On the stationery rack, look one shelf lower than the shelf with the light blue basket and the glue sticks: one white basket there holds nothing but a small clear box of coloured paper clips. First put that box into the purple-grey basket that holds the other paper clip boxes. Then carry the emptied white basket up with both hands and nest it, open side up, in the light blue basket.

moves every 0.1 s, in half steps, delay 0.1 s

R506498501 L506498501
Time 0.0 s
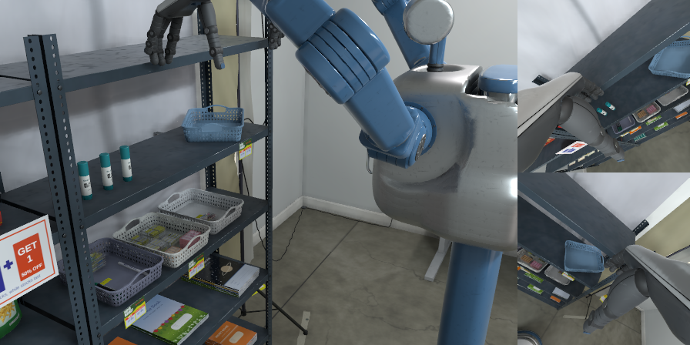C522 R527548651501600500415500553136t521485675i530648677m506649678r482650673l460647646e621514723 L455543550500600501586501448136t521515675i530352677m506351678r482350673l460353646e529527443

Li499500500m500502500
Li497500500m500527498r500515502l500503502
R504498501 Li494500500m500563479r501559491l502531509
L504496501i493500499m502578446r502584458l509576494
Lm503556439r503572424l511587455
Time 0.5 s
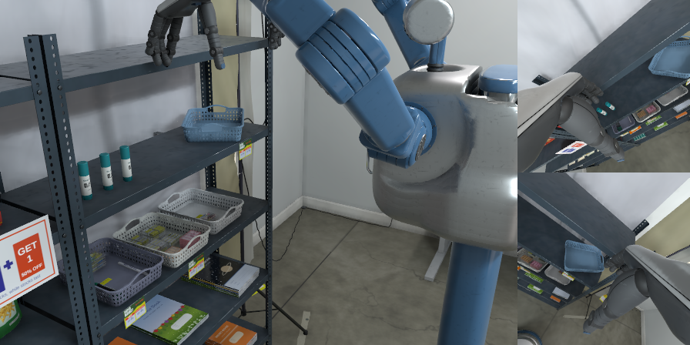C522 R527548651501600500415501553136t521485675i530648677m506649678r482650673l460647646e621514723 L455543550500600501586500448127t521515675i527352677m505382674r482372674l460361650e529527443

Lm503524456r501533433l506555432
Lm501505483r501507469l502516451
Lm500502491l501499481
Lm500500493r501500497l501498495
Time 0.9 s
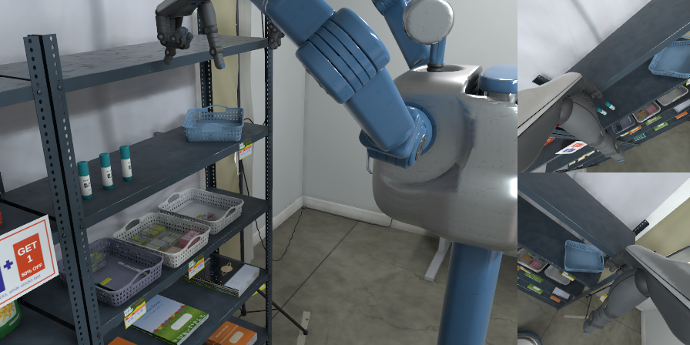C522 R527548651501600500415501553136t521485675i530648677m506649678r482650673l460647646e621514723 L455543550500600501586500448097t521516675i522357678m509438612r485443597l469446592e529527443

Ri499500500m500497500 Lr501499495l500499495
Ri497500500m500473498r500485502l500497502 Ll500499496
Ri494500500m501437479r501441491l502469509
Ri493500499m502423446r502416458l508424494
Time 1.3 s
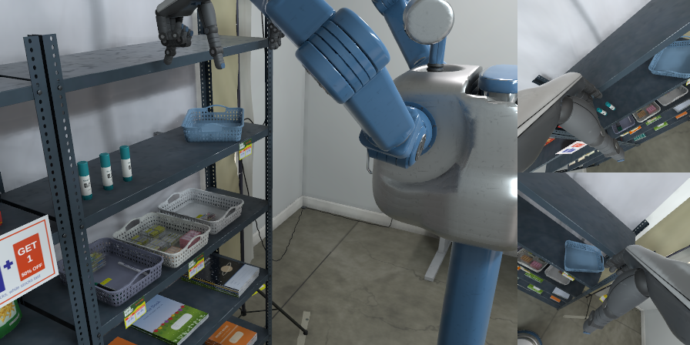C522 R527548651501600500415501553136t521485675i529648677m506642678r482647673l460647646e621514723 L455543550500600501586500448097t521516675i522357678m509438605r486443594l469444585e529527443

Rm503444439r503429424l510413455
Rm502476456r502467435l506445432
Rm501495483r501494465l502485448
Rm500498491r501500491l500501482
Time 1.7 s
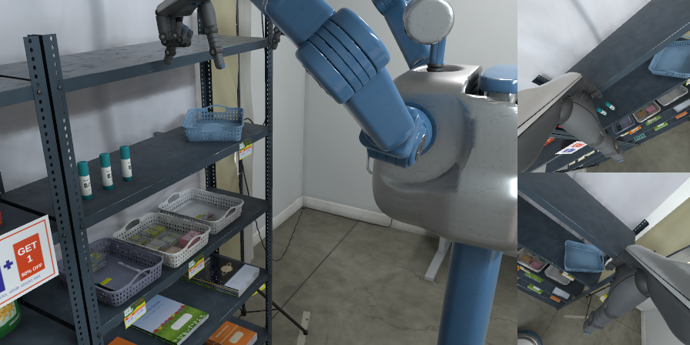C522 R527548651501600500415501553098t521484675i522643678m508563616r485557604l470553608e621513723 L455543550500600501586500448097t521516675i522357678m509438605r486443594l470444585e529527443

Rm500500493r501500497l501500497
R504502501r500500498l501500497 L504502501
R506510501r500500498l501500497e496514501 L504510501e497510503
R506520501l501500498e496526501 L506520501e497520503
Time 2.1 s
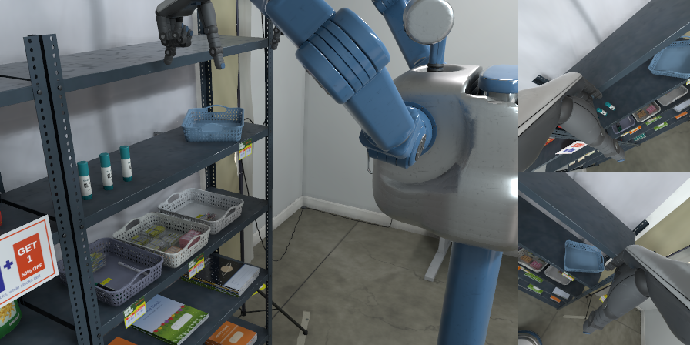C522 R527549651501600500415501553097t521484675i522643678m509562606r486557595l470554588e621514723 L455543550500600501586500448097t521516675i522357678m509438605r486443594l470444585e529527443

R506532501l500501498e496538499 L506532501e497532505
R504542501l500501499e496544501 L506540501e497540503
R504552501e495550503 L504550501e496548501
R504554501e495550503 L504552501e496548501
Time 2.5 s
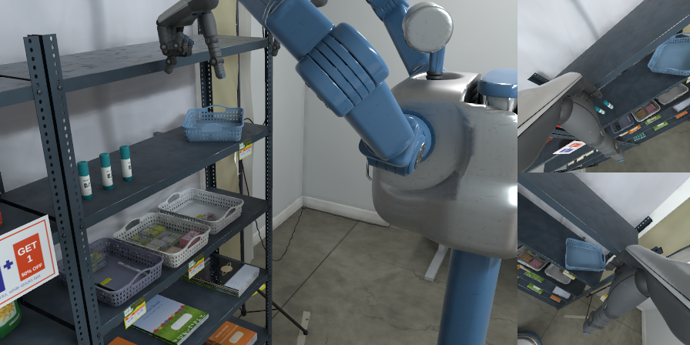C522 R527555651501600500415501553097t521484675i522643678m509562605r486557594l470555585e621520723 L455550550500600501586500448097t521516675i522357678m509438605r486443594l470444585e529534443

R504548501e496548501 L504548501e496546501
R504542501e496548501 L506542501e497542503
R506540501e496548501 L506538501e497542503
R506544501e496548501 L506540501e497542503
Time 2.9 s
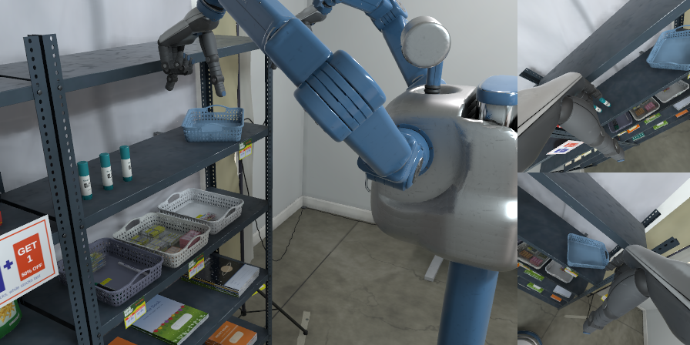C522 R527566651501600500415501553097t521484675i522643678m509562605r486557594l470556585e621530723 L455561550500600501586500448097t521516675i522357678m509438605r486443594l470444585e529544442

R506544501e496548501 L504542501e497542503
R504544501e496548501 L504544501e497544503
R504544501e496548501 L504544501e497544503
R504544501e496546501 L504542501e497544503
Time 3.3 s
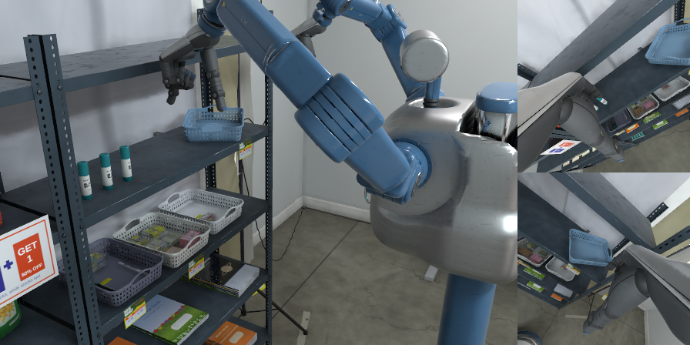C522 R527575651501600500415500553097t521484675i522643678m509562605r486557594l470556585e621539723 L455570550500600501586500448097t521516675i522357678m509438605r486443594l470444585e529553443

R504542501e496546501 L504542501e497542503
R504542501e496546501 L504540501e497542503
R506542501e496546501 L506542501e497542503
R506542501e496546501 L506540501e497542503
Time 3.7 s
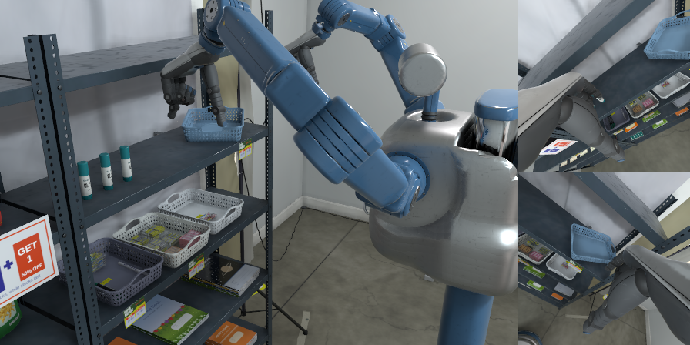C522 R527584651501600500415501553097t521484675i522643678m509562605r486557594l470556585e620548723 L455579550500600501586500448097t521516675i522357678m509438605r486443594l470444585e529562443

R504542501e496546501 L504542501e497542503
R504542501e496546499 L504540501e497542503
R504540501e496544499 L504538501e499540506
R504532501e497542497 L504530501e499536506
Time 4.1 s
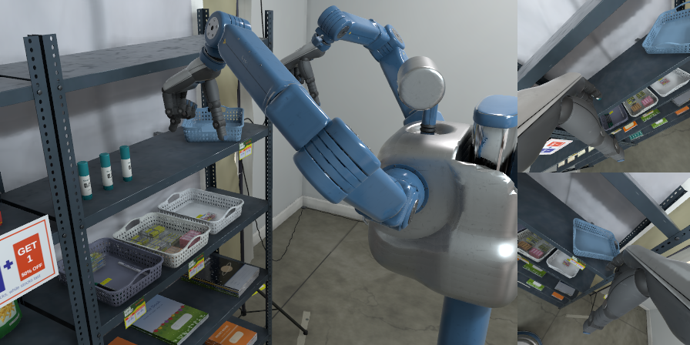C522 R527593651501600500415501553097t521484675i522643678m509562605r486557594l470556585e620557723 L455588550500600501586500448097t521516675i522357678m509438605r486443594l470444585e529571443

R504520501e497532497 L504520501e499526506
R504508501 L506510501
hold
hold
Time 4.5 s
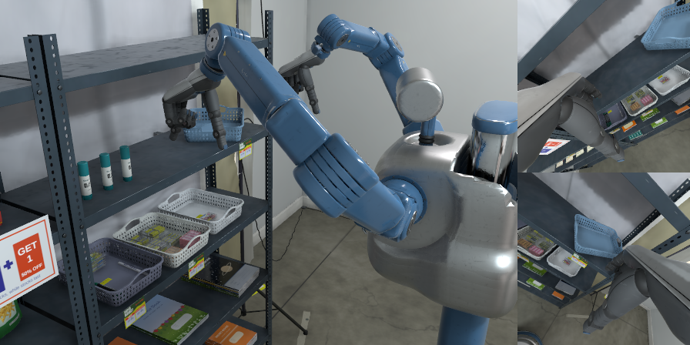C522 R527598651501600500415501553097t521484675i522643678m509562605r486557594l470556585e621564723 L455593550500600501585500448097t521516675i522357678m509438605r486443594l470444585e529577443

hold
R504500501
Lt500499500i499499500
L509514504499506504500t500496501i499503500
L516536510496514509500t500493501i500506500
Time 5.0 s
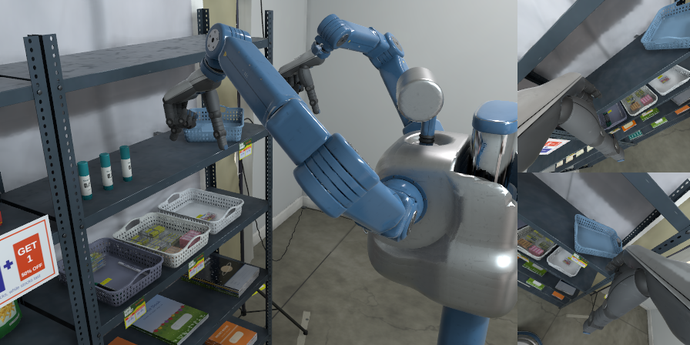C522 R527598651501600500415501553097t521484675i522643678m509562605r486557594l470556585e621563723 L455593550500600501586500448096t521515675i522357678m509438605r486443594l470444585e529577443

L524562513495524513500t500491501i500509500
L528578514497530516500t500489501i500510500
L530586515498534518500t500489500i500510500
L532586513498536518500t500489500i500510500
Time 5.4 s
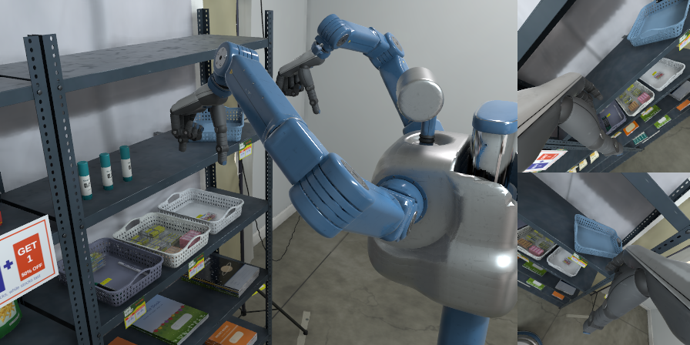C522 R527598651501600500415501553097t521484675i522643678m509562605r486557594l470556585e621563723 L457602552493600498579504438084t522507677i521365678m509438605r486443594l470444585e526587438

L530586515499536516500t500489500i500510500
L529584519501536516500t500490500i500505500
L526584522501536516500t500491500i500505500
L525582526501536515500t500497500i500503500
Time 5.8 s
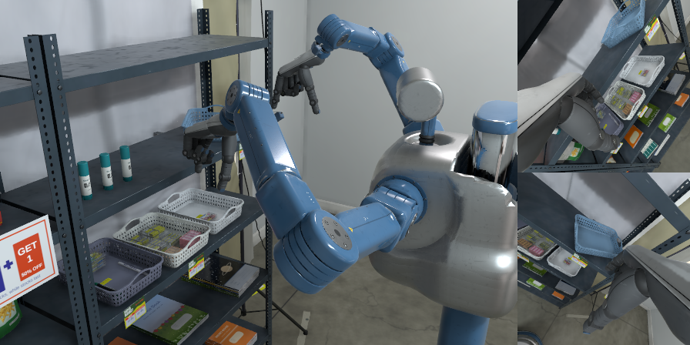C522 R527598651501600500415501553097t521484675i522643678m509562605r486557594l470556585e621563723 L462622555478598501557514419061t522491677i521379678m509438605r486443594l470444585e519611432

L522580531501536515500t500497500i500503500
L521580537501536515500t500496500i500505500m500500499r500500499l500500499
L519578545501536515500t500501500i500501500m500500501r499500500
L517576553501536513500t499500500m500500501e490566510
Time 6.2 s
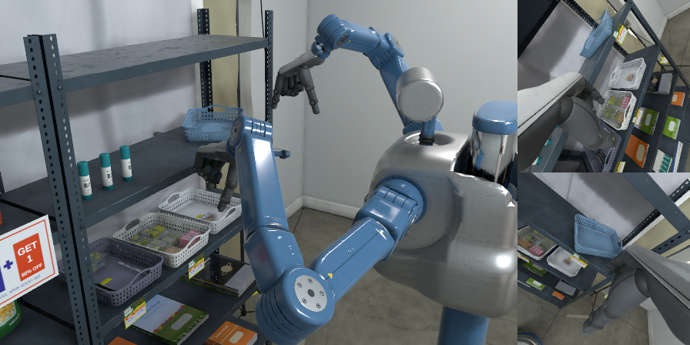C522 R527598651501600500415501553097t521484675i522643678m509562605r486557594l470556585e621563723 L466639562468594509532520407054t522486677i521382678m509438605r486443594l470444585e511640434

L514564556501532513500i500498500m500500501l501500500e500516500
L512552556502528511500t500499500
R506498501 L509542553502524509500r501500500
L505538550503520507500e516380493
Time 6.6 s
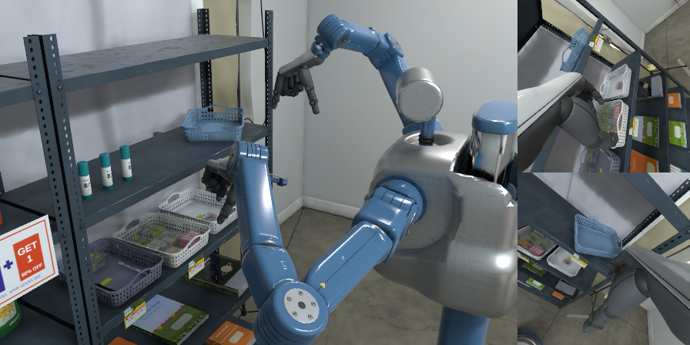C522 R527598651501600500415501553097t521484675i522643678m509562605r486557594l470556585e621563723 L467653574462591516509521403054t521486677i521382678m509438606r485443594l470444584e510644435

L504530548501516506500e511362505
L504526548501516506500e500378520
L502524546503516507500e491406531
L502526547503516505500e483416539
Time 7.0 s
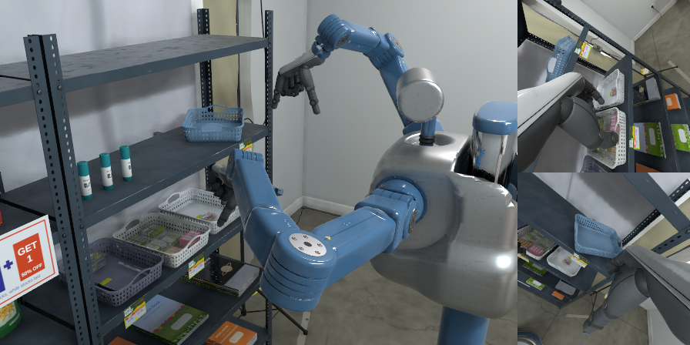C522 R527598651501600500415501553097t521484675i522643678m509562605r486557594l470556585e621564723 L468661584460589520495519402054t521486677i521382678m509438606r486443594l470444584e513615436

L502528556501516506500e471412557
L502528564499518506500
L505528571496518507500
L505530581496520507500
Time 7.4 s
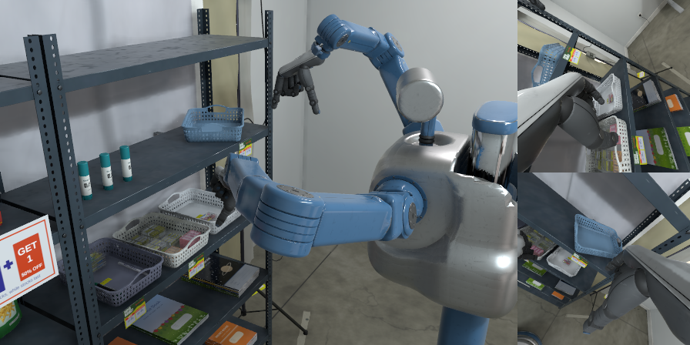C522 R527598651501600501415500553097t521484675i522643678m509562605r486557594l470556585e620563723 L468667595459588523482517403054t521486677i521382678m509438606r486443594l470444584e508596447

L507532592496522509500
L505530591494520509500
L505524583494518509500
L504518566496514507500
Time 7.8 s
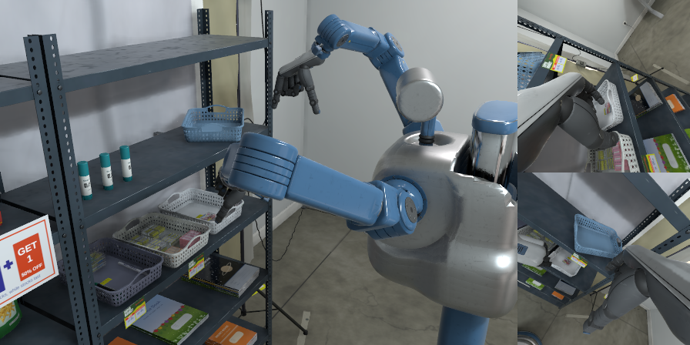C522 R527598651501600500415500553097t521484675i522643678m509562605r486557594l470556585e621563723 L468674612457587524468510406054t521486677i521382678m509438606r486443594l470444584e498580470

L505512550499510504500
L506504528500506502500
hold
hold
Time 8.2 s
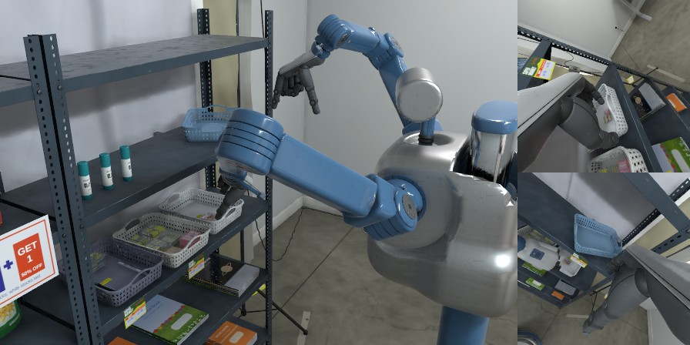C522 R527598652501600500415501553097t521484675i522643678m509562605r486557594l470556585e621563723 L469677623456587524461505408054t521486677i521382678m509438606r486443594l470444584e493575484

hold
hold
hold
hold
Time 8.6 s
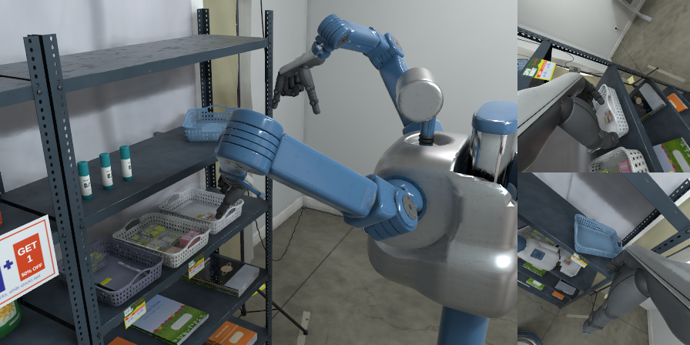C522 R527598651501600500415500553097t521484675i522643678m509562605r486557594l470556585e621563723 L469677623456586525460506408054t521486677i521382678m509438606r486443594l470444584e492575484

L504496501
hold
hold
hold
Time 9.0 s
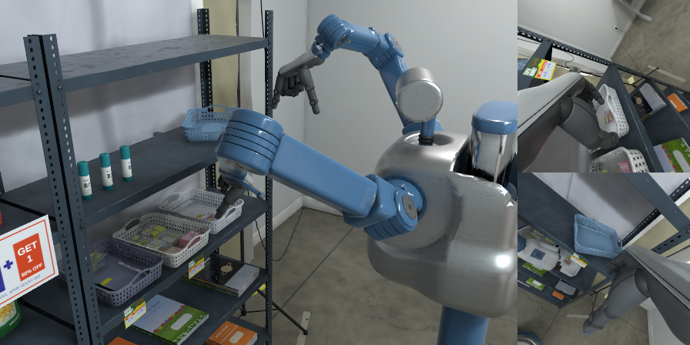C522 R527598651501600500415501553097t521484675i522643678m509562605r486557594l470556585e621563723 L468677623456586525460506408054t521486677i521382678m509438606r486443594l470444584e493575484

hold
L499502516503498505500e488502520
L497506532504498509500e472520527
L493512543505498513500e454552525
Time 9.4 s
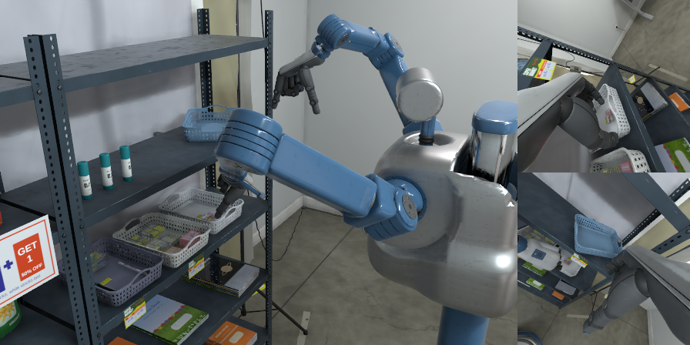C522 R527598651501600500415500553097t521484675i522643678m509562605r486557594l470556585e621563723 L468677625454585525461506408054t521486677i521382678m509438606r486443594l470444584e492575485

L485518550507498516500e445572525
L480524553511500517500e444576531
L474534556511504517500e445576535
L467540556509508514500
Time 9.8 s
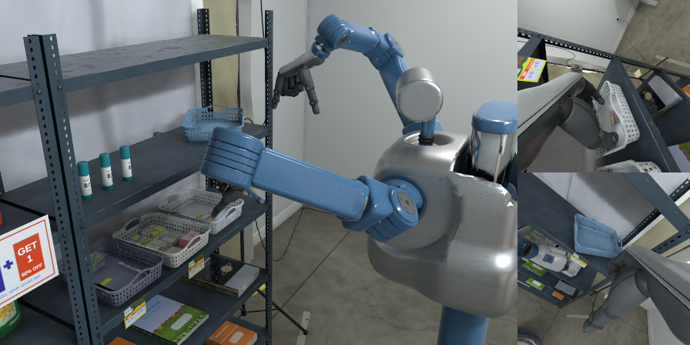C522 R527598652501600500415501553097t521484675i522643678m509562605r486557594l470556585e621563723 L464681636446579528461506408054t521486677i521382678m509438606r486443594l470444584e483585491

L461544557506510511500
L461540557502512511500
L467538548498510508500
L476534534499508506500
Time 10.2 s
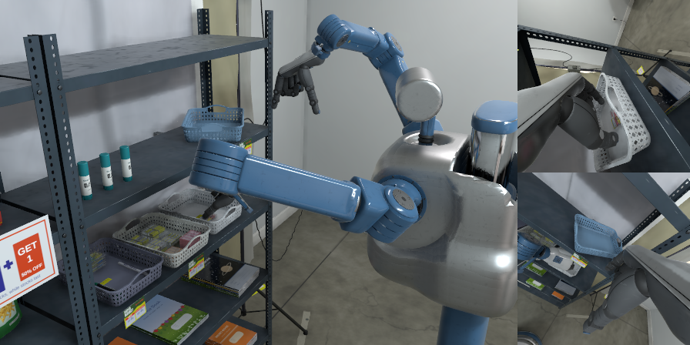C522 R527598651501600500415500553097t521484675i522643678m509562605r486557594l470556585e621563723 L455690647442575532455504411054t521486677i521382678m509438606r486443594l470444584e475594501

L485526521499504504500
L489516512
L495508505
hold
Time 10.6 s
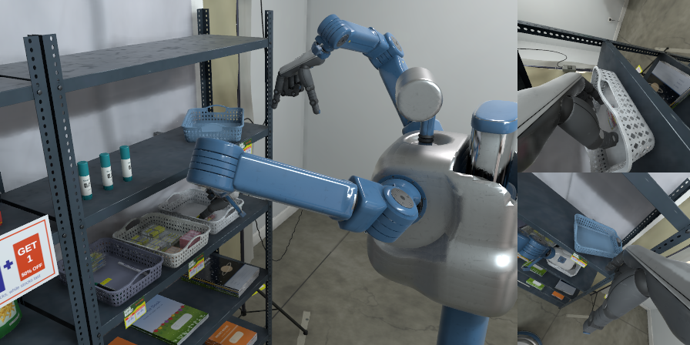C522 R527598652501600500415501553097t521484675i522643678m509562605r486557594l470556585e621563723 L451696651442574533453502412054t521486677i521382678m509438606r486443594l470444584e473596508

hold
hold
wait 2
L502500500
L502504500
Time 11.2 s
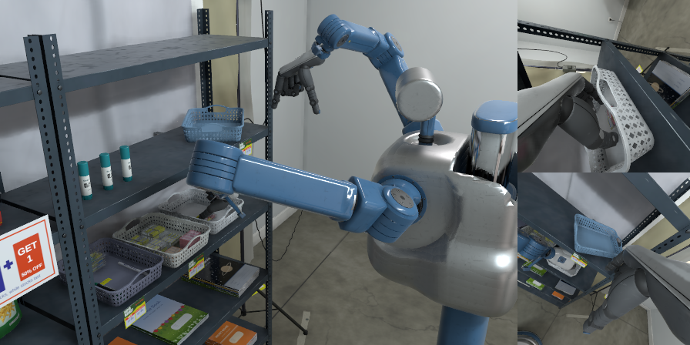C522 R527598652501600500415501553097t521484675i522643678m509562605r486557594l470556585e621563723 L451696651441574533453502412054t521486677i521382678m509438606r486443594l470444584e472597508

L502508498
L502510498
L502510498
L502510500
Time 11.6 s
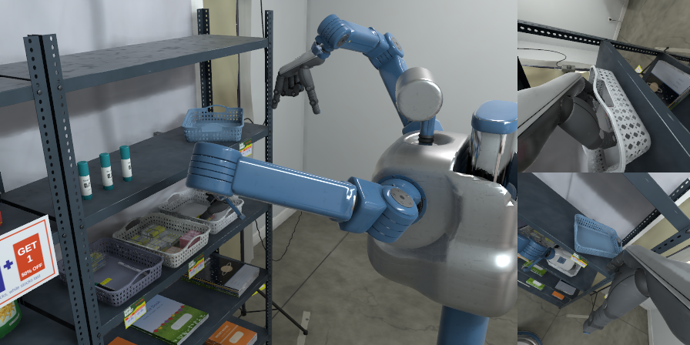C522 R527598652501600500415501553097t521484675i522643678m509562605r486557594l470556585e621563723 L451698651442574533453502412054t521486677i521382678m509438606r486443594l470444584e471599508

L502510500
L502496500
Lt503499500
hold
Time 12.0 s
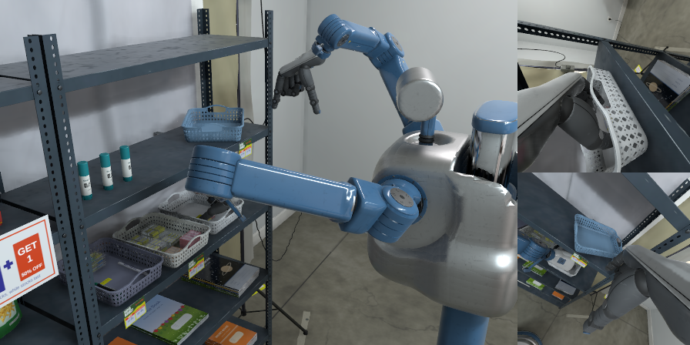C522 R527598651501600500415500553097t521484675i522643678m509562605r486557594l470556585e621563723 L451699651441574533453501412054t519486677i521382678m509438606r486443594l470444584e471600508

hold
hold
hold
Lt501496500i500503500
Lt500493500i500507500
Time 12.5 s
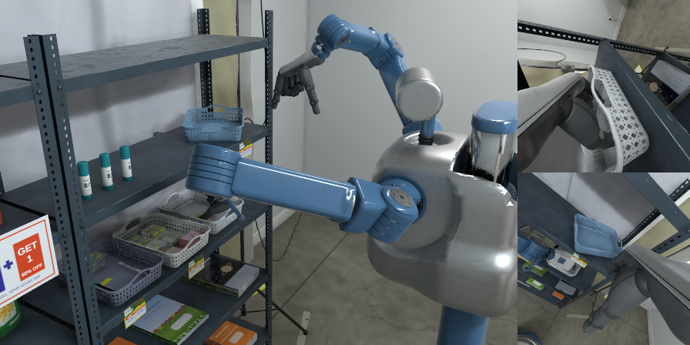C522 R527598651501600500415501553097t521484675i522643678m509562605r486557594l470556585e621563723 L451698651441574533453502412053t521485677i521382678m509438606r486443594l470444584e471600508

Lt500490500i500510500
Lt500489500i500511500
Lt501489500i500511500
Lt501490500i500511500
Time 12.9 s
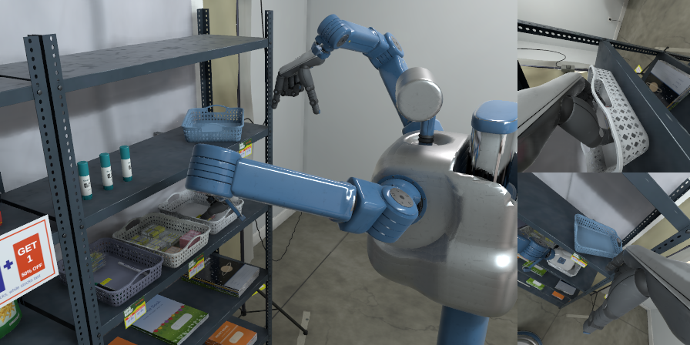C522 R527598652501600500415501553097t521484675i522643678m509562605r486557594l470556585e621563723 L451698651441574533453502412040t521476677i521392678m509438606r486443594l470444584e471600508

Lt501492500i500505500
Lt501499499i500504499m500500499
Lt501492498i501510498m500500496r499499497l500500497
Lt502486497i502517496m500501495r500500496l501500496
Lt502483497i502517496m500500495r500500496
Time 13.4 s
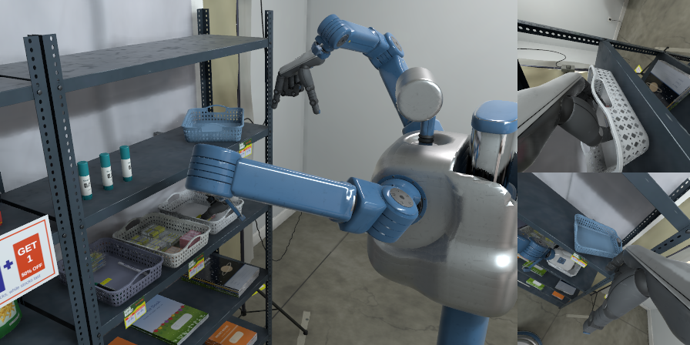C522 R527598651501600500415501553097t521484675i522643678m509562605r486557594l470556585e621563723 L451698651441574533453502412032t521472676i521398678m509438604r486443593l470444584e471600508

Lt502482497i502518496m500500495r500500496l501499496
L504492499i502517497m500500495r500500496
L505484497501500504500m500500496r500500496l501499497
L503470495503500507500t501482497m500500496r500499496l500499497
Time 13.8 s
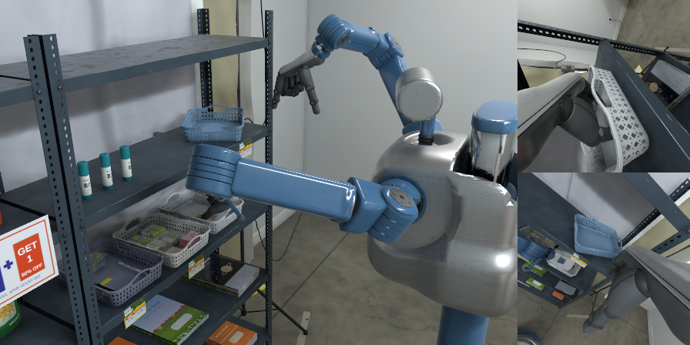C522 R527598652501600500415501553097t521484675i522643678m509562605r486557594l470556585e621563723 L451698651441574533453502412031t521471676i522399678m509439598r486443588l470443579e471600508

L502460492505498507500m500500496r500499496l500499497
L500456490505496505500m500500496r499499496l500499497
L497462487503494505500m500499496r499499497l500499497
L496472489503496503500
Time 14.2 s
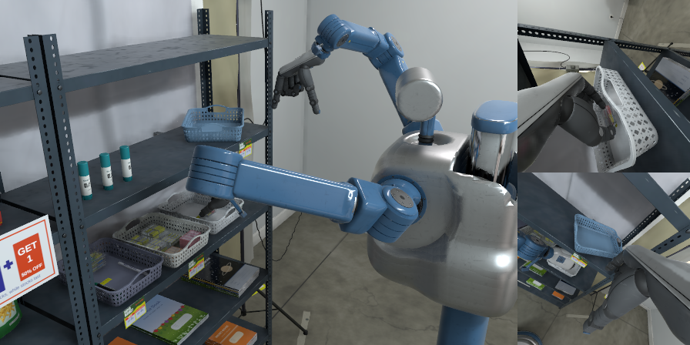C522 R527598651501600500415501553097t521484675i522643678m509562605r486557594l470556585e621563723 L451691650438571534454502411030t521471676i522399678m509439592r486442583l470442575e472599504

L499486496m500498498r500498498l500499498
hold
hold
Lr499498499
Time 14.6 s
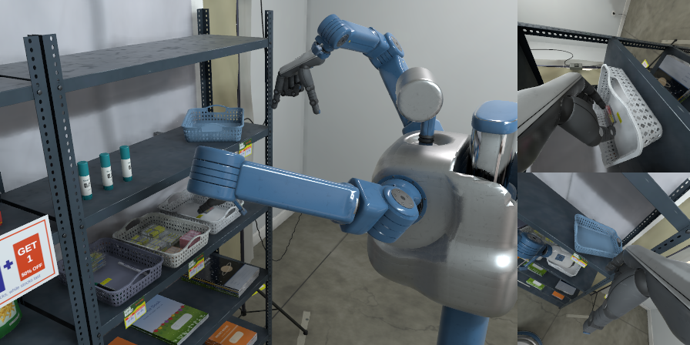C522 R527598651501600500415501553097t521484675i522643678m509562605r486557594l470556585e621563723 L450688649437569534455503411031t521471676i522399678m509437589r486441580l469441572e473599501

L502486490502496502500
L498470473503492507500
L487458448504486511500e513502450
L473458425506480511500e522498435
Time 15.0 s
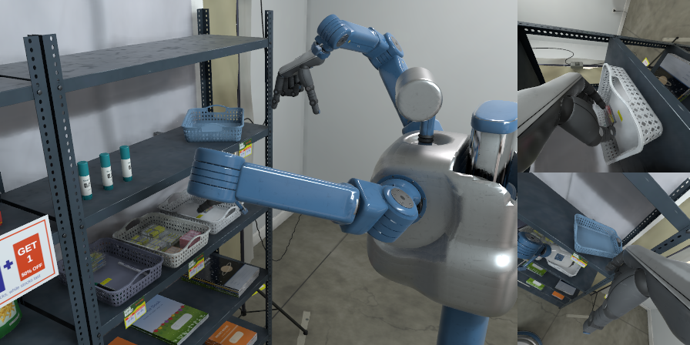C522 R527599652501600500415501553097t521484675i522643678m509562605r486557594l470556585e621563723 L449685647434568533458503410031t521471676i522399678m509436589r485439580l469441572e474599498

L460470410506478510500e529492431
L451484405505476507500
L447494407503476505500
L442500408501476504500
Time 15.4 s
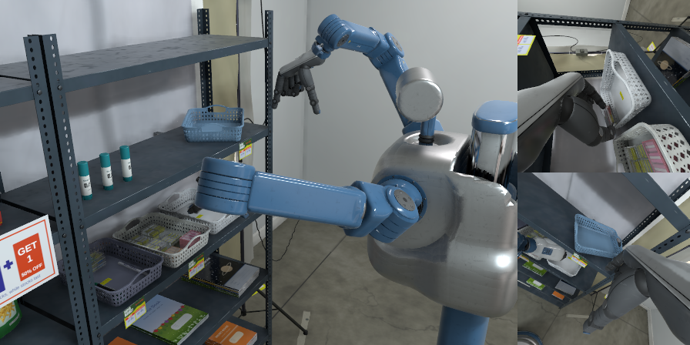C522 R527598651501600500415501553097t521484675i522643678m509562605r486557594l470556585e621563723 L441679629426562526470505405031t521471676i522399678m509436589r485439580l469441572e480599482

L440502409502478502500
L440500409500478502500
L440500409500476500500
L439496411500476500500
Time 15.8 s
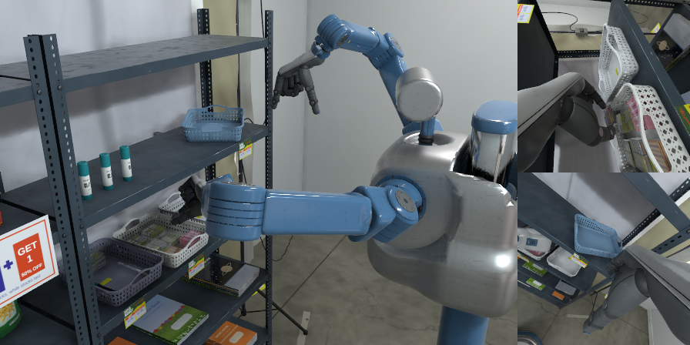C522 R527599651501600500415501553097t521484675i522643678m509562605r486557594l470556585e621563723 L430679612422560517483507402031t521471676i522399678m509436589r485439580l469441572e486606467

L437496413500478498500e524530456
L437494413500478498500e526526456
L435494412500476498500e522524464
L435492412500476500500
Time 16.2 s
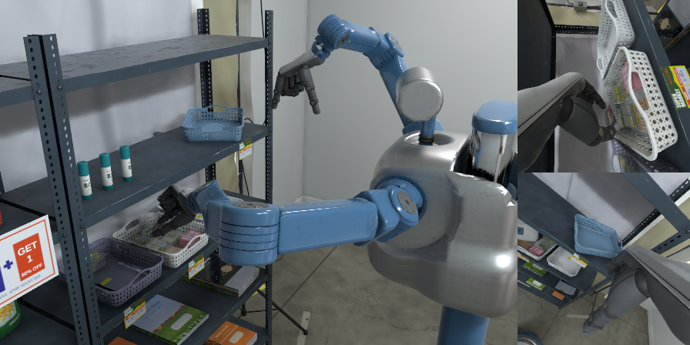C522 R527598651501600500415501553097t521484675i522643678m509562605r486557594l470556585e621563723 L416679591421561505500508400031t521471676i522399678m509436589r485439580l469441572e492612456

L435496414500476498500
L437506415499474494500
L435520420496472489500
L438542429496470483500
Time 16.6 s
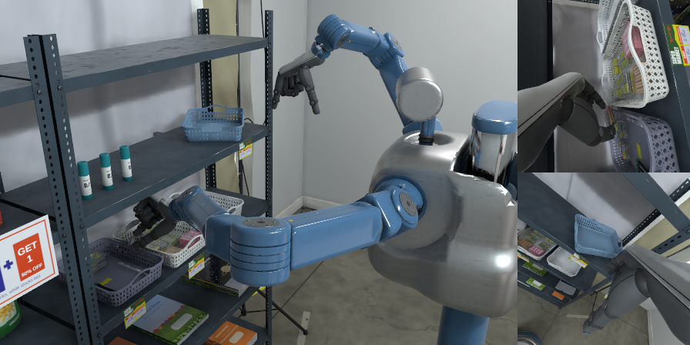C522 R527598651501600500415501553097t521484675i522643678m509562605r486557594l470556585e621563723 L402679572423563493517509402031t521471676i522399678m509436589r485439580l469441572e497617449

L448556446496474481500
L463560465496480483500e472488535
L478552481496486489500e475494531
L490540490499492496500
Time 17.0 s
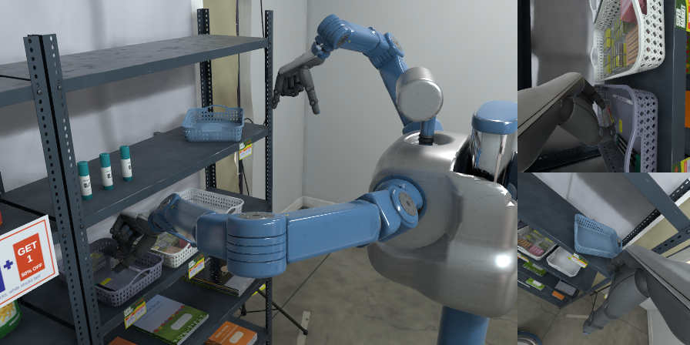C522 R527599651501600500415500553097t521484675i522643678m509562605r486557594l470556585e621563723 L391691559434572479534503406031t521471676i522399678m509436589r485439580l469441572e495614452

L497526495500496500500
L500514498500498500500
L502506500
hold
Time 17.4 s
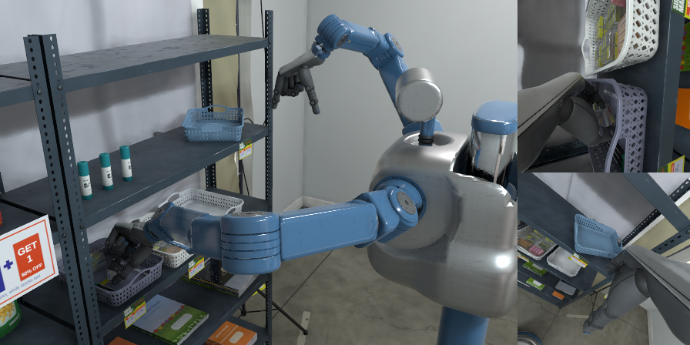C522 R527598651501600500415501553097t521484675i522643678m509562605r486557594l470556585e621564723 L389697558437574476538502408031t521471676i522399678m509436589r485439580l469441572e492615455

hold
hold
hold
hold
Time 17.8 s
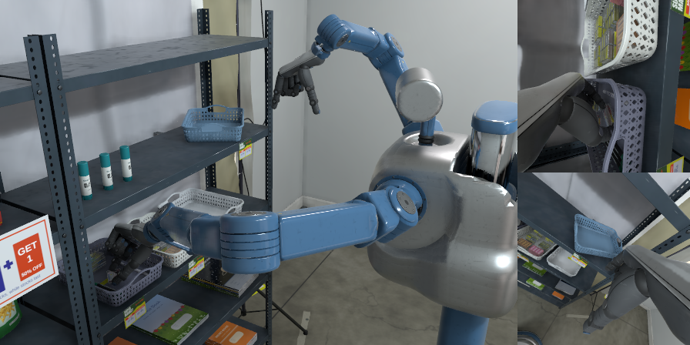C522 R527598651501600500415501553097t521484675i522643678m509562605r486557594l470556585e621564723 L389698558437574475538502408031t521471676i522399678m509436589r485439580l469441572e492615455

hold
L504496499
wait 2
L504496501
hold
Rt500502501i499500500 Lt500487498i501513497
R502502500t500505501i499497500 Lt500496499i500504499
R500508502502498502500t500508501i500493500 Lt500501500i500499500
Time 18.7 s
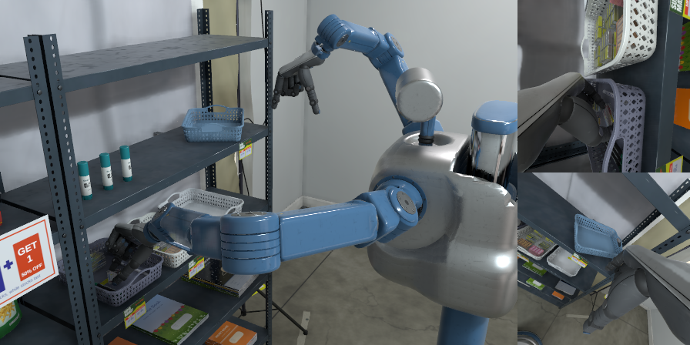C522 R527598651501600500415501553097t521484675i522643678m509562605r486557594l470556585e621564723 L390698558437574475538502408032t521471676i522399678m509436589r485439580l469441572e492615455

R496518501502496502500t500510501i500491500
R491526502502494502500t500511501i500491500 L504494501t500501500i500499500
R490536500502494502500i500490500 L506486499
R488544499503494505500t500504499i500489500 L511474498500500502500t500503500i500497500
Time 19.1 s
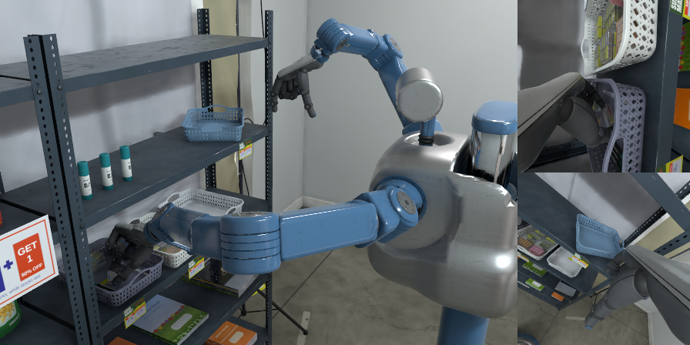C522 R525602651500600501414499550081t522496678i521633678m509562605r486557594l470556585e620565724 L390698558437574475538502408034t521473677i522397678m509436589r485439580l469441572e492615455

R489552495503492505500t500502498i500489500 L520458492501502504500t500504500i500496500
R489556494503492505500t500505499i500490500e483520511 L534446487502502509500t500503500m500500502r500501501l500501501
R492558490503492505500t500509500i500490500e484518509 L550436476505504515500t501500500m500501508r501504504l500502505
R494558489503494503500t500510500i500490500 L563430467506504520500m500503510r501503509
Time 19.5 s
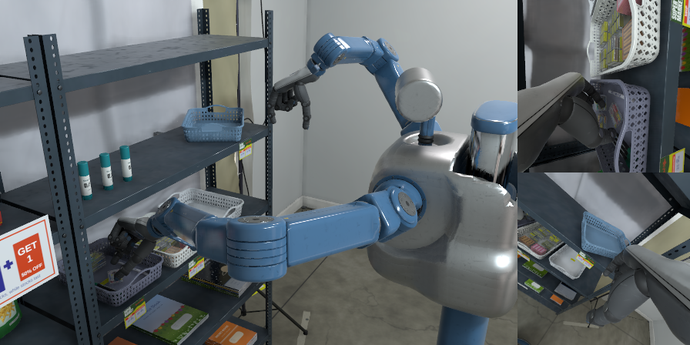C522 R521612651497600504411496546067t522502677i521619678m509562605r486557594l470556585e617569726 L393691556435572477537504407040t521476676i521393678m509436590r485439580l469441572e497617449

R496554489502494502500t500511500i500489500 L568438462507502522500t500498500m500502511r501502509l501502508
R496550491502494502500t500511500i500489500 L567450465509500524500t500499500m500500508r500500504l500501505
R497552493502496502500t500511500i500495500 L564464469509498526500m500499505r499500503l500500504e566614451
R497556493502496502500t500511500i500496500 L565480475510494531500m500499503r499500503l501500502e565608463
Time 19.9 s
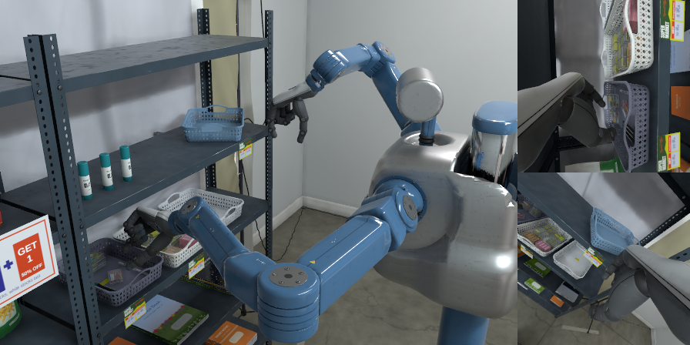C522 R520623648496600505409494542050t522513677i521608678m509562605r486557594l470556585e614572728 L403680550425564482534513407037t521475676i521393678m509439601r487443589l469444579e511639434

R498558489503494503500t500511500 L562500481511490533500l501500502
R498560489503494503500t500500499i500496500 L554518495513486534500r500500503l501500502e539584492
R496556489503494505500t500499500i500499500 L545528508512484529500l501501502e515570507
R498546491501494504500t500501500 L536528522509486523500r500500502e490552518
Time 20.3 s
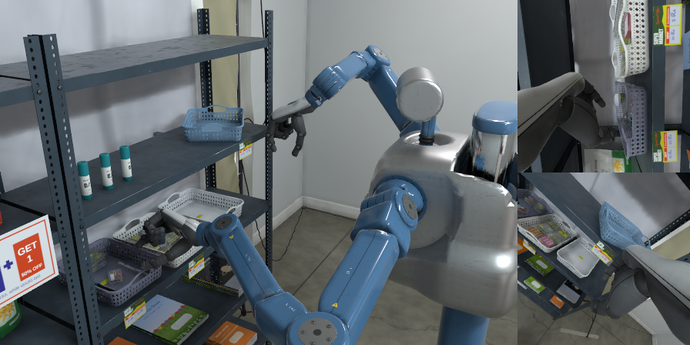C522 R519636647494600508408491538034t522527677i522603678m509562605r486557594l470556585e609576729 L416677546413546482534530411038t521475676i521393678m509438605r486443592l469444583e524661428

R499534496502496502500t500505500 L529524529506488518500e472532525
R500528498502496502500t500506500 L523520525505488515500e473540529
R499528496502496502500t500507499i500493498m500500499r500500499l501500499 L525518526503488513500e486578538
R499530496502496502500t500501500i500500499m500500501r500501500 L527514535504490511500e496622558
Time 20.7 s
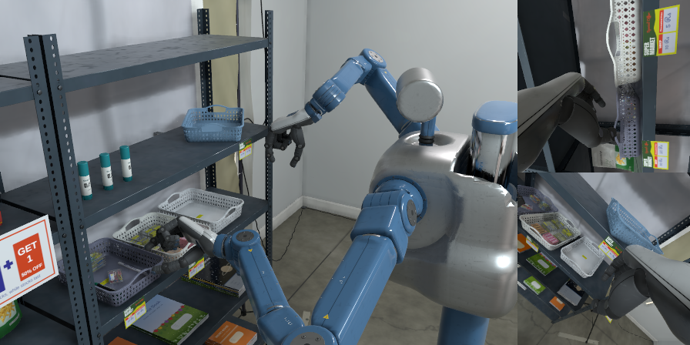C522 R517644645492599509407489535032t522528676i522602678m509562605r486557594l470556585e606579729 L421682550409535476537540416038t521475676i521393678m509438605r486443594l470445585e521671433

R499530496502496502500t500501500m500500501r500500501 L527510545504490511500e494634572
R498528498501496504500i499503501r500500501 L528508551502490511500e491624580
R496530499501496504500 L529506553502488511500e490610586
R492538500501492504500 L535504565502488509500
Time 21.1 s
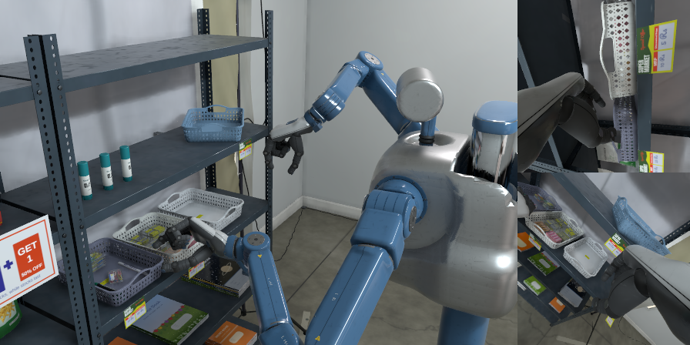C522 R516651644490599510406487532030t522531676i522602678m509562606r486557594l470556584e603581729 L426684558409529469541545421038t521475676i521393678m509438605r486443594l470445585e520696445

R487546501503490507500 L540498578502486509500
R482552506502488511500l500500501e490538516 L548492590501488506500
R477552511501486513500 L555488596501490504500
R474548517501484515500 L559484595502492502500e485574644
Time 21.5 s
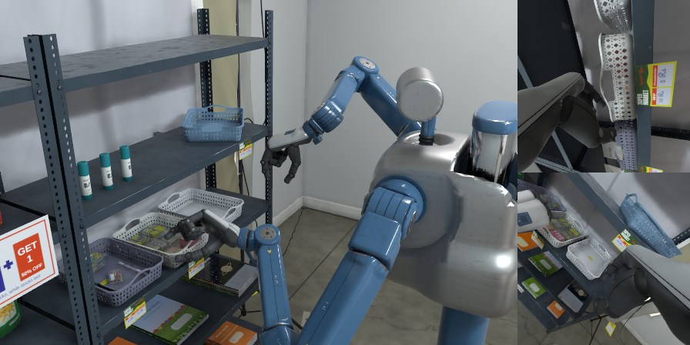C522 R513660644485598511405483525030t522531676i521602678m509562606r486557594l470556584e600587731 L434685573411524461546548425038t521475676i521393678m509438605r486443594l470445585e517719470

R469542522502484517500 L562486593502496498500e488560639
R466534523500484518500 L564486592501500496500e495546628
R464532525500484518500 L567490588501504494500e503538619
R463528529498484518500 L570492583504506493500e507530608
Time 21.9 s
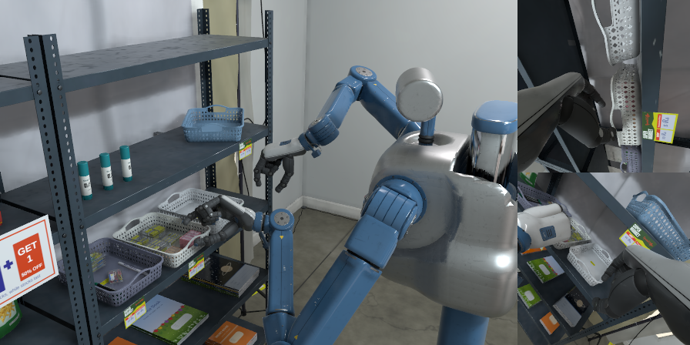C522 R505669648475596510405473514030t522531676i521602678m509562606r486557594l470556585e602597737 L446682592413525458548549428038t521475676i521393678m509438605r486443594l470445585e515732498

R461530530498482518500 L573494579504510491500
R458528532498484518500 L575498578505514489500
R458532532499486516500 L576502576505518487500e519520582
R462530526497488514500 L566506565505518485500e517514563
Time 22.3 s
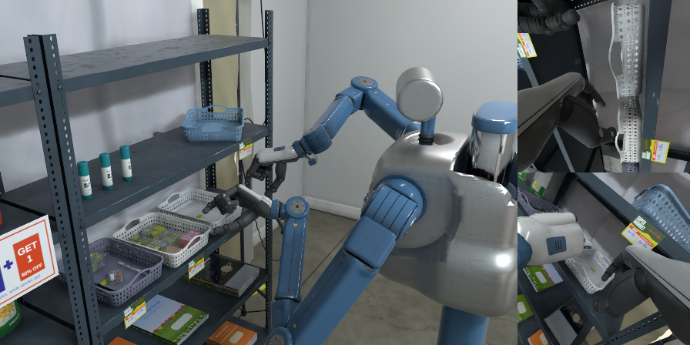C522 R497674653465593507407464504030t522531676i521602678m509562606r486557594l470556585e607608743 L459681607412530463547548426038t521475676i521393678m509438605r486443594l470445585e518738519

R467530519497490512500 L548510551503518486500
R475524511 L524514532503514488500
R485520505 L501518513504510493500
R492510500 L490512500
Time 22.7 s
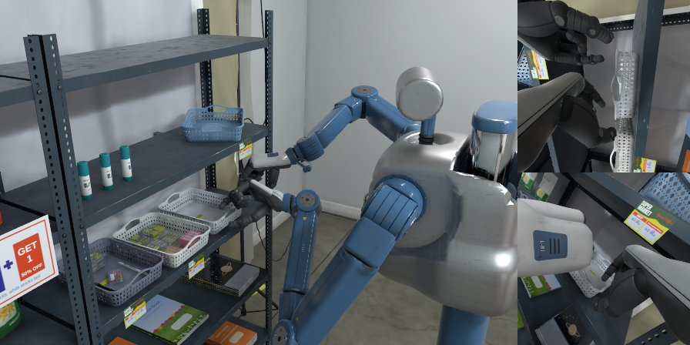C522 R489682658457590503410457497030t522531676i521602678m509562606r486557594l470556585e609617746 L471684622412540475542545421038t521475676i521393678m509438605r486443594l470445585e522740529

R498504498500500502500
hold
L502498498
hold
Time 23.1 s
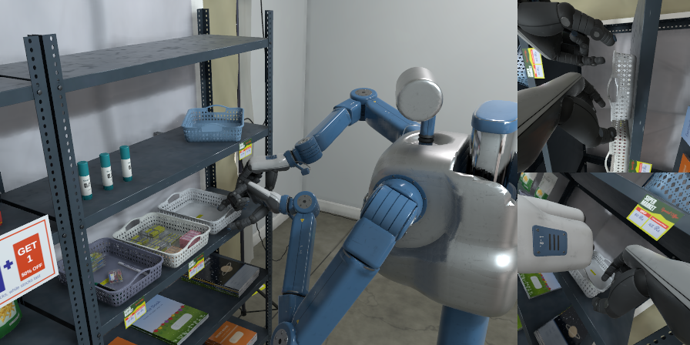C522 R488683658457590502410457497030t522531676i521602678m509562606r486557594l470556585e609619746 L469686622412541478541546421038t521475676i521393678m509438605r486443594l470445585e522741527

hold
R500496498 L500500498
R501494496 L499500496
L499500496
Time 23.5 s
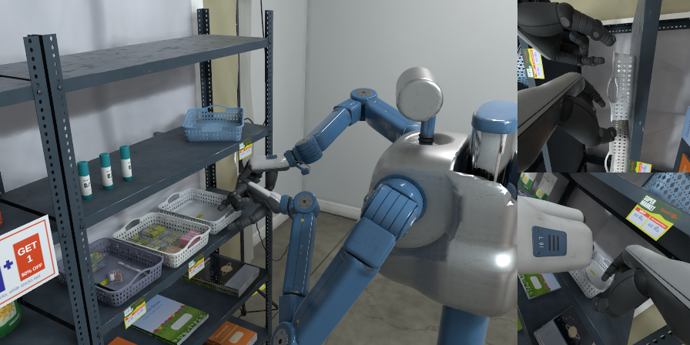C522 R488683658456590502410456497030t522531676i521602678m509562606r486557594l470556585e609620746 L469686623412541478541546421038t521475676i521393678m509438605r486443594l470445585e522741527

hold
hold
R496506499i500499500 L497502497t500499500i500501500
R490516500t500503500i500495500 L489508495t500495500i500504500
R484526501t500504500i500494500 L481512494i500505500
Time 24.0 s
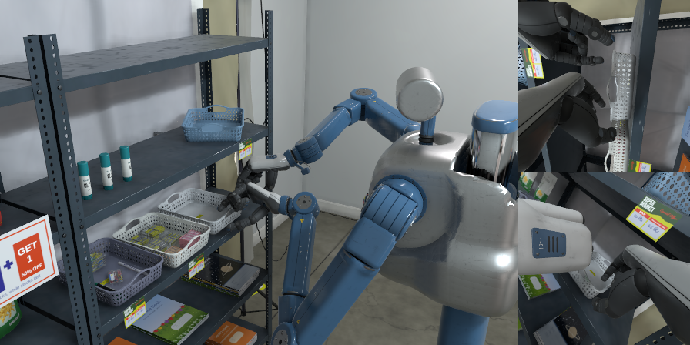C522 R487683658456590502410456497030t522531676i521602678m509562606r486557594l470556585e608620746 L469687622412541478541546421038t521474676i521393678m509438605r486443594l470445585e522741526

R482528498t500504500i500494500 L477512493t500495500i500505500
R486524497t500503500i500494499 L477510493t500496500i500505500
R492516498t500503500i500494499 L479510491t500496500i500505500
R498510498t500503500i500495500 L483508492t500496500i500505500
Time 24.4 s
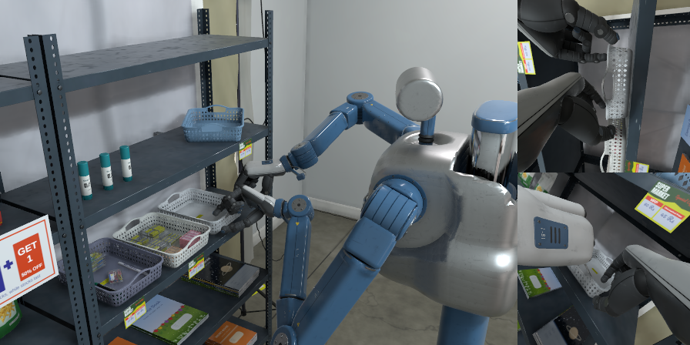C522 R484689658456590502410457497022t522535676i522596678m509562606r486557594l470556585e605623745 L464690621412542478541546421029t521469677i522398678m509438605r486443594l470445585e521740522

Rt499503500 L489504495t500496500i500505500
R502498498t500504500i500497500 Lt500496500i500506500
Ri500495500 Lt500496500i500506500
Rt500504500i500495500 L500498498t500496500i500506500
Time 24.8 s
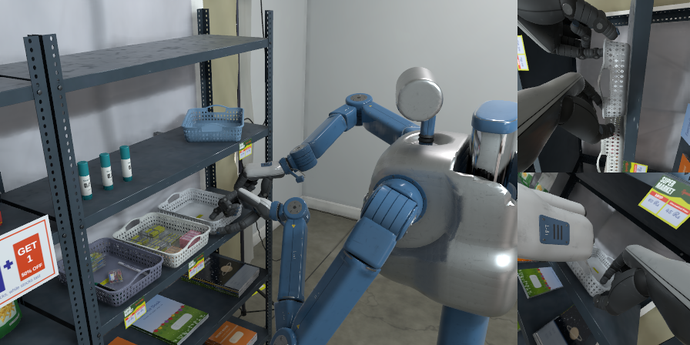C522 R483690658456590502410456497016t521539676i522591678m509562606r486557594l470556585e605625745 L461691621412541478541546421021t521464677i522404678m509438605r486443594l470445585e521740519

Rt500504500i500495500 Lt500496500i500506500
Rt499504500i500494500 Lt500496500i500506500
Rt499504500i500495500 L502498498t500496500i500506500
Rt500504500i501495500 Lt499496500i500506500
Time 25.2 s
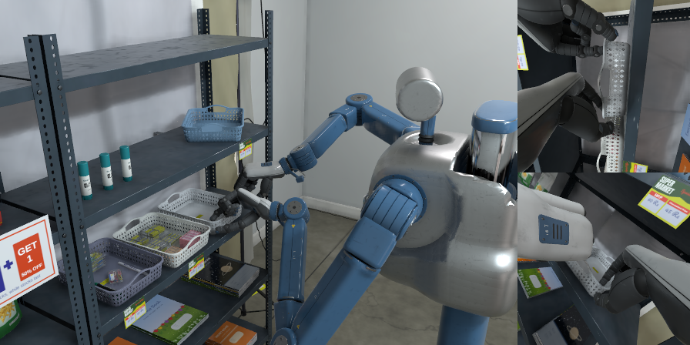C522 R483690658456590502410456497008t522544676i522585678m509562606r486557594l470556585e605625746 L461691620412541478541546421013t522460677i522412679m509438605r486443594l470445585e521740519

Rt500504500i501494500 Lt500496500i501506500
Rt500504500i501494500 Lt500495500i501507500
Rt500504500i500500499 Lt500495500i501506500
Rt500504500 Lt500495500i501507500
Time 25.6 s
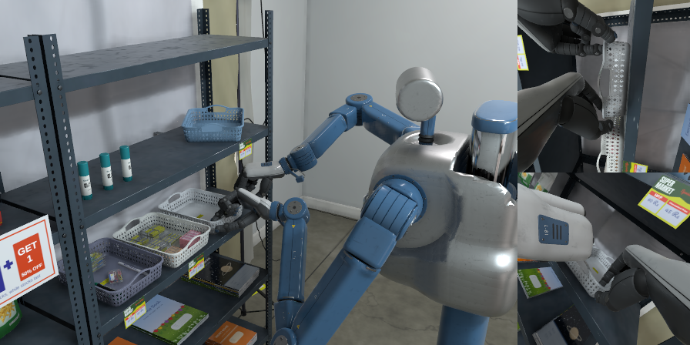C522 R483690658456590502410456497000t521548676i523579679m509562606r486557594l470556585e605625745 L461691621412541478541546421004t521455677i523419679m509438605r486443594l470445585e521740519

Rt500504500i499503500 Lt500495500i500502499
Rt500504500 Lt500495500i500501499
Rt500504500i500502500 Lt500495500i500502498
Rt500507498i501493498m500500498r500500499l500500499 Lt501492498i502511497r500500499
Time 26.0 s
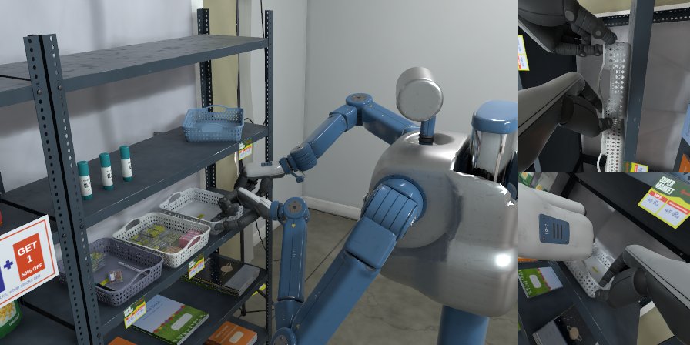C522 R483690658456590502410456497000t522552677i523581678m509562606r486557594l470556585e605625746 L461691621412541478541546421000t522450677i523423679m509438605r486443594l470445585e521740519

Rt501517494i503483494m500500496r500500496l500500496 Lt502481493i504523492m500500496r500500496l500499497
Rt503527489i505474489m500499495l501500496 Lt503469487i506534485l501500496
Rt503529488i505474488m500500495r500500496l501501496 Lt503466486i506533485m500500495r500500496l501499496
Rt503529488m500500495r500500496l501501496 L502500498500502500500t503466486m500500495r500500496l501499496
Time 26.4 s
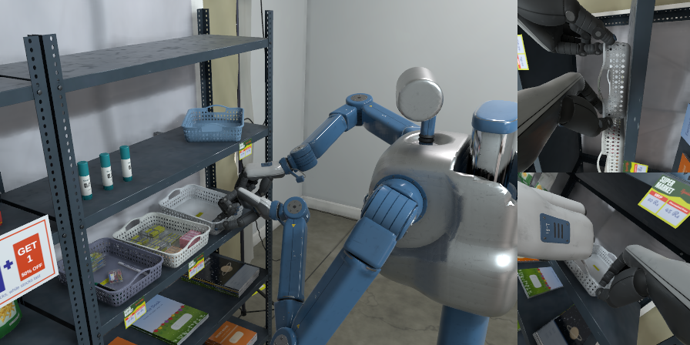C522 R483690658456590502410456497000t522556676i525575677m509562602r486557591l470556582e605625746 L461691620412542477542546422000t522449677i524429678m509438602r486443591l470444582e521740520

Ri502475488m500500496r500500496 Li505528487r500500496
Rm500500496r500501496l501501497 Lt503467487m500500496r500499496l500499497
R500496498m500500496r500501496l500501497 Lt503467486m500500496r500499496l500499497
R503492497498504498500e491488494 L500494500498506500500
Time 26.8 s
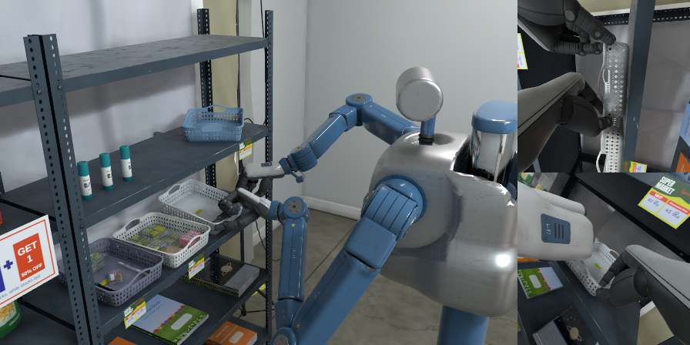C522 R483690658456590502410456497000t522557676i524575676m509562597r486557586l470557578e605625746 L461691620412543477543546422000t522448676i524430678m509438597r486443586l470443578e521740520

R504488493498510498500m500500496r499501496l500501497 L494490501496512499500m500500496r500499496l500499497
R505482487497516493500m500500496l500501497 L488484499497520497500t503468487m500500496l500499497
R506480481496522491500 L482480500495526493500e455466451
R505474477494528489500m500501497r500502498l500501498 L477476501494532490500m500499497r499498498l500499498e445452443
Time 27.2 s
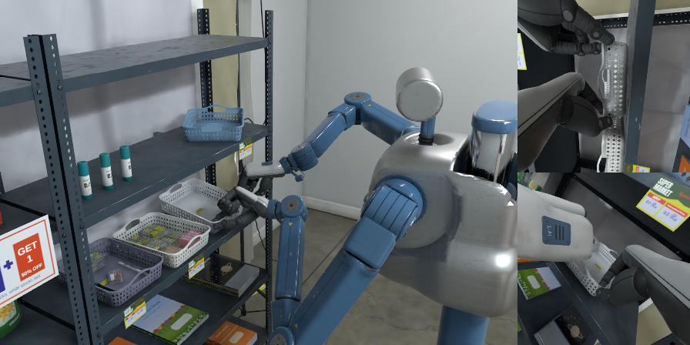C522 R484689658457590503410457502000t521557676i524575676m509562593r486558582l470558575e602623744 L460690621412543480540544419000t522448676i524430677m509438593r486442582l469442575e518738518

R506472473494532489500 L473474502494538490500e441444434
R507472469495534487500 L475474503494540490500e442440426
R510474463493536486500m500501499r499502499 L481476502492540490500m500499500r500498499
R516472456492536488500 L488474497492540490500
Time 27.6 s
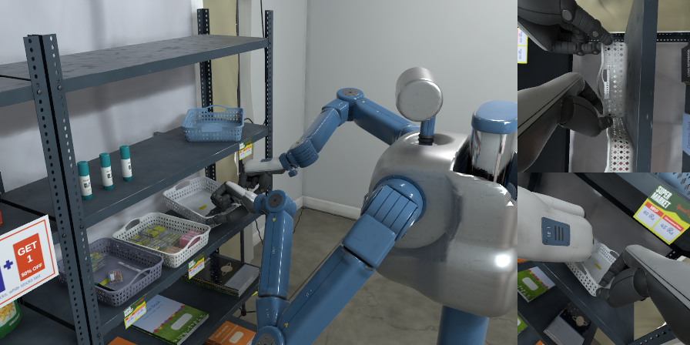C522 R486684653466594506410465525000t521557676i524575676m509563590r486560580l469559572e591617738 L454686623414550498523536410000t522448677i524430677m509437589r486440580l469440572e507728508

R522468447494536489500 L498472491494542490500
R530462437494536489500 L511468480494542490500
R538456428493536486500 L520460472494542490500
R546450422492536488500e429434413 L532456468494540490500
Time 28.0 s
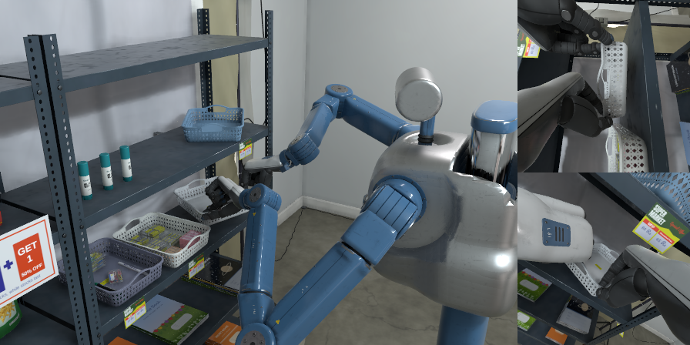C522 R490679644475596508417474549000t521556676i524575676m509564589r485561579l469559572e577611727 L452682622419557516502529404000t523449677i524430677m509436589r486439579l469440572e497714492

R548446420494534489500e446390398 L538452467493538492500
R552442421494532489500e469358387 L544448469493538492500
R555440426494532490500e494348384 L550446470493536492500
R556436430493530492500e504372395 L555444473495534493500t503467486i505527487
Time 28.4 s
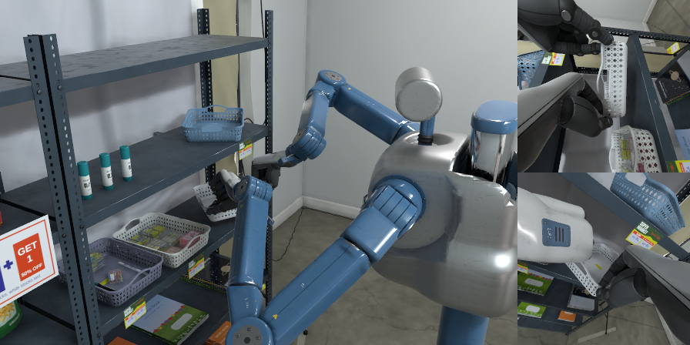C522 R500669628483598507430483569000t521556676i524575676m509564589r485561579l469559572e566591708 L458673616429563531480524405000t522449677i524430677m509436589r486439579l469440572e492696476

R557436437493530492500e502416416 L558442478495534495500
R557436445493528492500e497448438 L561440483495532497500
R558436451493526492500e499460449 L562438487495530497500
R559434455493524494500 L565436492495528497500
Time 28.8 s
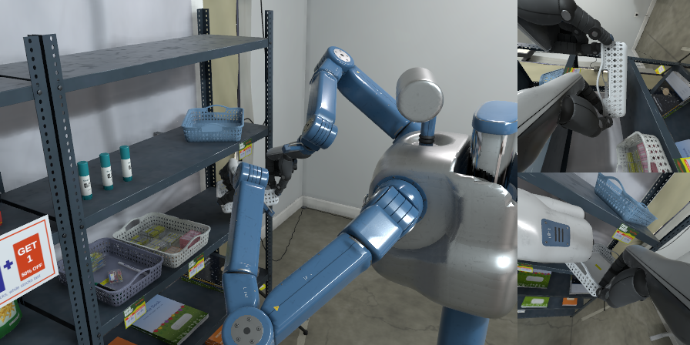C522 R512657615487599506446488583000t521556676i524575676m509564589r485561579l469559572e567571690 L468662611439567542461521410000t523449676i525431677m509436589r486439579l469440572e490682468

R560432458495522495500t505529487i505476489 L567434494497526497500
R561428464497520497500 L569430494498524500500t503466486i505526488
R560426468498518498500 L570426497498522500500
R559424472500518500500 L568420496500520502500
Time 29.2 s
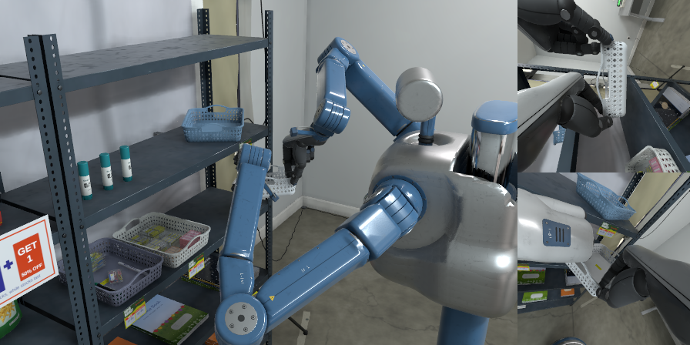C522 R525644606489599504460492591000t521557675i524575676m509564589r485561579l469559572e570562681 L481650610448569550447519417000t523449676i524431677m509436589r486439579l469440572e485674470

R556422477500514500500 L564416498502518502500
R551418480504510501500e539454470 L559410494505514503500
R545414483508506502500e550448466 L551406493509508504500
R534412485511500505500e573432456 L537402488513502507500
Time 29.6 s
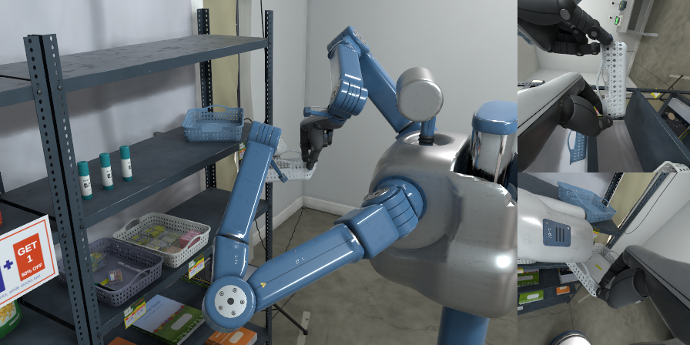C522 R536628601488599506470491595000t521557675i524575676m509564589r485561579l469559572e578552674 L493633610452568555438519424000t522448676i524430677m509436589r486439579l469440572e478666478

R521414488513494505500e590426454 L526400483515498507500
R510424494513492505500e589436458 L512410484515494507500t503465485i505526488
R500438500513490507500e575454467 L503428488515492505500
R492456507511490506500e554470479 L495446495513494505500
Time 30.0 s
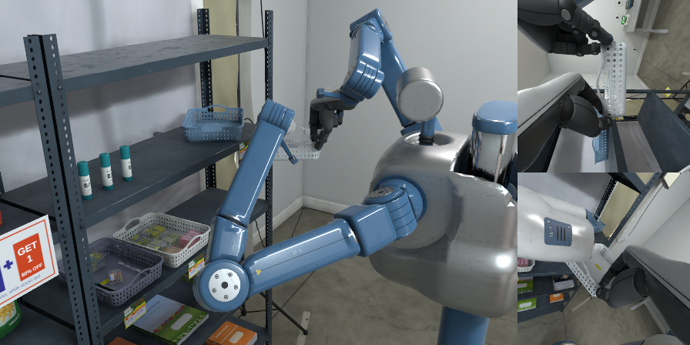C522 R541612599485598515469481593000t521557675i524575676m509564589r485561579l469559572e595537665 L497614607448561560439522424000t522448676i524430677m509436589r486439579l469440572e474657481

R490468508507492506500e536480485 L494460499511496505500
R495482505503496503500e518490492 L498478500
hold
hold
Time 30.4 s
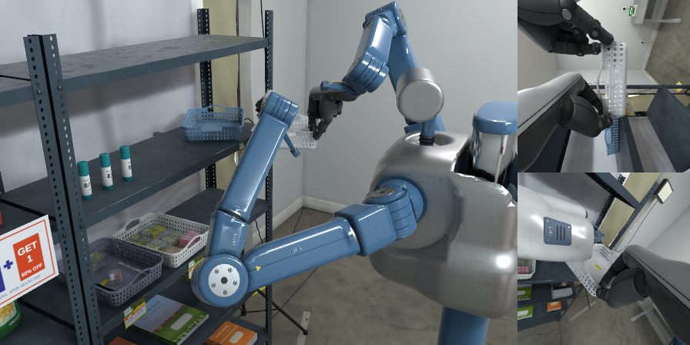C522 R539605600482596519465475590000t521557675i524575676m509564589r485561579l469559572e604532662 L495606606445557561441526423000t522448676i524430677m509436589r486439579l469440572e474654482

R502498502
R501496504 L508494502502500502500
R499486512500494502500e521494507 L505484505501496504500
R497476522501490504500e546486514 L503468507503492507500
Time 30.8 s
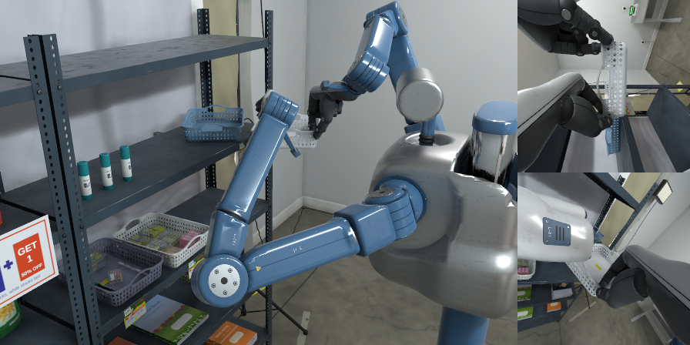C522 R539605600482596520465475590000t521557675i524575676m509564589r485561579l469559572e604532662 L495606606444556561442526423000t522448676i524430677m509436589r486439579l469440572e474654481

R496460536500484508500e550492535 L500450510504486509500
R492450545502480511500e538504561 L497438514504482511500i505525489
R478444553502476511500e527514575 L484432517504478511500
R464446554502474509500 L471432518506478510500
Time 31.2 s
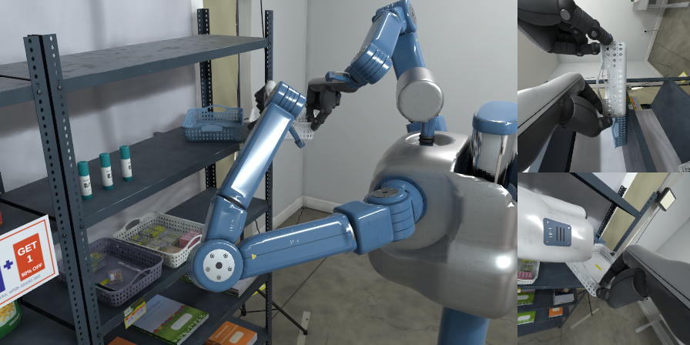C522 R537598605476595519457473586000t521557675i524575676m509564589r485561579l469559572e614531668 L493597607436553556448524418000t522448676i524430677m509436589r486439579l469440572e470645487

R447454546505478507500 L454444515508480508500
R431464536507482508500 L441458510508484508500
R416482521507490504500 L423480504509490504500
R406494510508496502500e449514489 L413498504510498500500
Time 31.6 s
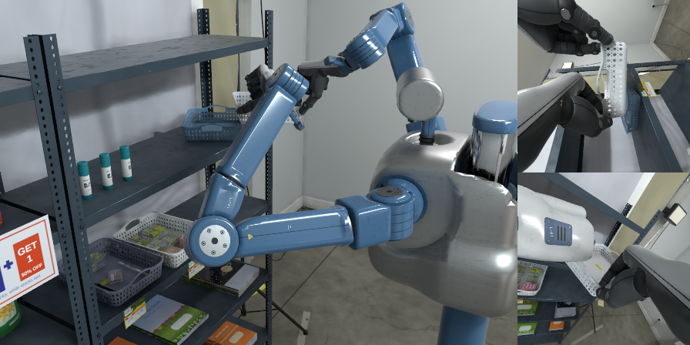C522 R527589615470594517446468578000t522557675i524575676m509564589r485561579l469559572e614535680 L483587610427550546461525411000t522448676i524430678m509436589r486439579l469440572e468637493

R403506505509500498500e441510471 L408514507511504498500
R405512506509504498500 L409520513511508498500
R409512515506506499500 L412520526510510500500
R412510528504508501500 L418516539508510500500
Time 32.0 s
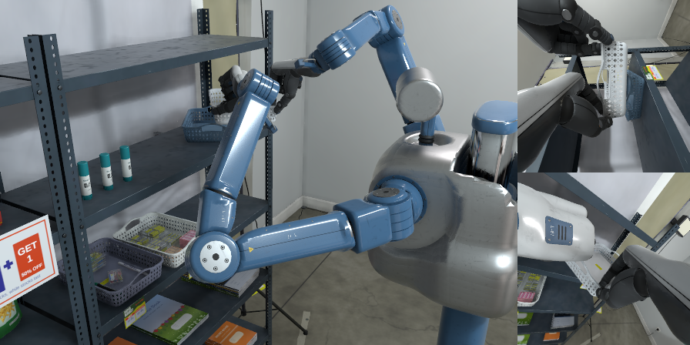C522 R508590616473594523444466576000t522556675i524574676m509564589r485561579l469559572e603537675 L464589611428549549462530413000t522448676i524430677m509436589r486439579l469440572e470646489

R419504544504508501500 L425508555506510501500
R427502556502508502500 L432502567506510501500
R436498568501506504500 L442498577505510503500
R447496572501506504500e481518520 L454494580503508503500
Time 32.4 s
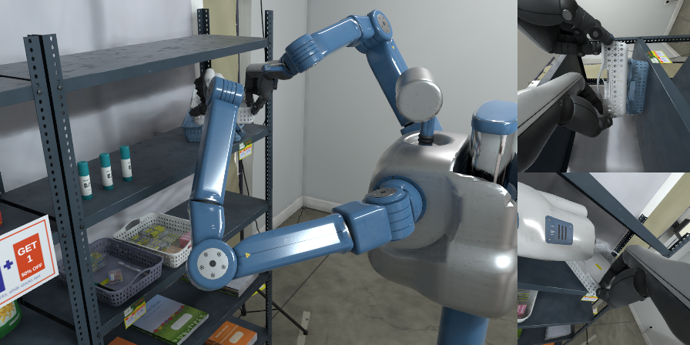C522 R492592622476593527448465578000t522556675i524574676m509564589r485561579l469559572e593540672 L448591619431549554458534416000t522448676i524430677m509436589r486439579l469440572e468652495

R464494570e493514525 L471494576503506505500
R481496559499502504500 L488494563503504505500
R492498545 L500496547503504505500
R499498533502502502500 L505496534
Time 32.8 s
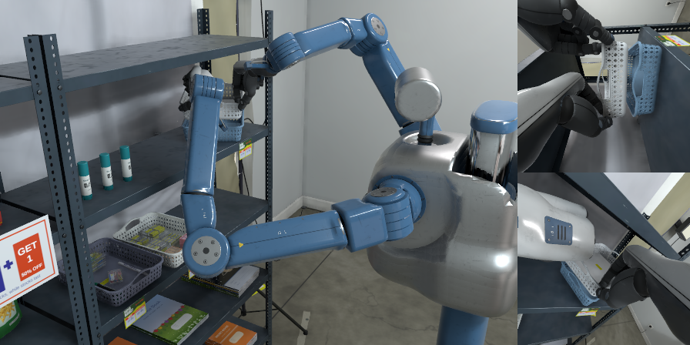C522 R482592637477593528451464580000t522556675i524574676m509564589r485561579l469559572e592543677 L437591636434549557454534418000t522448676i524430677m509436589r486439579l469440572e465652508

R500498518 L508498520
hold
hold
hold
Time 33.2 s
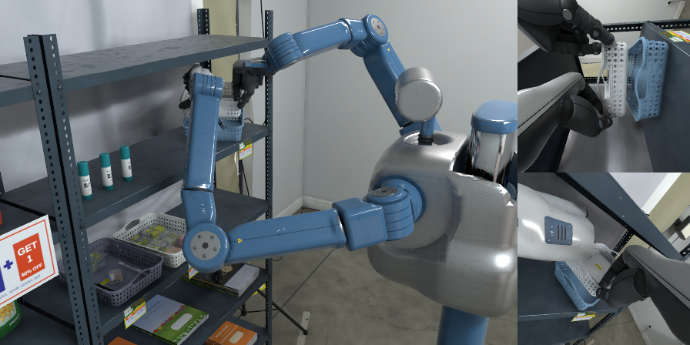C522 R481592641476593528453464580000t522556675i524574676m509564589r485561579l469559572e593544679 L437591641434548557454534418000t522448676i524430677m509436589r486439579l469440572e465652512

L510498502t504465485i504524490
R501500506496498499500 L509502506498502502500
R500502510494498499500 L508504508496502501500
R499506512492498500500 L508506508496502501500
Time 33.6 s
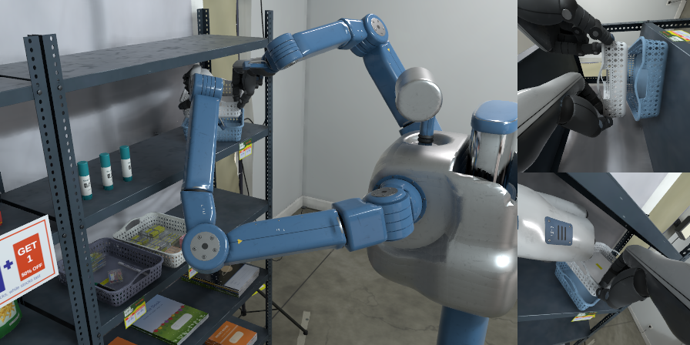C522 R481592641476593529452463580000t522556675i524574676m509564589r485561579l469559572e593544679 L437591640434548558454534418000t523449676i525430678m509436589r486439579l469440572e465652512

R500506510492498500500 L509508506496502501500
R503508507494500501500 L509508504496504501500
R503508505494500501500 L510508502496504501500
R502510502 L510510502
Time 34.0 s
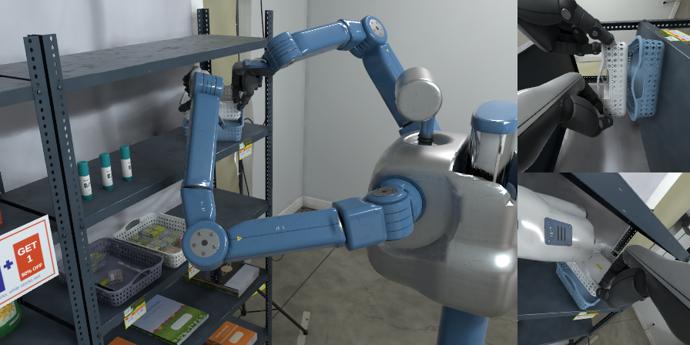C522 R481594643477594524452468581000t522556675i524574676m509564589r485561579l469559572e593545683 L436594642433551555455531416000t523449677i526430678m509436589r486439579l469440572e464651513

R501510504496500499500 L509510504498504502500
R501510504496500499500 L509510504498504502500
R501508504t506530488 L510508502
R503508505 L510510502t504464484
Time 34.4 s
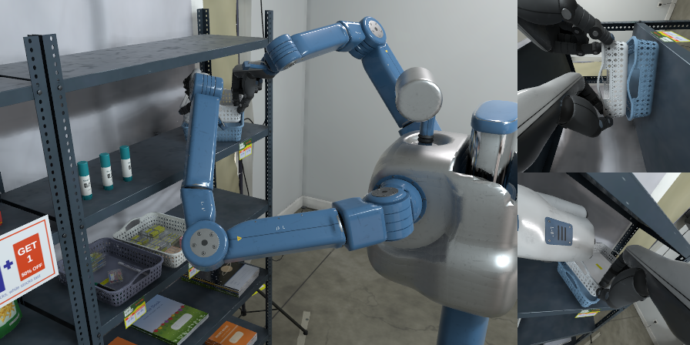C522 R481596643477595521452470582000t522556675i524574676m509564589r485561579l469559572e592546684 L436596642434552554455529416000t523449676i526430678m509436589r486439579l469440572e464651513

R503510503 L510510502
R502510502 L510508500
R502510502 L510508500
R502510502 L510510502
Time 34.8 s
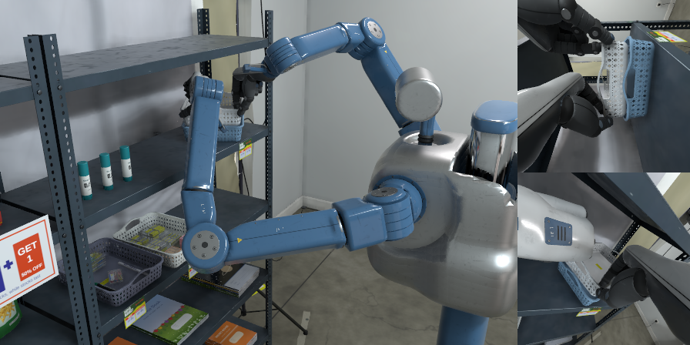C522 R481599643477595521452470582000t522556676i524574676m509564589r485561579l469559572e592547685 L437599642433552553455528415000t524449676i526430678m509436589r486439579l469440572e465653513

R502510502 L510510502
R502510502 L510510502
R502510502 L510510500
R502510502 L508510500
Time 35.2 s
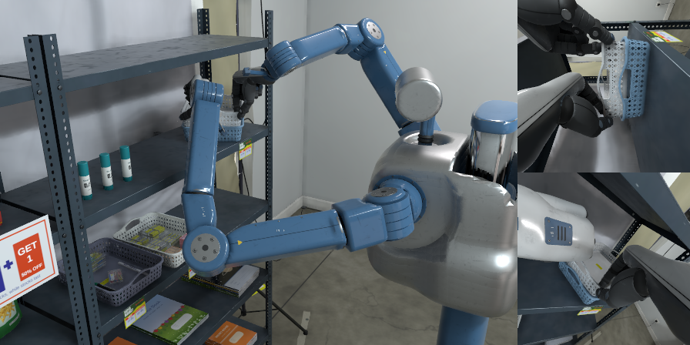C522 R481601643477595521452470582000t522556676i524574676m509564589r485561579l469559572e591548686 L437601642433552553455529416000t524449676i526430678m509436589r486439579l469440572e465654512

R500510502 L508510500
R500510502 L508510500
R502510502 L510510500
R502508502 L510508502
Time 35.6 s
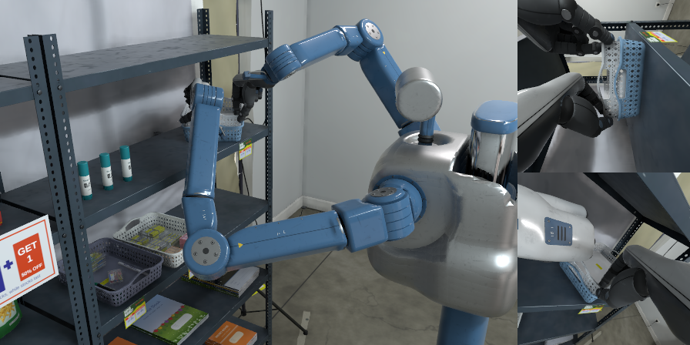C522 R481604643477595521452470582000t522556676i524574676m509564589r485561579l469559572e590548686 L436604642433552553455528416000t524449676i526430678m509436589r486439579l469440572e465656511

R502508502 L510508502
R502510502 L510510500
R502510502 L510510500
R502510502 L510510500
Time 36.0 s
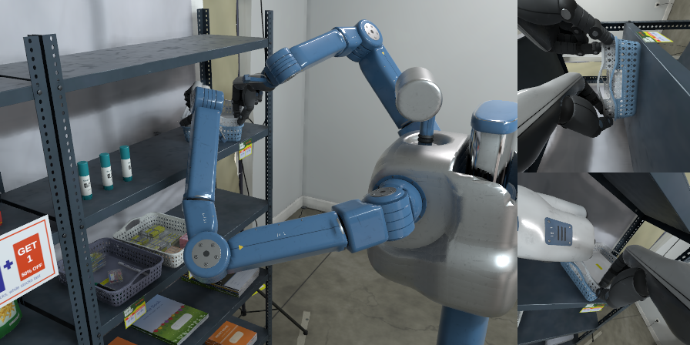C522 R481606643477595521452470582000t522556676i524574676m509564589r485561579l469559572e590549686 L437606642434552553455528416000t524449676i526430678m509436589r486439579l469440572e466658510

R502510502i504478490 L510510502
R501510504 L510508502t505463484i503523490
hold
Ri500476488
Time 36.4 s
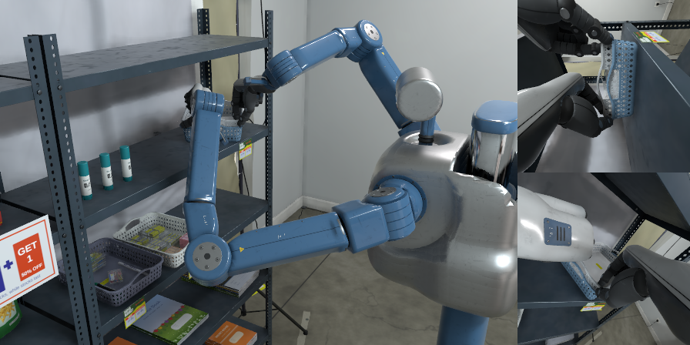C522 R482608642477595521452470582000t523556676i527575677m509564589r485561579l469559572e590549687 L437608642433552553455529416000t523449676i526430678m509436589r486439579l469440572e466659509

R495508503
R502500502500500500500 L502500502500500500500
Ri505477490
hold
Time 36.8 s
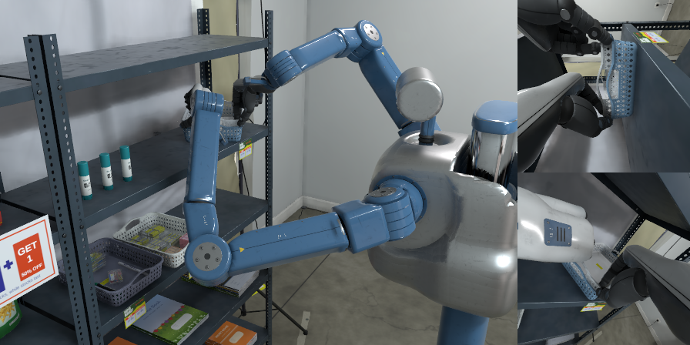C522 R481607642477595521452470582000t522557676i524575676m509564589r485561579l469559572e589549687 L437608642434553553455529416000t522448676i524430678m509436589r486439579l469440572e466659509

L502500500
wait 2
Rt504519493i503484494 Lt503476491i503515494
R505500503t501505499i501496499 Lt501494499i501504499
Rt500499500i500501500 Lt500501500i500499500
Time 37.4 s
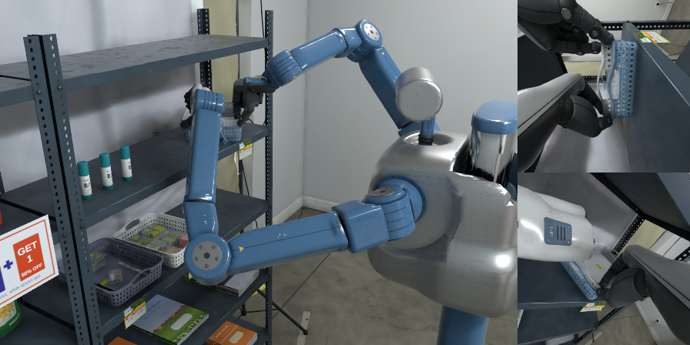C522 R481607643476595521452470582000t522557676i524575677m509564589r485561579l469559572e590549687 L437608642433553553455529415000t523448676i524429678m509436589r486439579l469440572e466658509

hold
Rt500500499 Lt500501500
Rt500499500i500501500 Lt500500499i499500500
R504498501t499497500i499504500 Lt500502499i499494501
R504498501t499490500i498510500m500497504r500497504l501498505 Lt500506499i499490499m500502506r500502505l501502504
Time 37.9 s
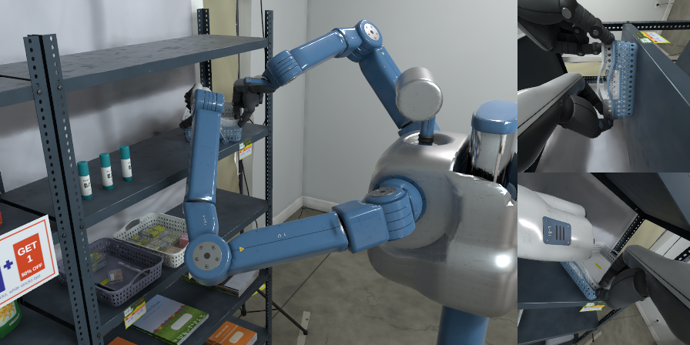C522 R482608643477595521452470582000t523555676i524577677m509564589r485561579l469559572e590549687 L437607642434552553455529416000t522451677i524428678m509436589r486439579l469440572e466658509

Rt499484500i498515500m500499505r501496505l500498504 Lt499510500i498481498m500501508l500502504
Rt499484500i499511501m500498511r501497509l500497508 Lt499514500m500500507r500503510l501503508
Rt499494501i499506501m500501507r501499505l500499505 Lt499508501i498487500m500500506r500501506l500501505
Rt500500501m500500504r500500504l501500505 Lt500502500i499496501m500499505r500500505l500500505
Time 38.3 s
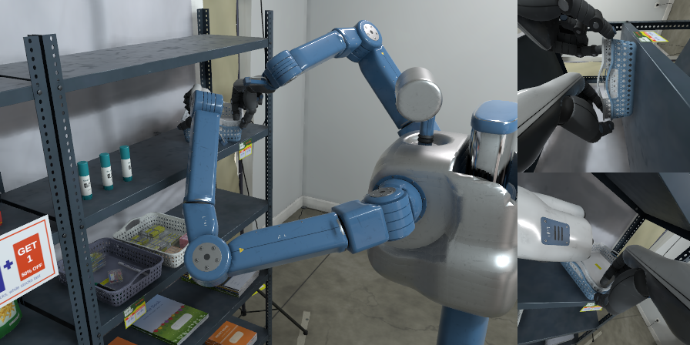C522 R481608643477595521452470582015t522540676i522591677m509562595r486557585l469557577e590549687 L436608642434552554455529416015t521461676i522412677m509437597r486441585l469443577e466659509

Rm500500503r499500503l501500502 Lt500497500m500500503r500500503l500500502
Rt500502500m500500503l501500502 Lt500496500m500500503r500500503l501500502
Rr500500503l500500502 Lt500497500m499500503l501500502
Rm499500503r500500503l500500502 Lt500497500r500501502l501500502
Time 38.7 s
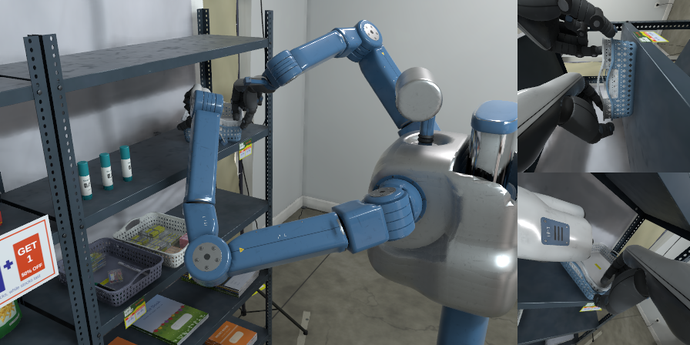C522 R482608643477595521452470582016t521540677i521593678m509562601r486557591l469556582e590549687 L436608642434552554455529416018t521462676i521407678m509437602r486442592l469443582e466659509

Rm499500503r500500503 Lm500500502
Rm500500503l501499501 Lm500501502l500501501
Rl501499501 Lr500500501l500501501
Rm500500502
Li500501500m499500501l501500501
L504496499
L502496498i501501500
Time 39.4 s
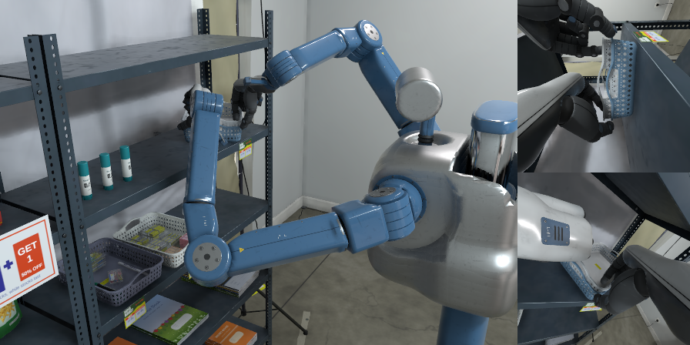C522 R482608643477595521452470582015t521540677i522592678m509561605r486557594l470555585e590549687 L436608642434552554455529416015t521459676i522407678m509438605r486443594l470444585e466659509

R504496499 L503494497
R504494499m499501500 L503494497
R506488499 L503490497
R506484499i501500500 L500484498m499500500
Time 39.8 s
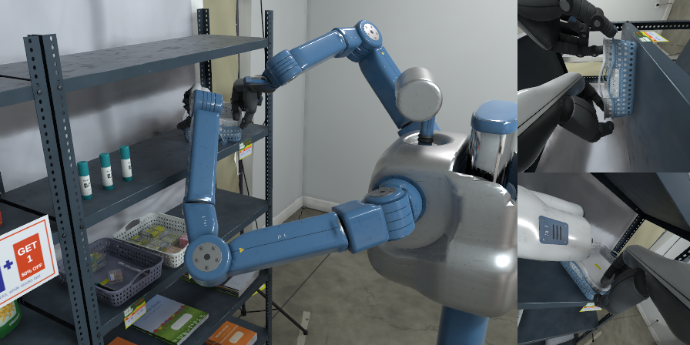C522 R482607643477595521452470582015t521540677i522592678m509562605r486557594l470555585e590549687 L436607641434552554454529416015t521459676i523408678m508438605r486443594l470444585e466659508

R507478497 L502478498
R507478497 L504478499
R507484497 L504484499m499500500
Rm499500500 Li501500500
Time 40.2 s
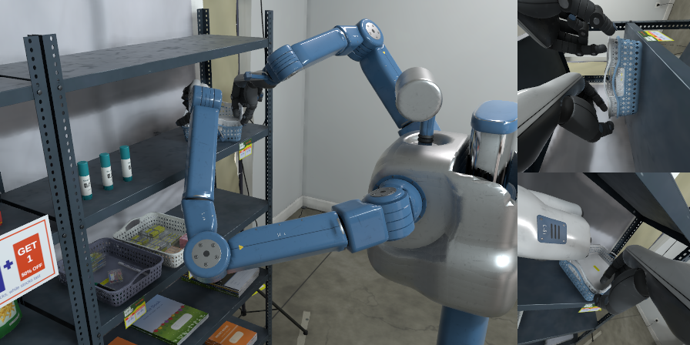C522 R482603642477595521452470582016t521540677i523592678m508562605r486557594l470555585e591548686 L436604640434552554455529416015t521459676i523408678m507438605r486443594l470444585e466657509

Lm499500500
Lm498500500
Rm499500500 Li501500500
hold
R505498503i501500500m499500500 L508496502m499500500
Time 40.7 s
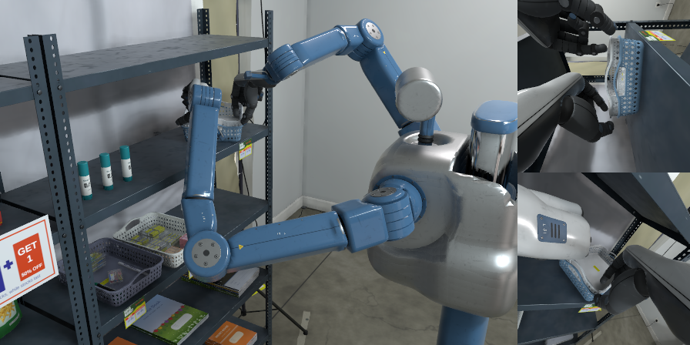C522 R482603642477595521452470582016t521540677i523592678m507562605r486557594l470555585e591548686 L435604640434552554455529416014t521459676i525409678m506438605r486443594l470444585e466656509

R507498504m499500500 L507496504m499500500
Ri501500500m498500500
Ri501500500 Li500499500m498500500
Ri501500500 Li501499500
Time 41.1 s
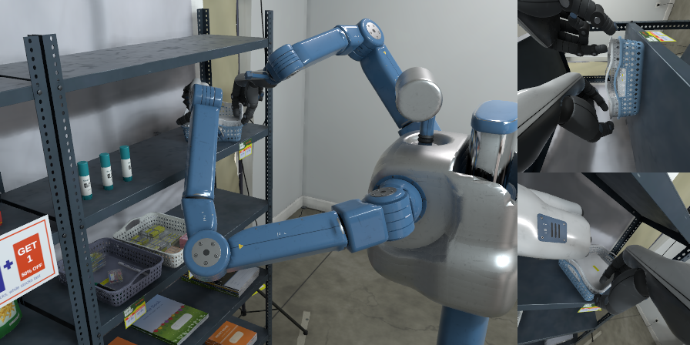C522 R483603642477595521452470582015t521540677i525592678m506562605r486557594l470555585e591548686 L436603641434552554455529416014t521459676i526409678m505438606r486443594l470444585e465656510

Ri501500500m499500500 Lm498500500
R507494495 L504494499
R510490490i501501500m499500500 L504486499i500499500m498500500
R516488481m499500500 L498482489i501499500
R520492476i501501500m498500500 L489482477m498500500
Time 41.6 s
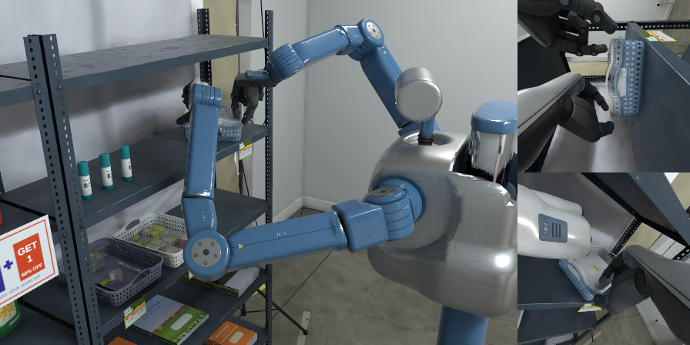C522 R483603641477595521452470582015t521540677i527591678m505562606r486557594l470555585e591548686 L436603640434552554455529416014t521459676i528409678m503438606r486443594l470444585e465656510

R518500475 L474480460m498500500
R512510482 L461474442i500499500m498500500
R508516492 L456472437m498500500
R506516499i500501500m499500500 L460474446
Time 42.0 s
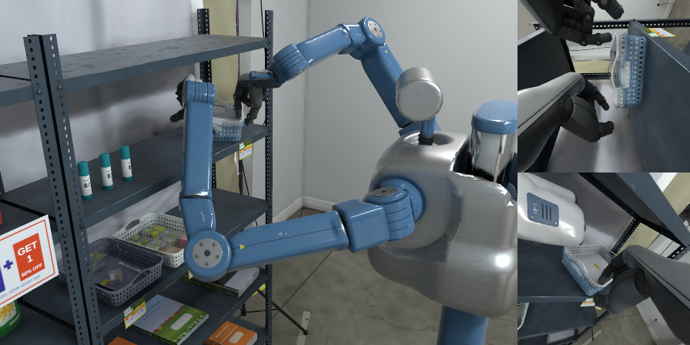C522 R486603637476595521452470582015t521540677i528592678m503562606r486557594l470555585e591546683 L431599633434552554454529416014t521459676i530408678m502438605r486443594l470444585e466654505

R505512503i501500500m498500500 L473478463500498500500
R505508505 L483482474r500501500
R505506503 L493488484
Ri498501501m498500500 Lr499500500
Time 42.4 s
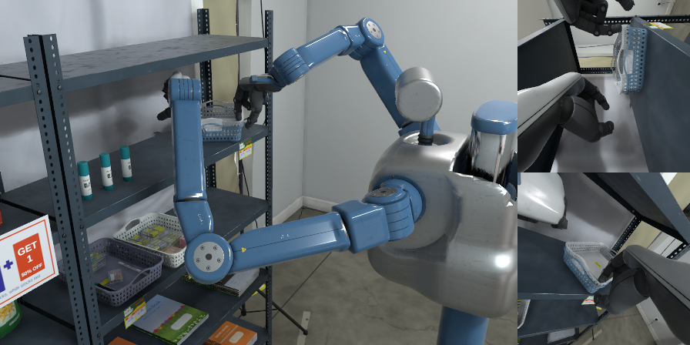C522 R486605636476595521452469582015t521540677i530591678m502562606r486557594l470555585e591547684 L423595623433552554455529416015t521459676i530408678m501438605r486442594l470444585e467652501

R502502500
R502494500i497501500 L502498502
R504486501i496500500
R504474499i497500500
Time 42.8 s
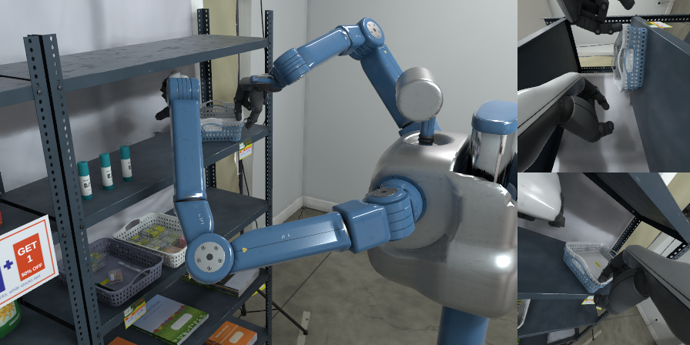C522 R486605636476595521452469582015t521541677i529592679m501562605r486557594l470555585e591547684 L423594622433552553455529416015t521459676i530408678m501439605r485443594l470444585e467652500

R510472492i501500500
R519478480
R528484465
R535484450m499500500
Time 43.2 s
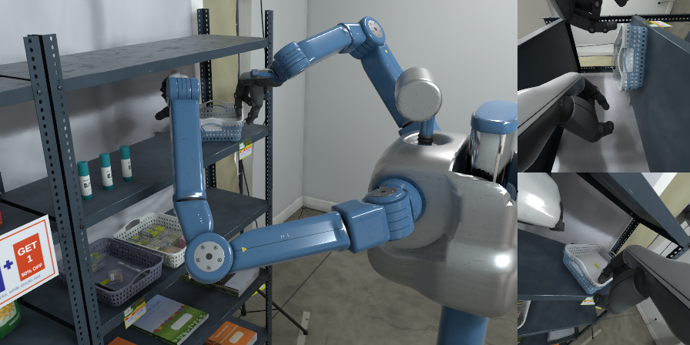C522 R487601635477595521452470582015t521541677i530592678m501562605r486557594l470555585e592546682 L423594623433552553455529415015t521459676i530408678m501439605r485443594l470444585e467652500

R538486449e501484466
R534488454
R528488467 Lr499500499
R521492478
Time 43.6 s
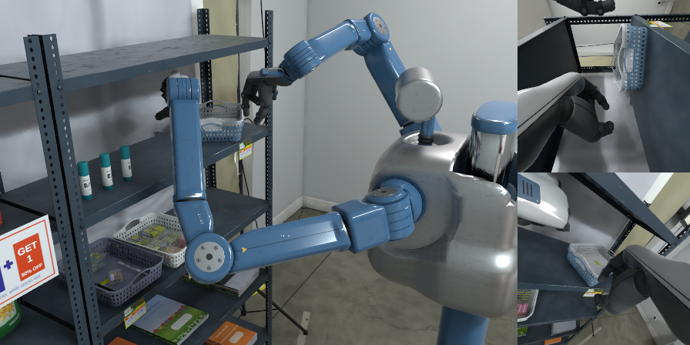C522 R493598625476595521452469582015t521541677i531592678m501562605r486557594l470555585e593542676 L423594622433552553455529415015t521459676i530408678m501439605r485443594l470444585e467652500

R515494489
R509496496r499500500
hold
hold
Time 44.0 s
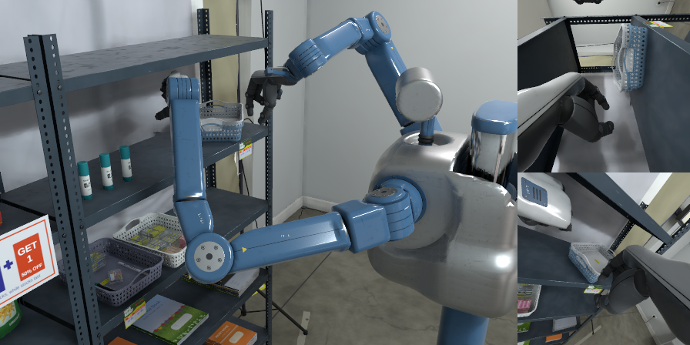C522 R496597621476595521452470582015t521541677i531592678m501562605r485557594l470555585e594541674 L423594623433552553455529415015t521459676i530407678m501439605r484443594l469444585e467652501

hold
hold
hold
hold
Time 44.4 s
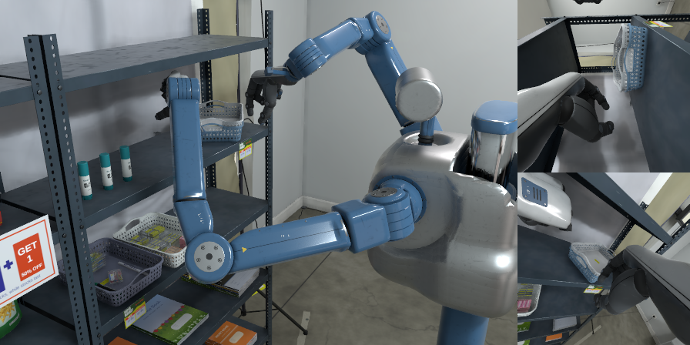C522 R496597621477595521452470582015t521541677i531592678m501562605r485557594l469555585e594541674 L423594622433552553455529415015t521459676i530407678m501439605r484443594l469444585e467652501

hold
hold
hold
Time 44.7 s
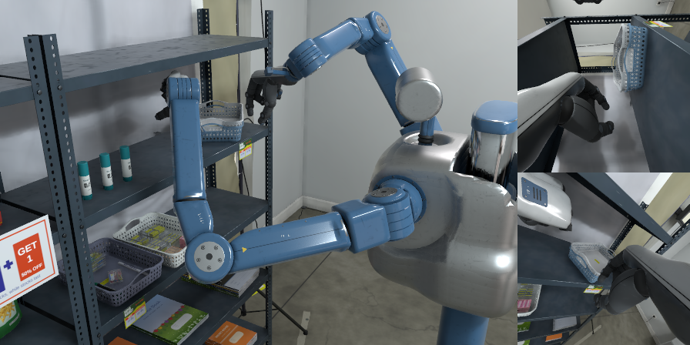C522 R496597621477595521452470582015t521541677i531592678m501562605r485557594l469555585e594541674 L423594622433552553455529415015t521459676i530407678m501439605r484443594l469444585e467652501

hold
hold
hold
hold
hold
hold
hold
hold
hold
hold
hold
hold
hold
hold
hold
hold
hold
hold
hold
hold
hold
hold
hold
hold
hold
hold
hold
hold
hold
hold
hold
hold
hold
hold
hold
hold
hold
hold
hold
hold
hold
hold
hold
hold
hold
hold
hold
hold
hold
hold
hold
hold
hold
hold
hold
hold
hold
hold
hold
hold
hold
hold
hold
hold
hold
hold
hold
hold
hold
hold
hold
Lr501500500
hold
hold
hold
hold
hold
hold
hold
hold
hold
Lr499500500
hold
hold
hold
hold
hold
hold
hold
hold
hold
hold
hold
hold
Rr499500500
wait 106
done
